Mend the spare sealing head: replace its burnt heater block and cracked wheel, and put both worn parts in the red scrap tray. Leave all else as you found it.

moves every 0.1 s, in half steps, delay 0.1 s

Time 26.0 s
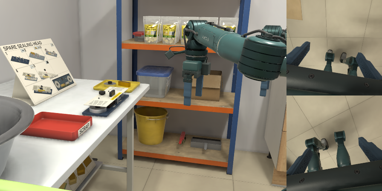C516 R618571524501600500546499589110e660527585 L542567478501600500546500589110e563521406

hold
B502499500
B507497502
B515495504
B522493505
B530490506
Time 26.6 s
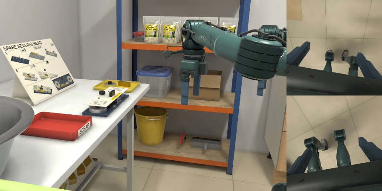C516 R613571527501600501545499589110e654527589 L538567481500600500545500589110e560521409

B537487508
B543485510
B549483511
B554481512
B559480514
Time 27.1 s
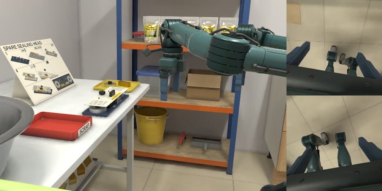C516 R594571543500600501542499591110e633527606 L520567493501600500542500591110e545521423

B563479515
B565478515
B568477515
B569476516
B570476516
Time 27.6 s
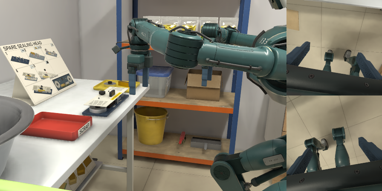C516 R563571564501600500536499593110e599527629 L493567510501600500537500593110e521521441

B570476516
B569477516
B567477516
B565478515
B562479514
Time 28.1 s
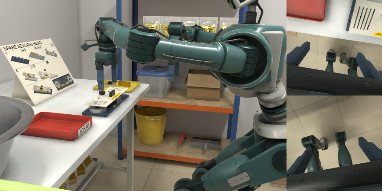C516 R531571584501600500531499595110e562527651 L463567526501600500531500595110e495521459

B557481513
B552482512
B547484511
B541485509
B534488508
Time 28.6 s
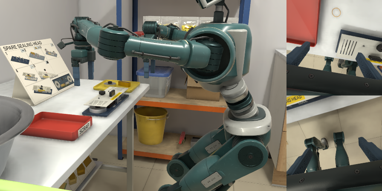C516 R508571596501600500527499596110e539527663 L442567536501600500528500596110e479521469

B527490506
B520493505
B513496503
hold
hold
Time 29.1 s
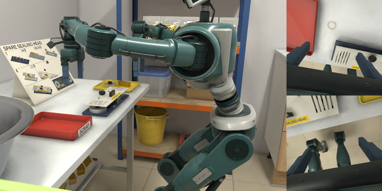C516 R497571602501600500526499597110e524527671 L432568541501600500526500597110e469521475

hold
hold
hold
R481504489500504500460 L512500479500500500460
R458506477500508500460 L524498456500500500460
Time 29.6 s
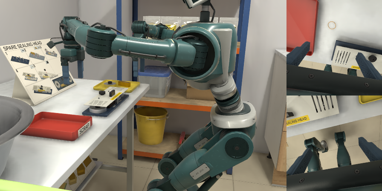C516 R496572601500600500527499596106e524527670 L434567539501600500526500597104e469521474

R433510461500512500460 L538498427500500500460
R417514452500516500460 L547496411500500500468
R408516447499516502468 L553496404
R405516445499516502500 L553498404500498500500
R404516447499518502500 L545498418
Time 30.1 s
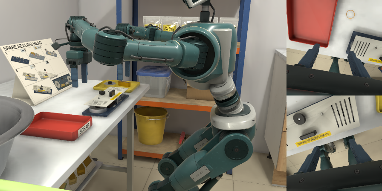C516 R475575589501600500539500592061e509529655 L445567517500600500525500597063e481524452

R407514449499518502500 L532498438500500500500
R421512457499514502500 L518498467
R440510467501510503500
R467506482501506503500 L500500500
hold
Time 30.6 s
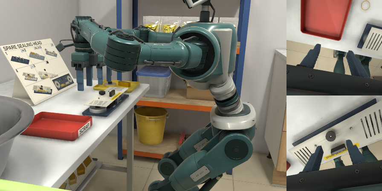C516 R457578579500600500549499587056e500530640 L450566509500600500525500597063e487525444

hold
hold
R495516502500500500486
R492534502
R492548502
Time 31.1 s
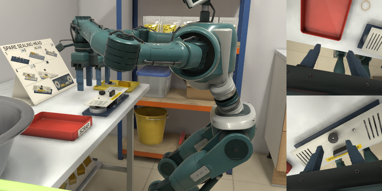C516 R456580580500600500549500587049e500530640 L450566509500600500525500597063e487525444

R492550502
R495546502
R498532499499506502500
R501516498499538502500
R500504500500574500500
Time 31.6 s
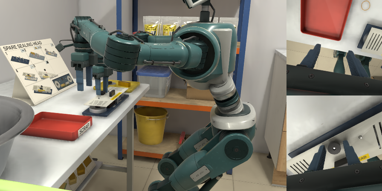C516 R455591580499600500558500581042e500536640 L450566509500600500525500597063e487525444

R500500500498594499500
R500500500498596499500
R502500501498596499500
R500500500500596500500
R500500500500596500500
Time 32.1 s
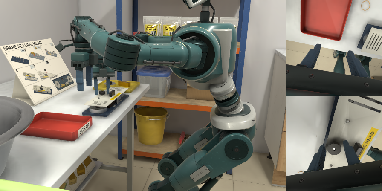C516 R455591580500600500600500510042e500537640 L450566509500600500525500597063e487525444

R500500500498598499500
R500500500498598499500
R500500500500596500500
R500500500500596500500e497494496
R500500500500590500500
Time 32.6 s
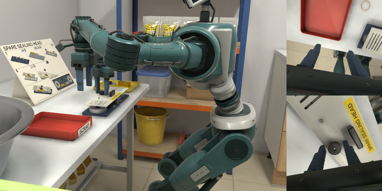C516 R455591580500600500577500436042e500538640 L450566509500600500525500597063e487525444

R500500500500558500500
R500500500500522500500
hold
R500498500500500500500
R500500500500500500460
R500500500500500500460
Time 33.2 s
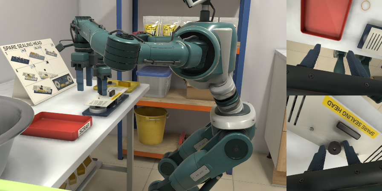C516 R455591580500600500551500414042e500537640 L450566509500600500525500597063e487524444

R500500500500500500460
hold
hold
hold
R499500502500494500500
R499500502500458500500
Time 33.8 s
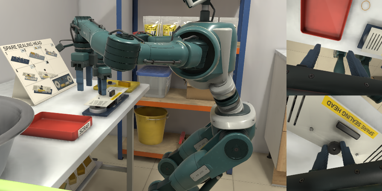C516 R455591580500600500551500414029e500537640 L450566509500600500525500597063e487524444

R499500502500420500500
R499500502500400500500
R499500502502396501500
R500500500502396501500
R500500500502396501500
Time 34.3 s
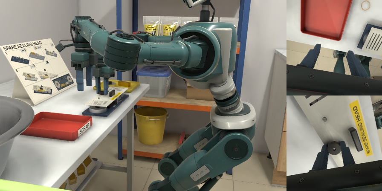C516 R455591580500600500593500462029e500536640 L450566509500600500525500597063e487524444

R500500500502396501500
R500500500501398503500
R500500500501396503500
R500500500501396503500
R500500500501396503500
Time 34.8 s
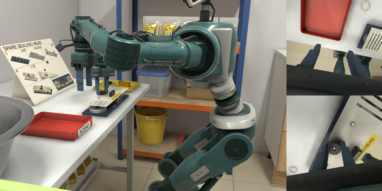C516 R455591580500600500586500552029e500536640 L450566509500600500525500597063e487524444

R500500500499396502500
R500500500500396500500
R500500500500398500500
R500500500499396502500
R500500500499396502500
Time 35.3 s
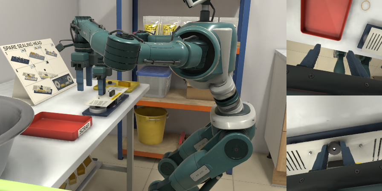C516 R455591580500600500500500600029e500535640 L450566509500600500525500597063e487524444

R500500500500396500500
R500500500502404501500
R499500502502438501500
hold
hold
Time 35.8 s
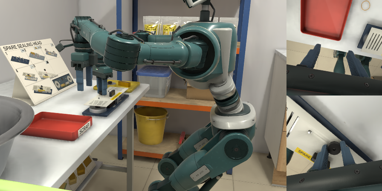C516 R455591580500600500433501574029e500535640 L450566509500600500525500597063e487524444

hold
R499500502500500500513
hold
hold
hold
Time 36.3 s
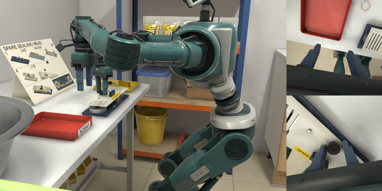C516 R455591580501600500432501574042e500535640 L450566509500600500525500597063e487524444

R501500498502524501500
R501500498500568500500
R500500500500602500500
R500500500498614499500
R500500500500614500500
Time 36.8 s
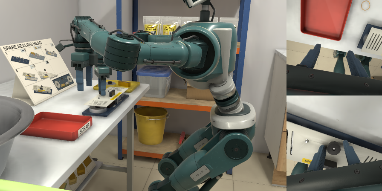C516 R455591580500600500488500599042e500535640 L450566509500600500525500597063e487524444

R500500500500614500500
R500500500500612500500
R500500500498614499500
R500500500498614499500
R500500500500614500500
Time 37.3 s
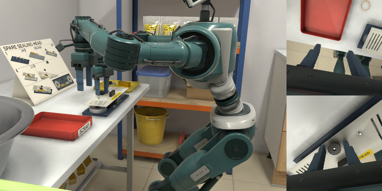C516 R455591580500600500579500562042e500536640 L450566509500600500525500597063e487524444

R500500500500614500500
R500500500500614500500
R502500501498614499500
R500500500498614499500
R500502500500614500500
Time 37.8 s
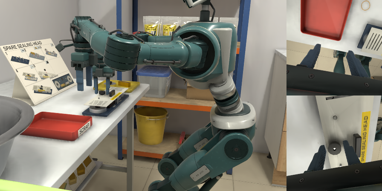C516 R455591580500600500594500465042e500537640 L450566509500600500525500597063e487524444

R500500500500614500500
R501500498500614500500
R500500500500614500500
R500500500500614500500
R500500500498614499500
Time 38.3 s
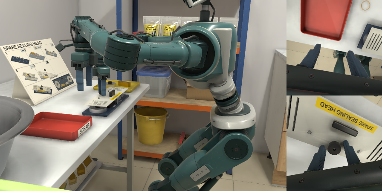C516 R455591580500600500528500404042e500538640 L450566509500600500525500597063e487524444

R500500500498614499500
R500500500500614500500
R500500500500616500500
R500500500500614500500
R500500500498614499500
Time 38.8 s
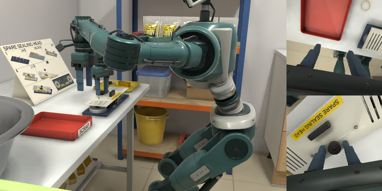C516 R455591580500600500425500434042e500539640 L450566509500600500525500597063e487524444

R500500500498614499500
R500500500500614500500e500500500
R500500500500614500500
R500500500498590499500
R500500500498546499500
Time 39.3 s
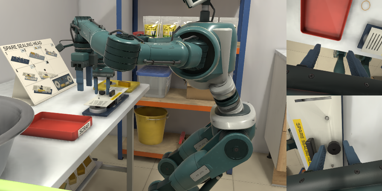C516 R455591580500600500403500525042e501540640 L450566509500600500525500597063e487525444

hold
hold
R500500500500500500460
R500500500500500500460
R500500500500500500463
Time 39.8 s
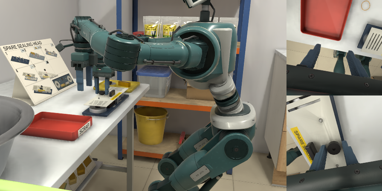C516 R455591580500600500405500530028e501540640 L450566509500600500525500597063e487525444

hold
hold
hold
R500500500500474500500
R500500500502430501500
R500500500502400501500
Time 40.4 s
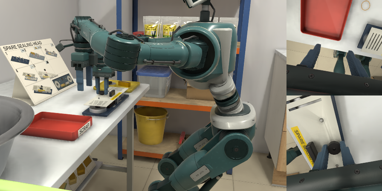C516 R455591580500600499402500518027e501540640 L450566509500600500525500597063e487525444

R500500500502388501500
R500500500502386501500
R500500500502384501500
R500500500500386500500
R500500500500386500500
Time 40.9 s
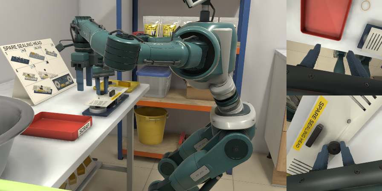C516 R455591580500600500433500426027e500538640 L450566509500600500525500597063e487525444

R500500500502386501500
R500500500502384501500
R500500500502386501500
R500500500502386501500
R501500503502384501500
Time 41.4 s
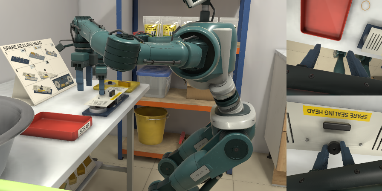C516 R455591580500600500528500404027e500537640 L450566509500600500525500597063e487525444

R499500502502386501500
R499500502502386501500
R499500502501386503500
R499500502501386503500
R499500502502386501500
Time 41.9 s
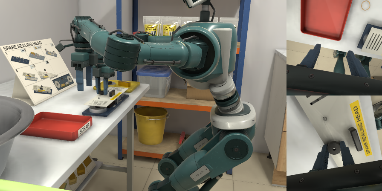C516 R455591580500600500593500465027e500536640 L450566509500600500525500597063e487525444

R500500500500388500500
R500500500500386500500
R500500500502386501500
R500500500502384501500
R500500500502386501500
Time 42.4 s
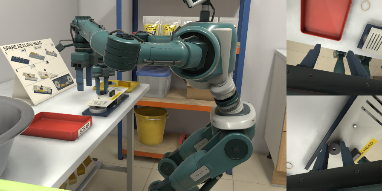C516 R455591580500600500572500569027e500535640 L450566509500600500525500597063e487525444

R500500500502386501500
R500500500502386501500
R500500500502386501500
R500500500502386501500
R500500500502386501500
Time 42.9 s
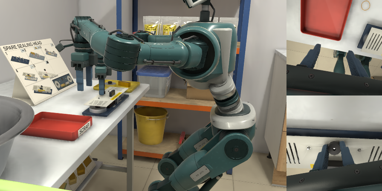C516 R455591580500600499477501597027e500535640 L450566509500600500525500597063e487525444

R499500502502410501500
R501500503501452503500
hold
hold
R499500502502502501515
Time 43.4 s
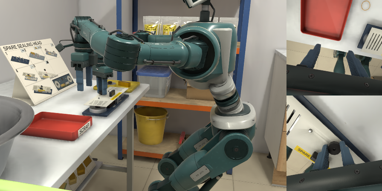C516 R455591580500600499432501574027e500535640 L450566509500600500525500597063e487525444

hold
hold
hold
R500500500500508500500
R500500500500546500500
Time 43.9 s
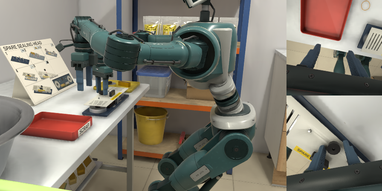C516 R455591580500600500433500574042e500535640 L450566509500600500525500597063e487525444

R500500500500588500500
R501500498498608499500
R501500498498614499500
R500500500498614499500
R500500500500614500500
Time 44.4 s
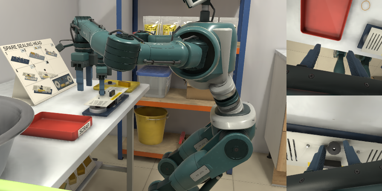C516 R455591580500600500509500600042e500535640 L450566509500600500525500597063e487525444

R500500500500614500500
R500500500500614500500
R500500500498612499500
R500500500498614499500
R500500500498616499500
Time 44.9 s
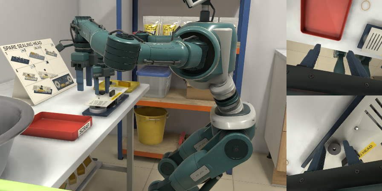C516 R455591580500600500590500544042e500536640 L450566509500600500525500597063e487525444

R500500500500614500500
R500502500500614500500
R500502500498614499500
R500500500498614499500
R500498500500614500500
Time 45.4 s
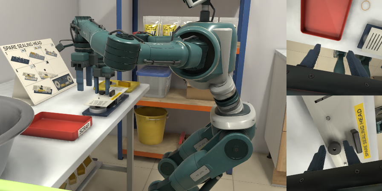C516 R455591580500600500584500446042e500537640 L450566509500600500525500597063e487525444

R500500500500616500500
R500500500500614500500
R500500500498614499500
R500500500498614499500
R500500500500614500500
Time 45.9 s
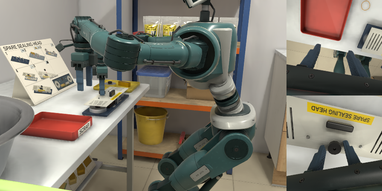C516 R455591580500600500497500400042e500538640 L450566509500600500525500597063e487525444

R500500500500614500500
R501500498498614499500e500500500
R500500500498616499500
R500500500498614499500
R500500500498614499500
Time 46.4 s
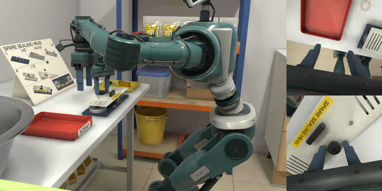C516 R455591580500600500412500452042e500539640 L450566509500600500525500597063e487525444

R500500500501614498500
R500500500501608498500
R500500500500570500500
hold
hold
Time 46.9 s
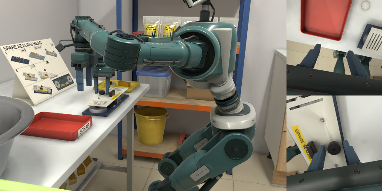C516 R455591580500600500404500529042e500540640 L450566509500600500525500597063e487525444

R500500500500500500460
R500500500500500500460
R500500500500500500460
hold
hold
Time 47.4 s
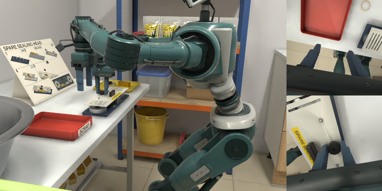C516 R455591580500600500405500531029e500540640 L450566509500600500525500597063e487525444

hold
R500500500500492500500
R500500500500454500500
R500500500500412500500
R500500500500392500500
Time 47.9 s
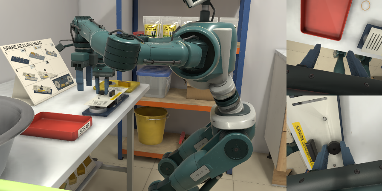C516 R455591580500600500400500499028e500540640 L450566509500600500525500597063e487525444

R500500500502388501500
R500500500502386501500
R500500500502386501500
R500500500500386500500
R500500500500386500500
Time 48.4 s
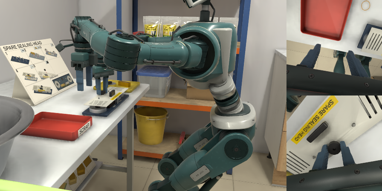C516 R455591580501600500448500414028e500538640 L450566509500600500525500597063e487525444

R500500500501386503500
R500500500501386503500
R500500500500386500500
R502500501500386500500
R501500503502384501500
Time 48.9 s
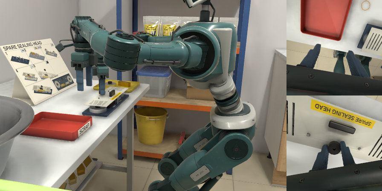C516 R455591580500600500547500412028e500537640 L450566509500600500525500597063e487525444

R501500503502386501500
R499500502502386501500
R499500502502386501500
R499500502502386501500
R499500502501386503500
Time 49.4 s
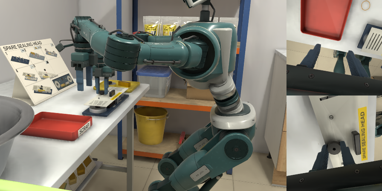C516 R455590580501600500600499494028e500536640 L450566509500600500525500597063e487525444

R499500502501386503500
R499500502501386503500
R499500502501386503500
R499500502501386503500
R499500502501386503500
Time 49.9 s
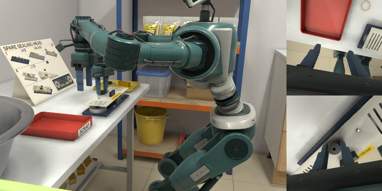C516 R455590580501600500557500582028e500535640 L450566509500600500525500597063e487525444

R499500502501386503500
R499500502501384503500
R499500502501384503500
R499500502499386502500
R499500502500394500500
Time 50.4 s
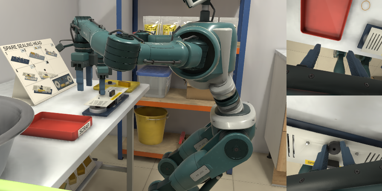C516 R455590580500600500468500595028e500535640 L450566509500600500525500597063e487525444

R499500502500432500500
hold
R500500500500496500500
hold
R500500500500500500514
hold
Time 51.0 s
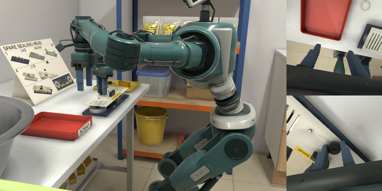C516 R455590580500600500433500574028e500535640 L450566509500600500525500597063e487525444

hold
R500500500
R500500500500508500500
R500500500500546500500
R500500500500588500500
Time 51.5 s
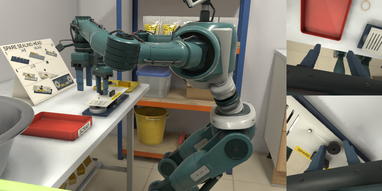C516 R455590580500600500437500578042e500535640 L450566509500600500525500597063e487525444

R500500500500610500500
R500500500498614499500
R500500500498614499500
R500500500500614500500
R500500500500612500500
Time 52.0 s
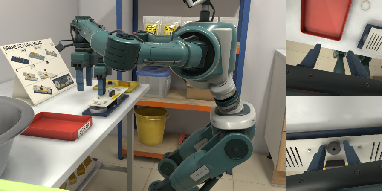C516 R455590580500600500530500595042e500535640 L450566509500600500525500597063e487525444

R500500500498612499500
R500500500498614499500
R500500500500616500500
R500500500500616500500
R500500500498614499500
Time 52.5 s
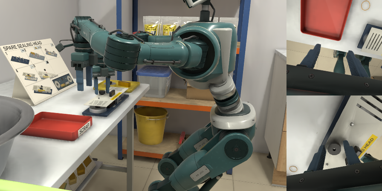C516 R455590580500600500597500524042e500536640 L450566509500600500525500597063e487525444

R500500500498614499500
R500500500498614499500
R501500498500614500500
R500500500500614500500
R500500500500614500500
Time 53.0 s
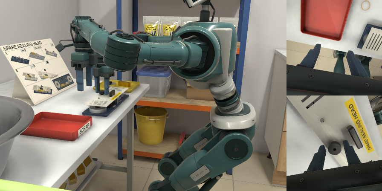C516 R455590580500600500577500437042e500537640 L450566509500600500525500597063e487525444

R500500500498614499500
R500500500498614499500
R500500500500614500500
R500500500500614500500e498494499
R500500500498614499500 Le503494499
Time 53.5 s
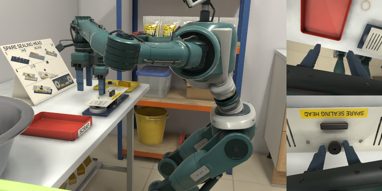C516 R455590580500600500476500403042e500538640 L450566509500600500525500597063e487525444

R499500502498612499500
R500500500498614499500
R500502500501614498500
R500500500501614498500
R500500500498614499500
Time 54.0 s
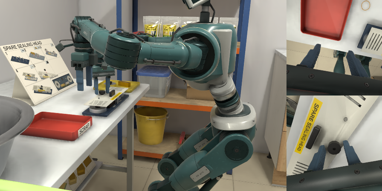C516 R455591580500600500404500471042e500538640 L450566509500600500525500597063e487524444

R501500498498606499500
R500500500500568500500
R500500500500526500500
R500500500
R500500500500500500460
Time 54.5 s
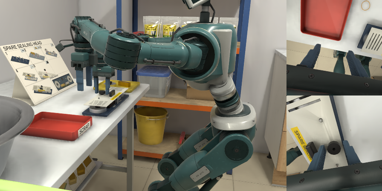C516 R455590580500600500405500531042e500539640 L450566509500600500525500597063e487524444

R500500500500500500460
R500500500500500500462
hold
R500500500500492500500
R500500500500454500500
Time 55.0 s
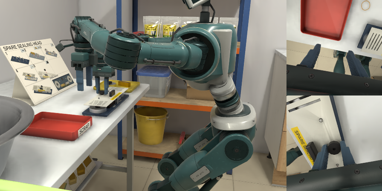C516 R455590580500600500405500531029e500539640 L450566509500600500525500597063e487524444

R500500500502412501500
R500500500502390501500
R500500500502388501500
R500500500502386501500
R500500500502386501500
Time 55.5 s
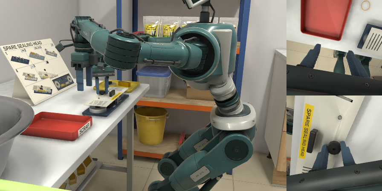C516 R455590580500600500412500452028e500538640 L450566509500600500525500597063e487524444

R500500500500384500500
R500500500500384500500
R500500500501386503500
R502500501501386503500
R502500501502386501500
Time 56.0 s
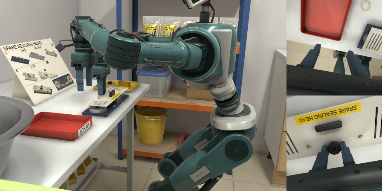C516 R455590580500600500497500400028e500537640 L450566509500600500525500597063e487524444

R502500501502386501500
R502500501502386501500
R501500503502384501500
R501500503502384501500
R501500503502386501500
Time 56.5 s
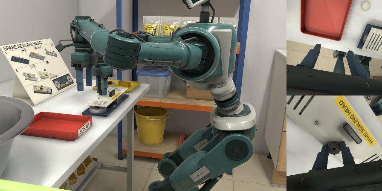C516 R455590580500600499584499446028e500536640 L450566509500600500525500597063e487524444

R501500503502388501500
R501500503501386503500
R499500502501384503500
R499500502501386503500
R499500502501386503500
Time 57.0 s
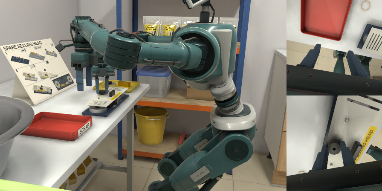C516 R455590580501600500590499544028e500536640 L450566509500600500525500597063e487524444

R499500502501386503500
R499500502501386503500
R499500502501386503500
R499500502501386503500
R499500502499386502500
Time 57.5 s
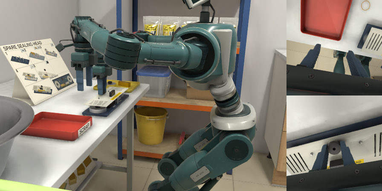C516 R455590580500600500509500600028e500535640 L450566509500600500525500597063e487524444

R499500502499384502500
R499500502502392501500
R497500501500432500500
R498500499500474500500
hold
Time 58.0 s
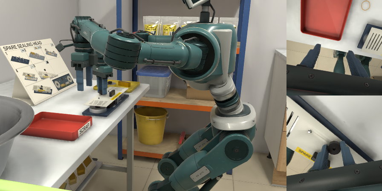C516 R455590580500600500433501575028e500535640 L450566509500600500525500597063e487524444

hold
R500500500499500502513
hold
R500500500
hold
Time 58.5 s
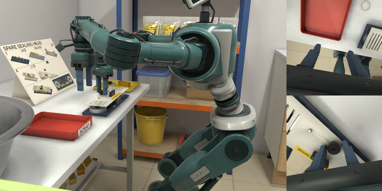C516 R455590580500600499433500574041e500535640 L450566509500600500525500597063e487524444

R500500500501524498500
R500500500501568498500
R500500500500600500500
R500500500500610500500
R500500500498612499500
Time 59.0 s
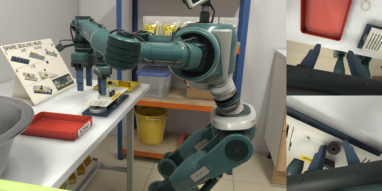C516 R455590580500600500477500597041e500535640 L450566509500600500525500597063e487524444

R500500500498612499500
R500500500500612500500
R500500500500612500500
R501500498500610500500
R500500500498610499500
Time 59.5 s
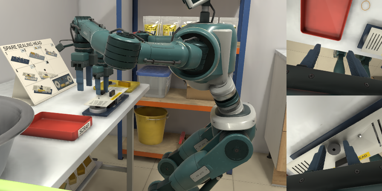C516 R455590580500600500570500571041e500536640 L450566509500600500525500597063e487524444

R500500500498612499500
R500500500500612500500
R500500500500612500500
R500500500500612500500
R500500500498612499500
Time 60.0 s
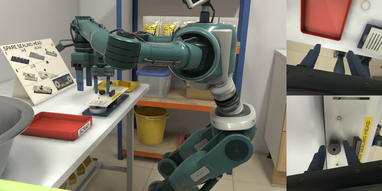C516 R455590580500600500598500479041e500537640 L450566509500600500525500597063e487524444

R500500500498612499500
R500500500500612500500
R500500500500612500500
R500500500500610500500
R500500500500612500500
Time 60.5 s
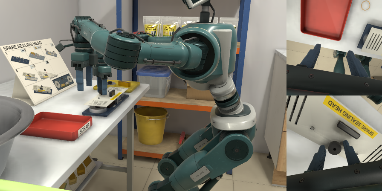C516 R455590580500600500534500406041e500537640 L450566509500600500525500597063e487524444

R500500500498612499500
R500500500498612499500
R500500500500612500500e500494500
R500500500500610500500
R500500500498610499500
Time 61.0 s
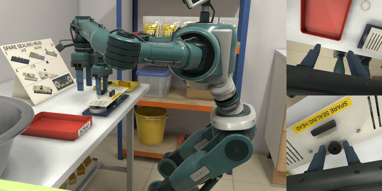C516 R455590580500600500447500416041e500538640 L450566509500600500525500597063e487524444

R500502500498612499500
R500500500500588500500
R500498500500546500500
hold
R500500500
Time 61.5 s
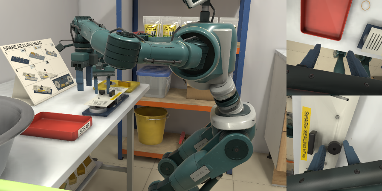C516 R455590580500600500402500479041e500538640 L450566509500600500525500597063e487523444

R500500500500498500460
R500500500500500500460
R500500500500500500460
hold
hold
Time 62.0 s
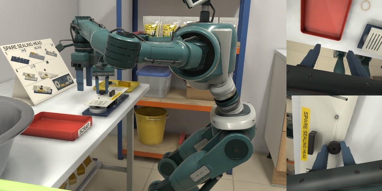C516 R455590580500600500402500480029e500538640 L450566509500600500525500597063e487523444

hold
R500500500500476500500
R500500500500432500500
R500500500502400501500
R500500500502390501500
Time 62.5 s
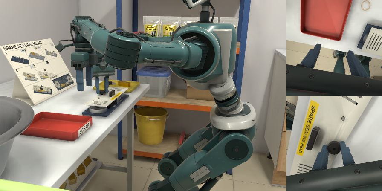C516 R455590580500600500418500442028e500538640 L450566509500600500525500597063e487523444

R500500500502388501500
R500500500502388501500
R502500501502390501500
R502500501502388501500
R502500501502388501500
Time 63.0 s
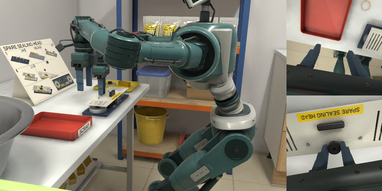C516 R455590580500600500505500400028e500537640 L450566509500600500525500597063e487523444

R502500501502388501500
R502500501502388501500
R501500503502388501500
R501500503502388501500
R501500503502388501500
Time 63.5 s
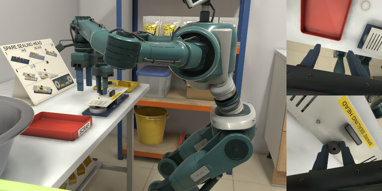C516 R455590580500600499587500451028e500536640 L450566509500600500525500597063e487523444

R501500503504388502500
R501500503504388502500
R501500503502388501500
R499500502502388501500
R499498502501390503500
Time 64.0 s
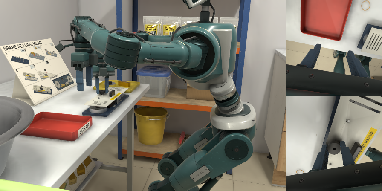C516 R455590580501600500588500547028e500535640 L450566509500600500525500597063e487523444

R499498502501388503500
R499498502501388503500
R499498502501388503500
R499498502501388503500
R499498502499386502500
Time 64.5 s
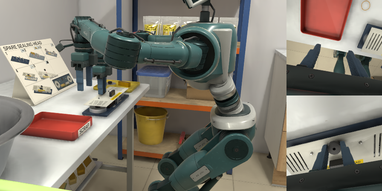C516 R455590580500600500517500599028e500535640 L450566509500600500525500597063e487523444

R499498502500388500500
R500500500502390501500
R500500500502412501500
R500496500500454500500
R500494500
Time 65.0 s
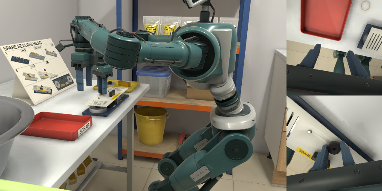C516 R455589580500600500433500574028e500534640 L450566509500600500525500597063e487523444

hold
hold
hold
R500482500 L506504522
R500464504500502500500 L511510547
R497458530500510500500 L518516576
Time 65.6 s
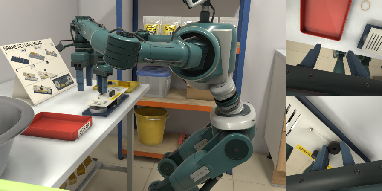C516 R455586580500600500433500574028e500532640 L451567512500600500525500597063e485523447

R495466559500520500500 L521518594
R491480586500528500500 L526520606
R489490603500532500500 L525522608
R489498611500532500500 L524522609
R490502613500532500500 L524522609
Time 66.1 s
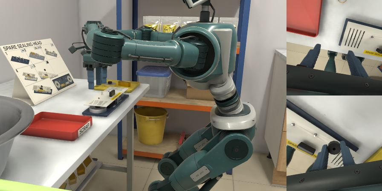C516 R454580596500600500447500585028e506530650 L456571534500600500525500597063e474523461

R490506613500532500500 L527522608e466498595
R490512609500534500500 L526522606e473500599
R490532597503534499500 L525522608e479504600
R491556582503532499500 L524522605e486506600
R495580550500528500500 L520518589e493506587
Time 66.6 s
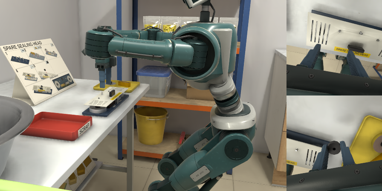C516 R451585627500600500478500598028e517533664 L464578565500600499525501597063e465524493

R498588520499524502500 L516514566e498504561
R500576500 L508508534
R499550497500504500500 L502502513
R501524498
R500508500
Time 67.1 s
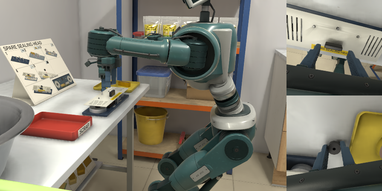C516 R451603631500600500492500600028e518541664 L466580577500600500525500597063e465525502

hold
hold
R500502500500500500511
hold
hold
hold
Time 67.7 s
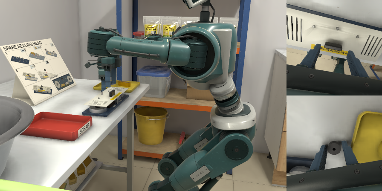C516 R451603631500600500492500600039e518541664 L466580577500600500525500597063e465525502

R500486500 L501508498
R500460500 L504520497
R502440505500508500500 L506534497
R506432510500522500500 L505542498
R513438521500534500497 L503542499
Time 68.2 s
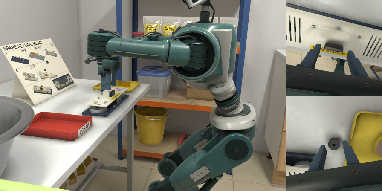C516 R451595632500600500496500600039e519536666 L467585576500600500525500597063e465528501

R522446535500536500500 L500534500
R528454545500536500500 L500520500
R532462550500536500500 L500508500
R535468553500538500500 L500502500
R535474556498538499500
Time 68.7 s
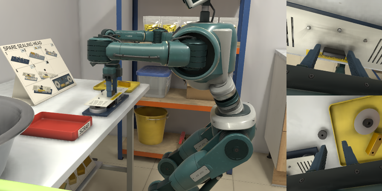C516 R458582642499600500528500596036e528532673 L467591576500600500525500597063e465531501

R535476556499536497500
R534476555501536498500
R533476552500534500500e545484522
R530480549500530500500
R522486535500522500500
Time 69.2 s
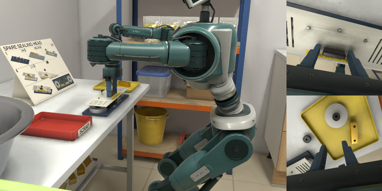C516 R467575656499600500557501582036e539529679 L468592576500600500525500597063e465531501

R509494516
R503498504
hold
R500500500
L500500500500500500460
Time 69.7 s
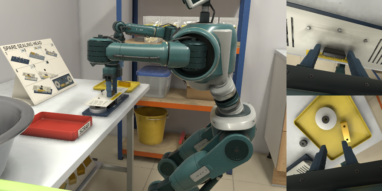C516 R469574659500600500563500578036e541529680 L467591576500600500525500597063e465531501

L500500500500500500460
L500500500500500500460
L500500500500500500460
L500500500500500500490
L500500500500500500490
R503508504500500500497 L500494500500500500490
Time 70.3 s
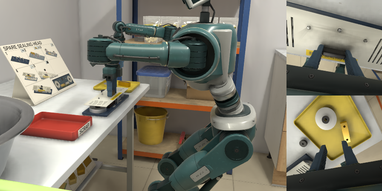C516 R469574659500600500563500578036e541529680 L467591576500600500525500597050e465531501

R510522510 L500484500
R522540519500496500500 L500470500
R530556528500494500500 L500458500
R530560528500494500500 L492452502e502470501
R523550524500496500500 L477452505
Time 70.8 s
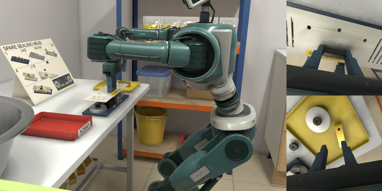C516 R474585665500600500560500580033e547532683 L467584576500600500525500597050e465527501

R516532516500496500500 L454464509
R508516507 L426480514
L405492519
L397502521
L408524518
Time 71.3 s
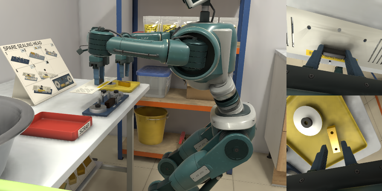C516 R476589667500600500559500581033e550534683 L447579580501600500525500597050e466526507

L431554514e504524534
L457582508e502538526
L479594505e502544513
L495586502
L500562500
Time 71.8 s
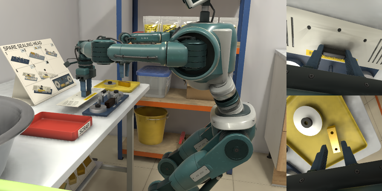C516 R476589667500600500559500581033e550534683 L437598583500600500525500597050e466535513

L500534500
L500514500
hold
hold
L501502498500500500514
hold
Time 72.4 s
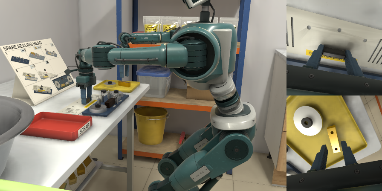C516 R476589667500600500559500581033e550534683 L437603583500600500525500597050e466538514

hold
hold
L500486500
L500460500
L505438498500506500500
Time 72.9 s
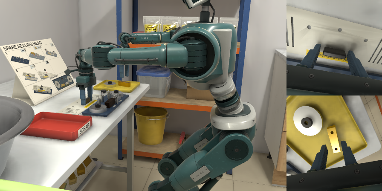C516 R476589667500600500559500581033e550534683 L437601582500600500525500597064e466536513

L513430493500518500500
L528436486500528500471
L547448473500534500500e494468458
L562462466498534499500e496474445
L570476461498534499500e498480442
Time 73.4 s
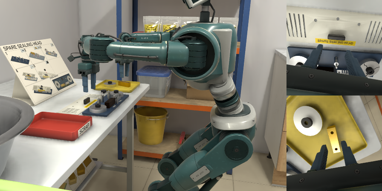C516 R476589667500600500559500581033e550533683 L443586579499600500542500591049e465530507

L573484458500534500500e500486443
L573490458498534499500
L567492462498532499500
L557494467499526497500
L538496477499518497500
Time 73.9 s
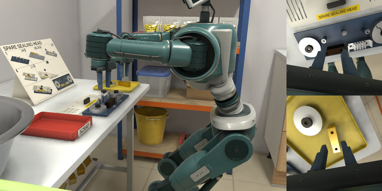C516 R476589667500600500559500581033e550534683 L462582568499600500569501572035e465526492

L517498489
L505500498500502500500
hold
hold
R500514500 L499504502500514500500
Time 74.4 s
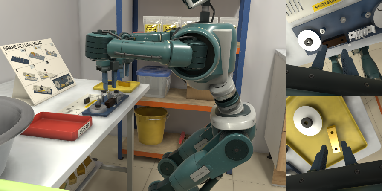C516 R476589667500600500559500581033e550534683 L466581566500600500573500568035e465526490

R500530500 L499508502500528500500
R500544500 L500510500500536500500
R500546500 L500510500500536500500
R500540500 L500510500500536500500
R500530500 L500510500498536499500
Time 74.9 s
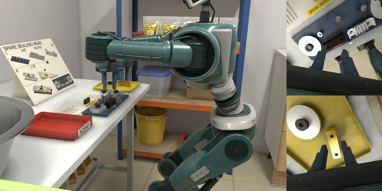C516 R476598667500600500559500581033e549537683 L466583566500600500588500547035e465528490

R500516500 L500510500498536499500e500498500
L500510500500536500500
L500510500499536502500
L501510498500536500500
L500510500500536500500
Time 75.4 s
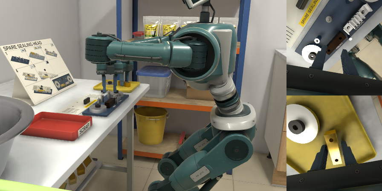C516 R476601667500600500559500581033e549538683 L466586566500600500599500516035e465529491

L500510500500534500500
L502510501500534500500
L502510501500534500500
L500512500500532500500
L500516500500528500500
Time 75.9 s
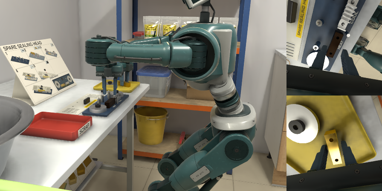C516 R476601667500600500559500581033e549538683 L466588566500600500599500484035e465531491

L500532500500516500500
L500546500
L500546500
L500534500e500508504
L500520500e500500500
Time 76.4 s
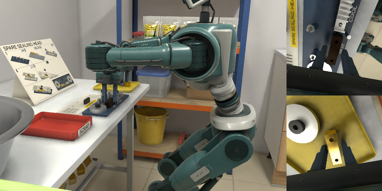C516 R476601667500600500559500581033e549538683 L466598566501600500597499474035e465535491

hold
hold
hold
R500500500500500500467 L500500500500500500466
hold
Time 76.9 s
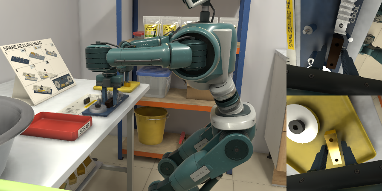C516 R476601667500600500559500581033e549537683 L466599566500600500597500475035e465535491

hold
hold
hold
hold
R500494500 L500498500
R500466500 L500488500
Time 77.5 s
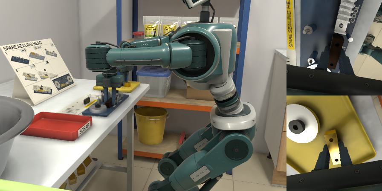C516 R476601667500600500559500581021e549537683 L466599566500600500597500475022e465535491

R499434497500502500500 L500476500
R497420480500512500500 L500460500
R497424460500522500500 L499450497
R494444428500530500500 L496444491
R490466406500534500500 L490446476
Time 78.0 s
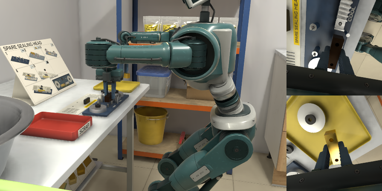C516 R475584659500600500570500572021e547533682 L466590565500600500597500474022e465531490

R488486389498536499500e446492482 L477456451
R489494387498536499500 L465468426
R490498385498536499500 L459480409
R489498387500536500500 L454492401
R489496387499536502500 L453496399
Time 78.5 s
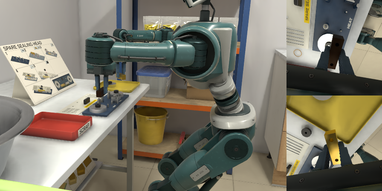C516 R472583632501600500588499548021e535532677 L458583549500600500597500474022e468528476

R488496389499536502500 L453498399
R489498387498536499500 L454498397499500502500
R488498389498536499500e434486438 L453498399e540500431
R489498387500538500500 L454498397e539498442
R488496389499538502500 L455500400e537500450
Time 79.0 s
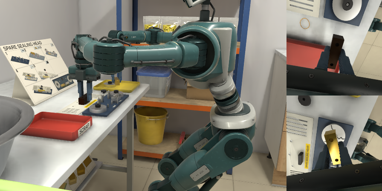C516 R469583600500600501599500514021e513531660 L444583520500600501597500474022e479529453

R489500387499536502500 L456510402e537506454
R488498389499536502500 L458522411e532506463
R490504390500536500500 L474538440
R491512397498534499500 L488546475
R494534428498524499500 L498534495
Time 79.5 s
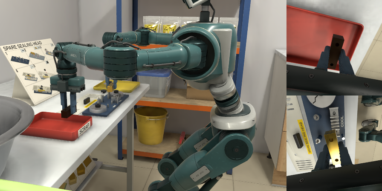C516 R466584571501600501598500482021e499531638 L436590502500600500597500474022e486532445

R498548467499514502500
R499534493499506502500
R500510500
hold
hold
hold
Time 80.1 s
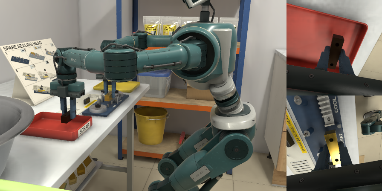C516 R465591566500600500597500476021e498535634 L436592502500600500597500474022e486532445

R500510500500502500500 L499520502
R500522500 L499542502
R500524500 L500550500
R500516500 L500536500
R500514500 L501518498
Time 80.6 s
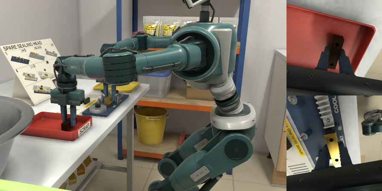C516 R465595566500600500597500475021e498537634 L436601502500600500597500474022e485535445

R500514500
R500514500
R500512500
R500508500 L500500500
hold
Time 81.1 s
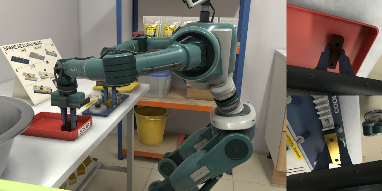C516 R465599566500600500597500475021e498539634 L436602502500600500597500474022e485536445

hold
R500504500498500499511 L500502500500500500512
hold
hold
R502500501499500502500
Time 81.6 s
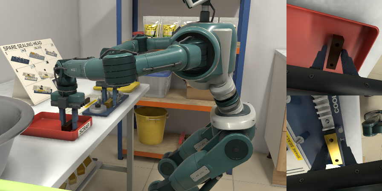C516 R465599566501600500597500475032e498539634 L436602502500600500597500474034e485536445

R502486501 L500484500
R500460500 L500460500
R497440510500496500500 L504438509500496500500
R496436528500486500500 L508434523500488500500
R494448556500478500503 L515440547500480500503
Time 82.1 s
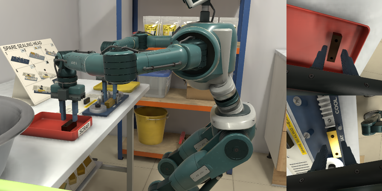C516 R465589569500600500598500479032e499534636 L436591504500600501598500478034e485533446

R493468583500474500500 L523458574498476499500
R491484600500474500500 L530476594498476499500e461482549
R489496606501472498500 L533490602500476500500e460482556
R488500605503472499500e542498564 L533496602502474501500e461494558
R488500605502472501500e544494561 L532500600501474498500e460500569
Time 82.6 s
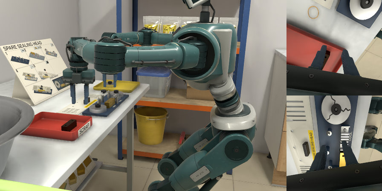C516 R463585594500600500600500503035e508532654 L444585527499600500600501500037e476529458

R488498605500472500500 L533500602501474498500e462496573
R489502606500472500500 L533502602500474500500
R489502603502472501500 L532500600502474501500
R489500603502470501500 L532500600502474501500
R489500606501470498500 L532500600503476499500
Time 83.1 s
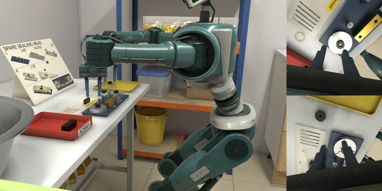C516 R460584621500600500596500529035e520532667 L453585553500600500597500524037e467529479

R489500608500472500500 L533498602501476498500e484494596
R488500605502472501500 L533498602500474500500e490494593
R489500603502472501500 L533498602502474501500e496494594
R490500604502472501500 L532500600502474501500
R489500606502472501500 L532500600500476500500
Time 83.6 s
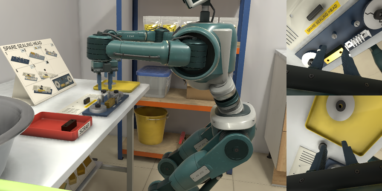C516 R457585649500600500585500552035e529532674 L461585580500600500589500545037e465528504

R490504593502474501500 L534500601500476500500
R492510569501478498500 L532500600502476501500
R495512543501486498500 L528500591502476501500
R497506519 L523500574503482499500e526494574
R500502504 L517500548503488499500e519494549
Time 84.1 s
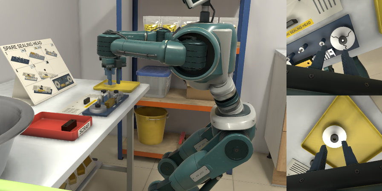C516 R456586665500600500576500565035e530533675 L469585602500600499579500562037e470529525

L506498522
hold
L498500499500500500500
hold
hold
R498514499 L498516499
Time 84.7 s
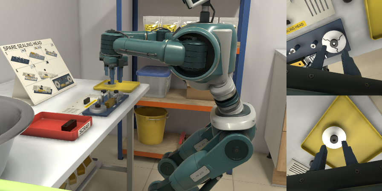C516 R456586665500600500576500565035e530533675 L470585606500600500576500565037e472528531

R498530499 L498530499
R500546500 L497544501
R500548500 L497546501
R500542500 L498540499
R501530498 L500530500
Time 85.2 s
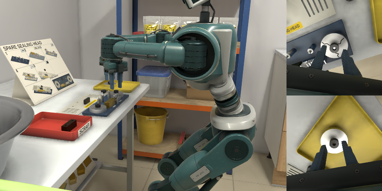C516 R456594665500600500576500565035e530536674 L470593606500600500576500565037e472533531

R500514500 L500516500
R500504500
hold
hold
R500500500500500500464 L500500500500500500463
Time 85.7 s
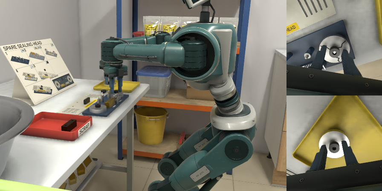C516 R456598665500600500576500565035e530538674 L470597606500600500576500565037e472535531

hold
hold
hold
hold
hold
L500492500
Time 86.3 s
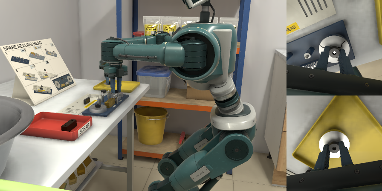C516 R456598665500600500576500565023e530538674 L470597606500600500576500565023e472535531

L500478500
R500482500e502488501 L500460500
R500452500e505474503 L500448500
R500428491499496502500 L497442494
R505426475500488500500 L491446484500496500500
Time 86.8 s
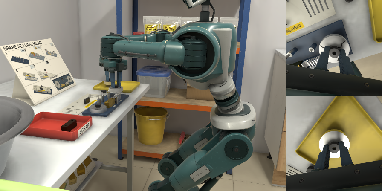C516 R456590664500600500576500566023e530534675 L469587606500600500576500565023e472530530

R511438451500482500500 L481454464500494500500
R519458424500478500500 L469470440500492500500
R524476406500476500500 L459482420500490500500e475486420
R525488397500476500500 L453492410500490500500e478492412
R524496394500476500500 L451498407500490500500e482496412
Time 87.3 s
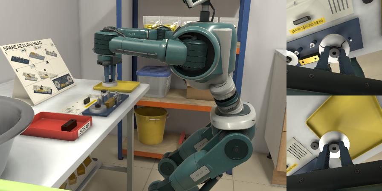C516 R460580648499600500563500578023e530530675 L462580592500600500572500570023e468526519

R523498396498476499500 L449500406498488499500e488498414
R525498397498476499500 L450498404498488499500
R525500400498476499500 L452498405500490500500
R525504400500476500500 L452500405500490500500
R523510401500476500500 L449500406500488500500
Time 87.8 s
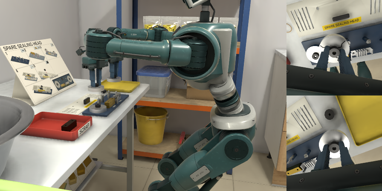C516 R466580618499600500543500590023e522531669 L448580565500600501564500577023e465527492

R519524419500480500500e466504470 L449500406500488500500
R511538456498488499500 L451498407500490500500
R504536484498494499500 L452498405497490501500e517494436
R501522498 L452498405497488501500
R500504500 L451498407500488500500
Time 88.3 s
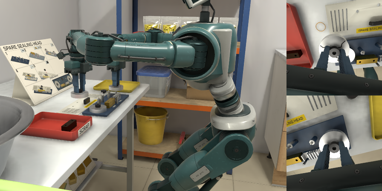C516 R469588607500600500533500594023e517534664 L434580541500600500556500583023e469527473

L451498407500490500500
L449500406500490500500
L451498407500488500500e517500461
L453506408500488500500e517500466
L453518410499490502500e516502470
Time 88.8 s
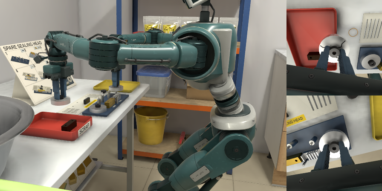C516 R469587607500600500533500594023e517533665 L421580516500600501547499588023e474528462

L463536430499490502500
L479546463500492500500
L495542488
L500522500500498500500
L502504501499498502500
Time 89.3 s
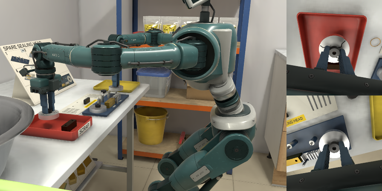C516 R469588607500600500533500594023e517533665 L416589506500600500542500591023e475531459

hold
hold
R500504500 L500520500
R500510500 L500542500
R500514500 L500550500
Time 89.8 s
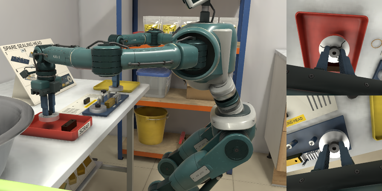C516 R469589607500600500533500594023e517534665 L416594507500600500542500591023e475533459

R500516500 L499538502
R501516498 L500520500
R501516498
R500516500
R500516500
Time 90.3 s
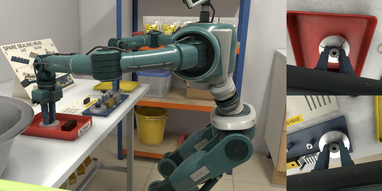C516 R469593607500600500533500594023e517536664 L416599507500600500542500591023e475536460

R500516500 L500500500
R502514501
R500510500
R500502500
R500502500
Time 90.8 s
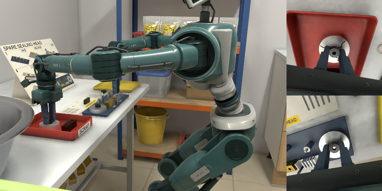C516 R469596607500600500533500594023e517537664 L416599507500600500542500591023e475536460

hold
R500504500500500500513 L500500500500500500513
hold
hold
hold
hold
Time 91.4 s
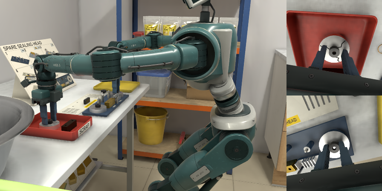C516 R469596607500600500533500594027e517537664 L416599507500600500542500591036e475536460

R500502500
R500494500 L500496500
R500472500 L500474500
R498448504 L503448504
R484442521 L506436522500498500500
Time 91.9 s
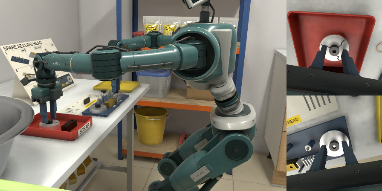C516 R469591607500600500533500594036e517535664 L416594507500600500542500591036e475534459

R468452542500500500503 L513440546500496500527e489472519
R451474564 L519460577500494500500e480476537
R440490579 L526480599500494500500e475488550
R434506587 L529496609501494498500e474494559
R437516582 L530500612500494500500
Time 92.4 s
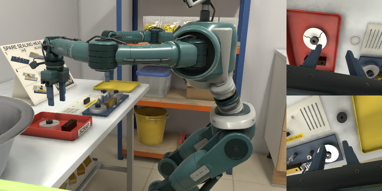C516 R456585624500600499533500594039e518532666 L422585527500600500537500593063e470529469

R459532553502500501500 L529500609500494500500
R479540525 L530498610500494500500
R493534508 L529500609501494498500
L528500611500494500500
L529500609502494501500e490494588
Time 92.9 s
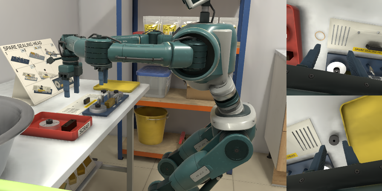C516 R450592631500600500533500594039e518536665 L430585556500600499532501595063e465530490

Re500494500 L530502610502494501500
L529504609502494501500
L526514601500494500500
L519534570500494500500
L510544535
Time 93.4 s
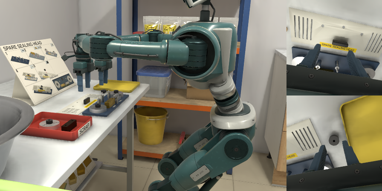C516 R451592631500600500533500594039e518535665 L437588581500600499527501596063e466530512

L501534510502498501500
hold
hold
hold
hold
R500514500500502500500 L500512500
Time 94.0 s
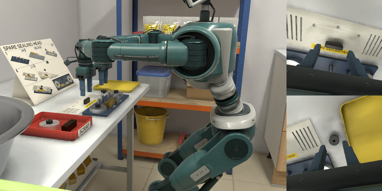C516 R450592631500600500533500594039e518535665 L437592583500600500526500597063e466533513

R500530500500504500500 L500526500
R500544500 L501540498
R500546500 L501542498
R500538500 L498536499
R500528500 L500526500
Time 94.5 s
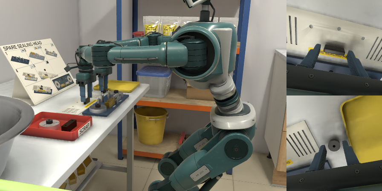C516 R451600631500600500535500594039e518538664 L437600582500600500526500597063e466537513

R500514500 L500514500
hold
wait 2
R500500500500502500461 L500500500500500500460
L500500500500500500460
L500500500500500500460
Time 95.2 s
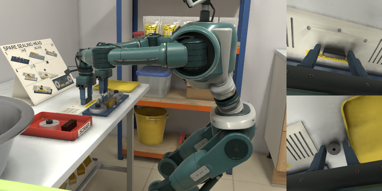C516 R451603631500600500536500593034e518540664 L437603583500600500526500597059e467539514

L500500500500500500460
L500500500500500500490
L500500500500500500490
R500484500 L500476500500500500490
R500458500 L500434500
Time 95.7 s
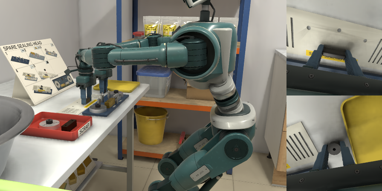C516 R451603631500600500536500593028e518540664 L437603583500600500526500597050e467539514

R500436500500492500500 L507406499
R502430501500476500500e499480502 L523408496e497450485
R509436505500466500500e507468508 L549434490e496458475
R522442510500462500500 L578458483e495472459
R535452515500462500500 L600480480e495486459
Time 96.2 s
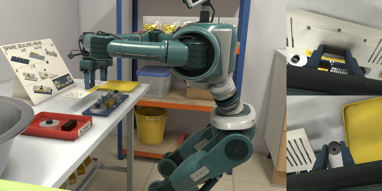C516 R452586632500600500515500599028e519532667 L446583581499600500526500597050e465528507

R549470523500462500500 L607492479e497492460
R554488525500466500500 L594506483
R553496524501468498500 L566518488
R537500516501476498500 L538520493
R518500508 L515512497
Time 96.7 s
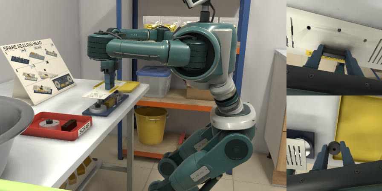C516 R465582638500600500486500599028e530531675 L467585576500600500526500597050e465528501

hold
hold
hold
L502504501
L501510503
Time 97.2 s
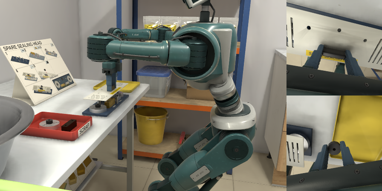C516 R465582638500600500485500599028e531531675 L467586576500600500526500597050e465529501

L501516503
L500516500
L500516500
L498514499
L500514500
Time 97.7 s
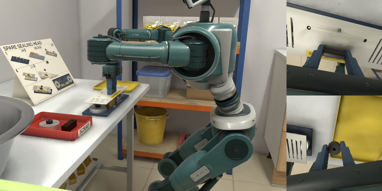C516 R465582638500600500485500599028e531531675 L467590577500600500526500597050e465531501

L500514500
hold
L500502500
hold
hold
L500504500500500500514
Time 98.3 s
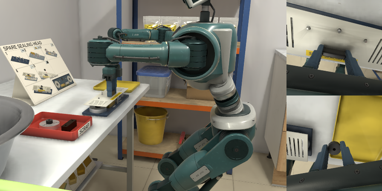C516 R465582638500600500485500599028e531531675 L467592577500600500526500597050e465532501

hold
hold
hold
L500482500
L500450500
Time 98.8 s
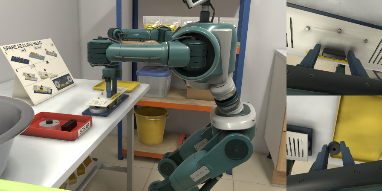C516 R465582638500600500485500599028e531531675 L467591577500600500526500597064e465532501

R498500487500496500500 L499428490
R493500467500492500500 L496428470e502460471
R488500434500486500500 L491442442e504464443
R485500407500482500500 L486462414
R483500390500478500500 L482478396
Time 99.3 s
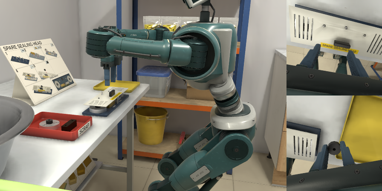C516 R464582629500600500478500598028e527531672 L466576569500600500526500597064e465524495

R480500386500476500500 L481486389
R480500386499476502500 L483492390
R480500386499476502500 L483492390
R480502386500476500500 L483492390e542502402
R480502386500476500500 L483492390e549500406
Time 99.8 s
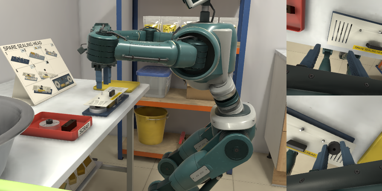C516 R458582596500600500456500590028e507531652 L460573537500600500526500597064e473525463

R483510402499480502500 L482494392e554500415
R488522431499486502500 L482494392
R493524462498492499500 L483492402
R497514485 L487494420
L491496450
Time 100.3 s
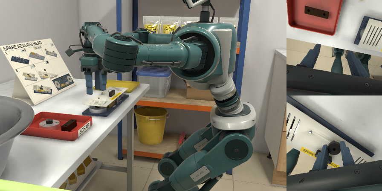C516 R455586580500600500446500584028e500533640 L456571511500600501526499597064e488526443

R500500500
L498500495
hold
L500500500
R502500501
R502504501
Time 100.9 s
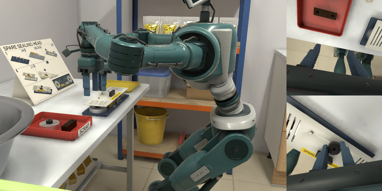C516 R455586580500600500446500584028e500533640 L455571508500600500526500597064e489527442

R502508501
R500514500
R500516500
R500518500
R500514500
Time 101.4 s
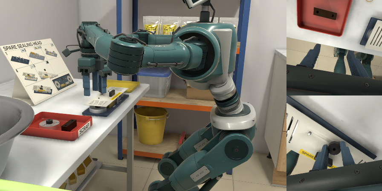C516 R455589580500600500446500584028e500534640 L455571508500600500526500597064e489527442

hold
hold
R500502500500544500500
R499502502500588500500
R499502502500610500500
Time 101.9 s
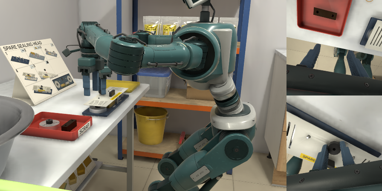C516 R455590580500600500473500596027e500535640 L455571508500600500526500597064e489527442

R499500502498612499500
R499500502498612499500
R499500502498612499500e498492499
R499500502500610500500
R499500502498610499500
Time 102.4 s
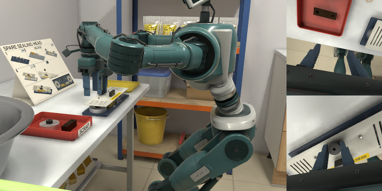C516 R455590580500600500566500575027e500534640 L456571508500600500526500597064e489527442

R499500502498612499500
R499500502498614499500
R499500502500612500500
R499500502500612500500
R499500502500612500500
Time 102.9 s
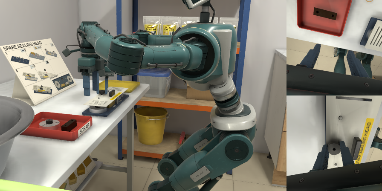C516 R455590580500600500599500484027e500534640 L455571508500600500526500597064e489527442

R499500502500612500500
R499500502498612499500
R499500502498612499500
R501500503500612500500
R501500503500612500500
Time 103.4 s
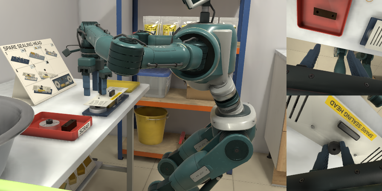C516 R455590580500600500540500408027e500535640 L455571508500600500526500597064e489527442

R500500500498612499500
R500500500498612499500
R500500500498610499500
R500500500498610499500
R500500500498612499500
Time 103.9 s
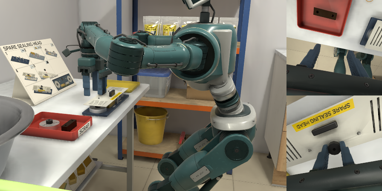C516 R455590580500600501444501417027e500535640 L455571508500600500526500597064e489527442

R500500500497612501500
R500500500497610501500
R500500500497610501500
R500500500497612501500
R500500500497606501500
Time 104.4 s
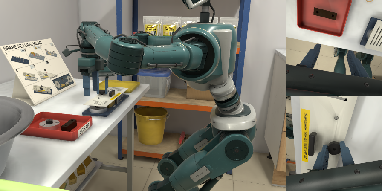C516 R455590580500600501400500502027e500536640 L455571508500600500526500597064e489527442

R499500502497568501500
hold
hold
hold
R500500500499500502515
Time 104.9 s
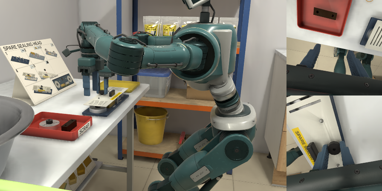C516 R455590580500600500405500532027e500536640 L455571508500600500526500597064e489527442

hold
hold
R500500500
R500500500500476500500
R500500500500432500500
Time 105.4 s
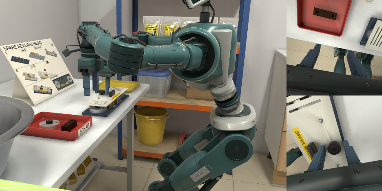C516 R455590580500600500404500527042e500537640 L455571508500600500526500597064e489527442

R500500500502398501500
R500500500502388501500
R500498500502386501500
R500500500500386500500
R500500500500384500500
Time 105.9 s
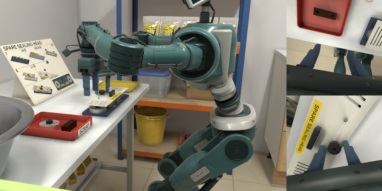C516 R455590580500600500424500435042e500536640 L455571508500600500526500597064e489527442

R500500500502386501500
R500500500502386501500
R500500500500386500500
R500500500500386500500
R500500500500384500500
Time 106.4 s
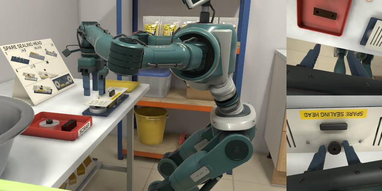C516 R455590580500600500516500401042e500536640 L455571508500600500526500597064e489527442

R500500500502386501500
R500500500502388501500
R500500500500386500500
R500500500500384500500
R500500500500386500500
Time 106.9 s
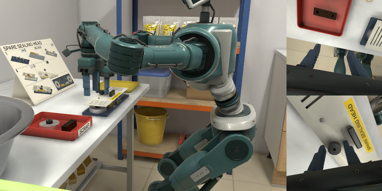C516 R455590580500600500589500454042e500535640 L455571508500600500526500597064e489527442

R500500500500386500500
R500500500500386500500
R500500500499386502500
R500500500501388503500
R500500500502386501500
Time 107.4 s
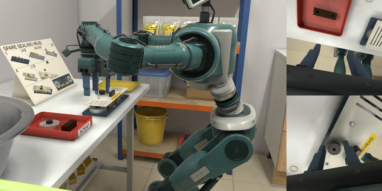C516 R455590580500600500580501560042e500535640 L455571508500600500526500597064e489527442

R500500500502386501500
R500498500500386500500
R500498500500386500500
R500500500502386501500
R500500500502386501500
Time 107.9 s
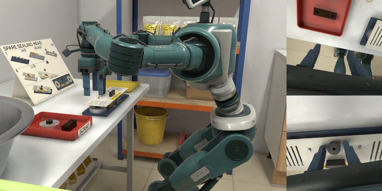C516 R455590580500600500489500599042e500535640 L455571508500600500526500597064e489527442

R500500500502386501500
R500500500500412500500
R500500500500454500500
hold
hold
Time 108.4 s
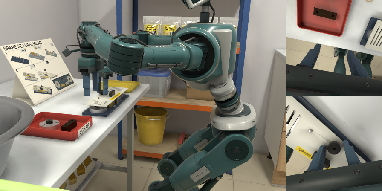C516 R455590580500600500434500575042e500535640 L455571508500600500526500597064e489527442

R500500500500500500460
R500500500500500500460
R500500500500500500462
hold
hold
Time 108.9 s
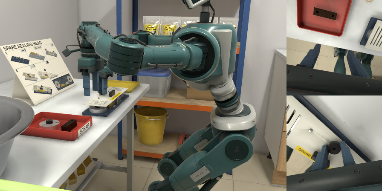C516 R455590580500600500434500575028e500535640 L455571508500600500526500597064e489527442

hold
R500500500500526500500
R500500500500568500500
R500500500500600500500
R499500502500612500500
R499500502498616499500
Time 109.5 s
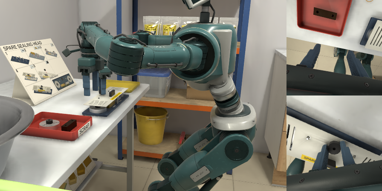C516 R455590580500600500479500598028e500535640 L455571508500600500526500597064e489527442

R499500502498616499500
R499500502498614499500
R499500502498614499500
R499500502498614499500
R499500502498616499500e500496500
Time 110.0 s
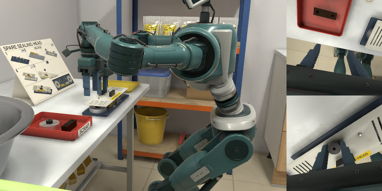C516 R455590580500600501573500568028e500535640 L455571508500600500526500597064e489527442

R499500502497616501500
R499500502499616502500
R501500503500614500500
R501500503500614500500
R501500503500616500500
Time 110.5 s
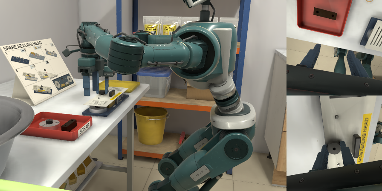C516 R455590580500600500596500473028e500535640 L455571508500600500526500597064e489526442

R501500503498614499500
R501500503498614499500
R501500503498614499500
R501500503498614499500
R502502501498614499500
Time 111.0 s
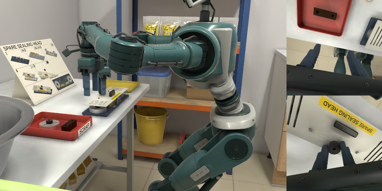C516 R455590580500600500526500403028e500536640 L455571508500600500526500597064e489526442

R502502501498614499500
R502502501498614499500
R502502501498614499500
R502500501496614498500e501500503
R502500501496614498500
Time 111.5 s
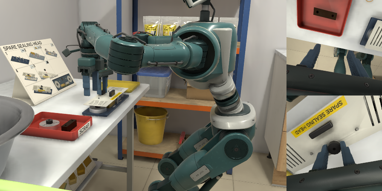C516 R455590580500600501431501428028e500537640 L455571508500600500526500597064e489526442

R500500500498616499500
R500500500498614499500
R500500500497614501500
R500500500500590500500
R500500500500546500500
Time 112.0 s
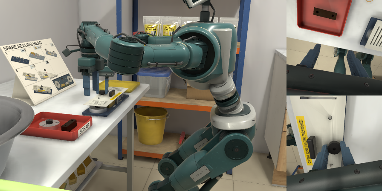C516 R455590580500600500402500521028e500537640 L455571508500600500526500597064e489526442

hold
hold
R500500500500500500513
hold
hold
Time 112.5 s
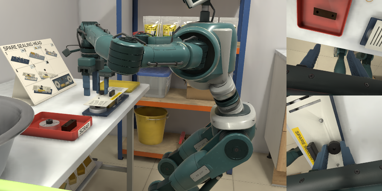C516 R455590580500600500405500532035e500537640 L455571508500600500526500597064e489526442

hold
R500500500500492500500
R500500500500454500500
R500500500500412500500
R500500500500392500500
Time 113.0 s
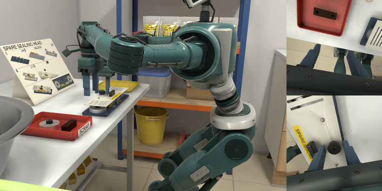C516 R455590580500600500401500511041e500537640 L455571508500600500526500597064e489526442

R500500500500388500500
R500500500501386503500
R500500500501384503500
R500500500500386500500
R500500500500386500500
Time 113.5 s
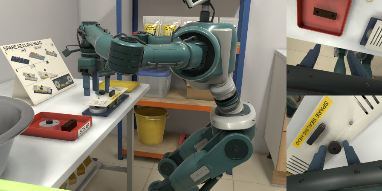C516 R455590580500600500439500421041e500536640 L455571508500600500526500597064e489526442

R500500500502386501500
R500500500502386501500
R500500500500386500500
R500500500500388500500
R500500500502388501500
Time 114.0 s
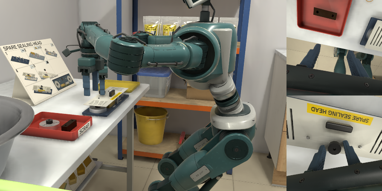C516 R455590580500600500536500407041e500536640 L455571508500600500526500597064e489526442

R500500500502386501500
R500500500500384500500
R500500500500386500500
R500500500500386500500
R500500500500386500500
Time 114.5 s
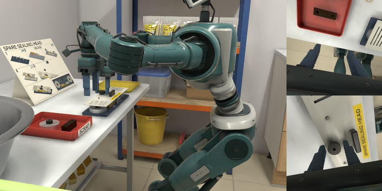C516 R455590580500600500596500473041e500535640 L455571508500600500526500597064e489526442

R500500500500386500500
R500500500500386500500
R500500500500386500500
R500500500500386500500
R500500500502386501500
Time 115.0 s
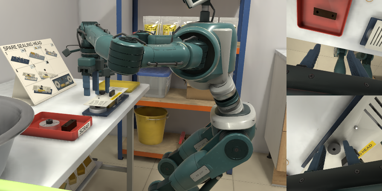C516 R455590580500600500566500575041e500535640 L455571508500600500526500597064e489526442

R500500500501386503500
R500500500500386500500
R500500500500386500500
R500500500500386500500
R500500500502394501500
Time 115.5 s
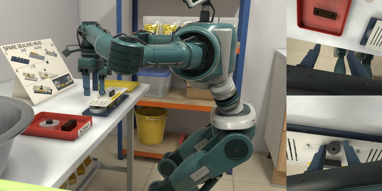C516 R455590580500600500469500595041e500535640 L455571508500600500526500597064e489526442

R500500500502432501500
R500500500500472500500
hold
R500500500500500500460
R500500500500502500460
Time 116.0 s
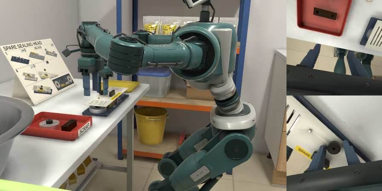C516 R455590580500600500434500575041e500534640 L455571508500600500526500597064e489526442

R500500500500502500463
hold
R500500500500508500500
R500500500500546500500
R500500500500586500500
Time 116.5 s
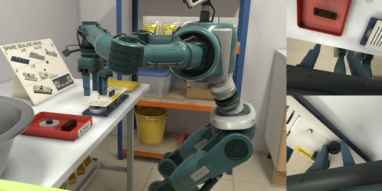C516 R455590580500600500438500579028e500534640 L455571508500600500526500597064e489526442

R500500500500608500500
R499500502498614499500
R499500502498614499500
R499500502498616499500
R499500502498616499500
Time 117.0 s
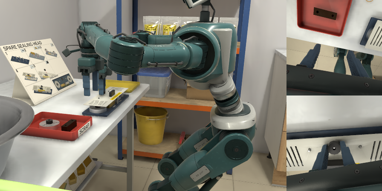C516 R455590580500600500520500598028e500535640 L455571508500600500526500597064e489526442

R499500502498616499500
R499500502500614500500
R499500502500614500500
R499500502500614500500e503498504
R501500503500614500500
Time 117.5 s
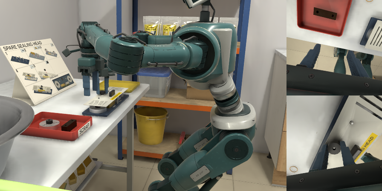C516 R455590580500600500597500523028e500535640 L455571508500600500526500597064e489526442

R501500503500614500500
R501500503498614499500
R501500503498614499500
R501500503498616499500
R501500503498616499500
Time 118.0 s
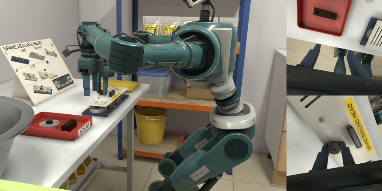C516 R455590580500600500570500429028e500536640 L455571508500600500526500597064e489526442

R501500503498614499500
R502500501498614499500e501496503
R502500501498614499500
R502502501498614499500
R502502501496614498500
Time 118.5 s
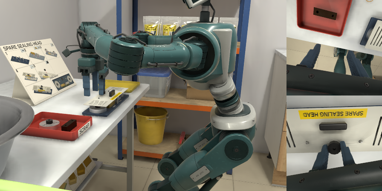C516 R455590580500600501475501403028e500536640 L455571508500600500526500597064e489527442

R502500501496616498500
R502500501498614499500
R502500501498614499500
R500500500498614499500
R500500500498614499500
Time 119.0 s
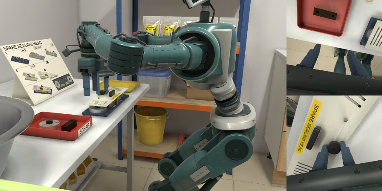C516 R455590580500600500404500472028e500537640 L455571508500600500526500597064e489527442

R500500500500606500500
R500500500500568500500
R500500500500526500500
hold
hold
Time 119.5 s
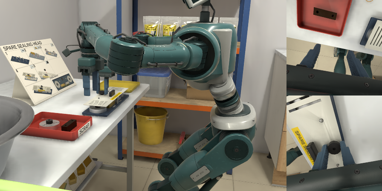C516 R455590580500600500405500532028e500537640 L455571508500600500526500597064e489527442

R500500500500500500514
hold
hold
hold
R500500500500492500500
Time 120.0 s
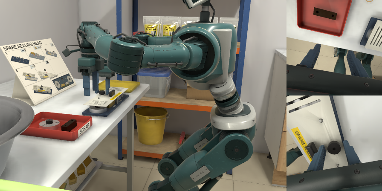C516 R455590580500600500405500532042e500537640 L455571508500600500526500597064e489527442

R500500500500454500500
R500500500500414500500
R500500500500392500500
R500500500500386500500
R500500500502386501500
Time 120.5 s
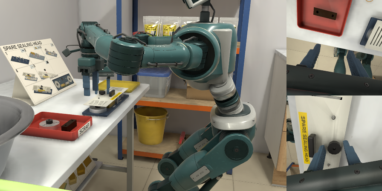C516 R455590580500600500402500481042e500537640 L455571508500600500526500597064e489527442

R500500500502386501500
R500500500500386500500
R500500500500384500500
R500500500501384503500
R500500500501386503500
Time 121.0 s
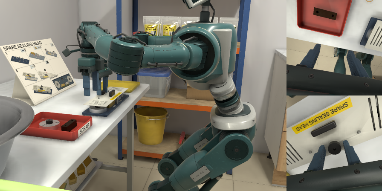C516 R455591580500600500476500403042e500536640 L455571508500600500526500597064e489527442

R500500500500386500500
R500500500500388500500
R500500500502386501500
R499500502502386501500
R500500500500386500500
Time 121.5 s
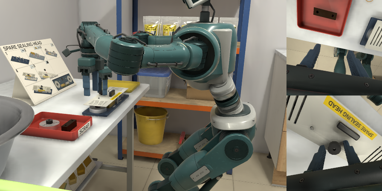C516 R455591580500600500563500422042e500536640 L455571508500600500526500597064e489527442

R500500500500386500500
R500500500502386501500
R500500500502386501500
R500500500500386500500
R500500500500384500500
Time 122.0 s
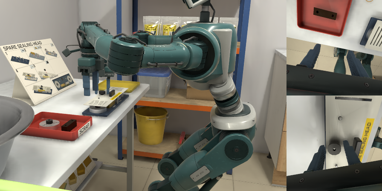C516 R455591580500600500597500524042e500535640 L455571508500600500526500597064e489527442

R500500500500386500500
R500500500500386500500
R500500500502386501500
R500500500502386501500
R501500498500386500500
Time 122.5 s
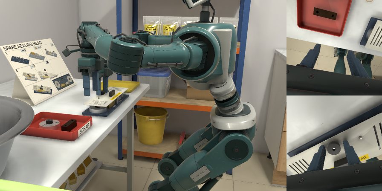C516 R455591580500600500530500595042e500535640 L455571508500600500526500597064e489527442

R500500500500386500500
R500500500500386500500
R500500500502392501500
R500500500502430501500
hold
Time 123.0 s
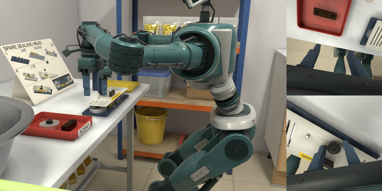C516 R455590580500600500438500578042e500535640 L455571508500600500526500597064e489527442

hold
R500500500500500500460
R500500500500500500460
R500500500500500500463
hold
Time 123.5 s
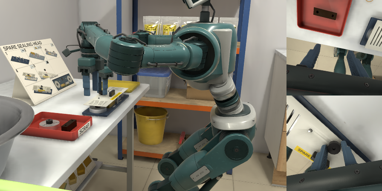C516 R455590580500600500434500575028e500534640 L455571508500600500526500597064e489527442

hold
hold
R500500500500508500500
R500500500500546500500
R500500500500588500500
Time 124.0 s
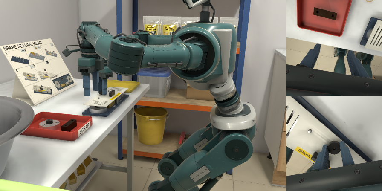C516 R455590580500600500438500578027e500535640 L455571508500600500526500597064e489527442

R500500500498610499500
R499500502498614499500
R499500502498614499500
R499500502498614499500
R499500502498616499500
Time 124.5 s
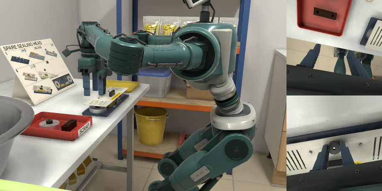C516 R455591580500600501539499592027e500535640 L455571508500600500526500597064e489527442

R499500502497616501500
R499500502497614501500
R499500502497614501500e501496503
R499500502497614501500
R499500502497614501500
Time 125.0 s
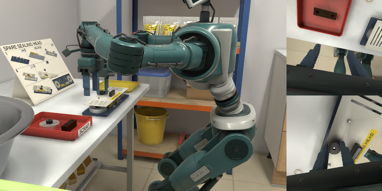C516 R455591580500600501599500513027e500535640 L455571508500600500526500597064e489526442

R501500503497614501500
R501500503497614501500
R501500503500614500500
R501500503500614500500
R501500503500616500500
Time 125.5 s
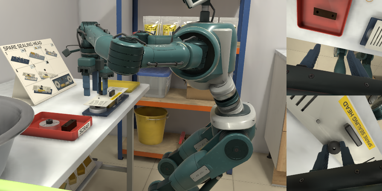C516 R455591580500600500563500422027e500535640 L455571508500600500526500597064e489526442

R501500503498616499500
R501500503498614499500
R502500501498614499500
R502500501498614499500
R502500501498614499500
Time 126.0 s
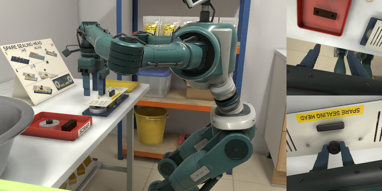C516 R455591580500600501465501406027e500536640 L455571508500600500526500597064e489526442

R502500501498614499500
R502500501498614499500
R502500501496614500500
R500500500496614500500
R500500500497614501500
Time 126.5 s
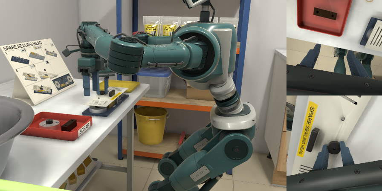C516 R455591580500600500402500482027e500537640 L455571508500600500526500597064e489526442

R500500500498606499500
R500500500498570499500
hold
hold
hold
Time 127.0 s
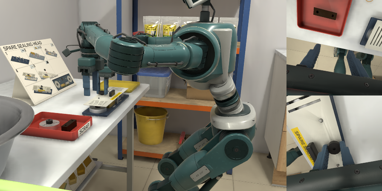C516 R455591580500600500405500532027e500538640 L455571508500600500526500597064e489526442

R500500500499500502515
hold
hold
hold
R500500500500476500500
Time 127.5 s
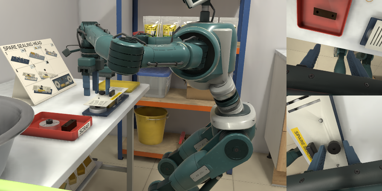C516 R455591580500600500405500532042e500538640 L455571508500600500526500597064e489526442

R500500500501434498500
R500500500501404498500
R500500500500394500500
R500500500499390502500
R500500500502390501500
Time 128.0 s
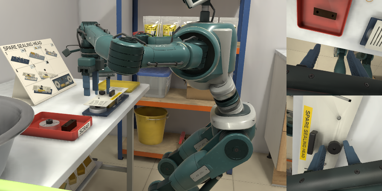C516 R455591580500600500411500455042e500537640 L455571508500600500526500597064e489526442

R500500500502392501500
R500500500500392500500
R500500500500392500500
R500500500500390500500
R501500498500390500500
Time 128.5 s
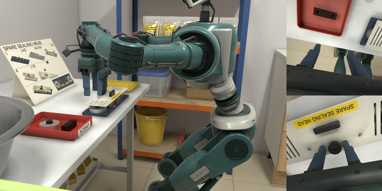C516 R455591580501600500487500401042e500537640 L455571508500600500526500597064e489526442

R500500500499392502500
R500500500501392503500
R500500500502390501500
R500500500502390501500
R500500500500392500500
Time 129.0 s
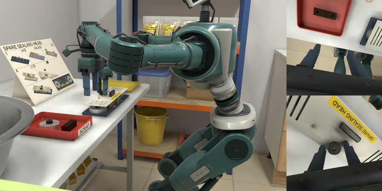C516 R455591580500600500576500435042e500536640 L455571508500600500526500597064e489526442

R499500502500414500500
R500500500500456500500
R500500500
hold
R500500500500500500460
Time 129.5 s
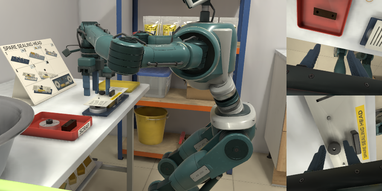C516 R455591580500600500595500468042e500536640 L455571508500600500526500597064e489526442

R500500500500500500460
R500500500500500500460
hold
hold
hold
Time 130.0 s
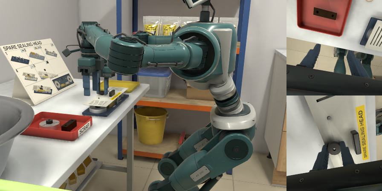C516 R455591580500600500595500468027e500536640 L455571508500600500526500597064e489526442

R500500500500524500500
R500500500500566500500
R500500500500596500500
R500500500498606499500
R500500500498608499500
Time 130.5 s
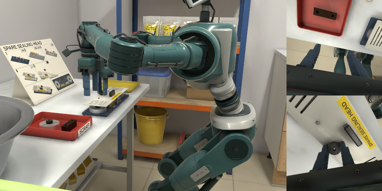C516 R455591580500600500561500421027e500536640 L455571508500600500526500597064e489526442

R500500500498608499500
R500500500498608499500e500498500
R499500502498610499500
R499500502498608499500
R499500502498608499500
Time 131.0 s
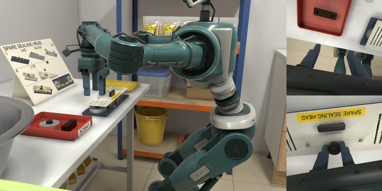C516 R455591580500600501469501405027e500536640 L455571508500600500526500597064e489526442

R499500502497610501500
R499500502497608501500
R499500502497608501500
R499500502497610501500
R499500502497586501500
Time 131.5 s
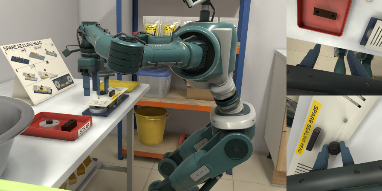C516 R455591580500600501404501472027e500537639 L455571508500600500526500597064e489526442

R499500502497546501500
hold
hold
R501500503500528500500
R501500503500552500500
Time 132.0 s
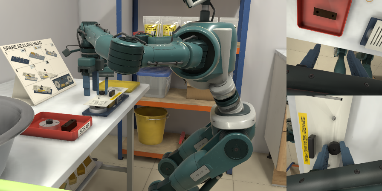C516 R455591580500600500400500493027e500538640 L455571508500600500526500597064e489526442

R501500503500544500500
hold
hold
hold
R501500503500502500519
hold
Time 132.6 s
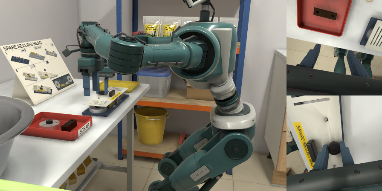C516 R455591580500600500401500516027e500538640 L455571508500600500526500597064e489526442

hold
hold
hold
hold
R500484500
R500454500
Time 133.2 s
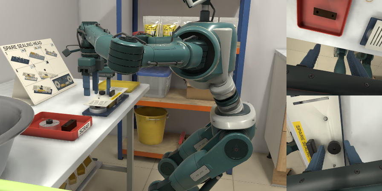C516 R455591580500600500401500516046e500538640 L455571508500600500526500597064e489526442

R506432506500496500500
R519430520500486500500
R535440540500478500500
R555450558500474500500
R567462569500472500500e549478577
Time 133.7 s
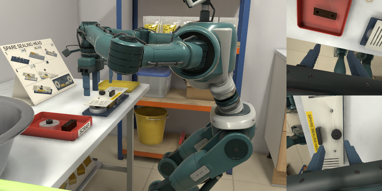C516 R460575586500600500400500505046e505530649 L455571508500600500526500597064e489526442

R569468574500472500500
R564474567501474498500
R551480553501478498500
R534488534501486498500
R514496517
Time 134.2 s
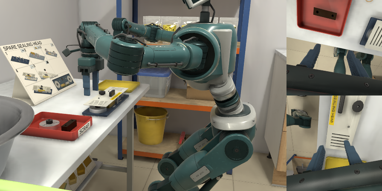C516 R476568602499600500401499483046e517527664 L455570508500600500526500597064e489527442

hold
hold
hold
hold
hold
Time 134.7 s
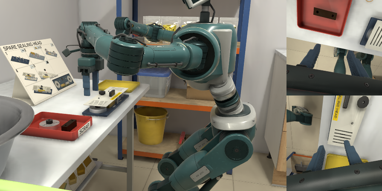C516 R477567603500600500402500482046e517527664 L455571508500600500526500597064e489527442

hold
hold
hold
hold
hold
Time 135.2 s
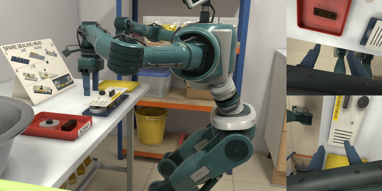C516 R477568603500600500402500482046e517528664 L455571508500600500526500597064e489527442

done
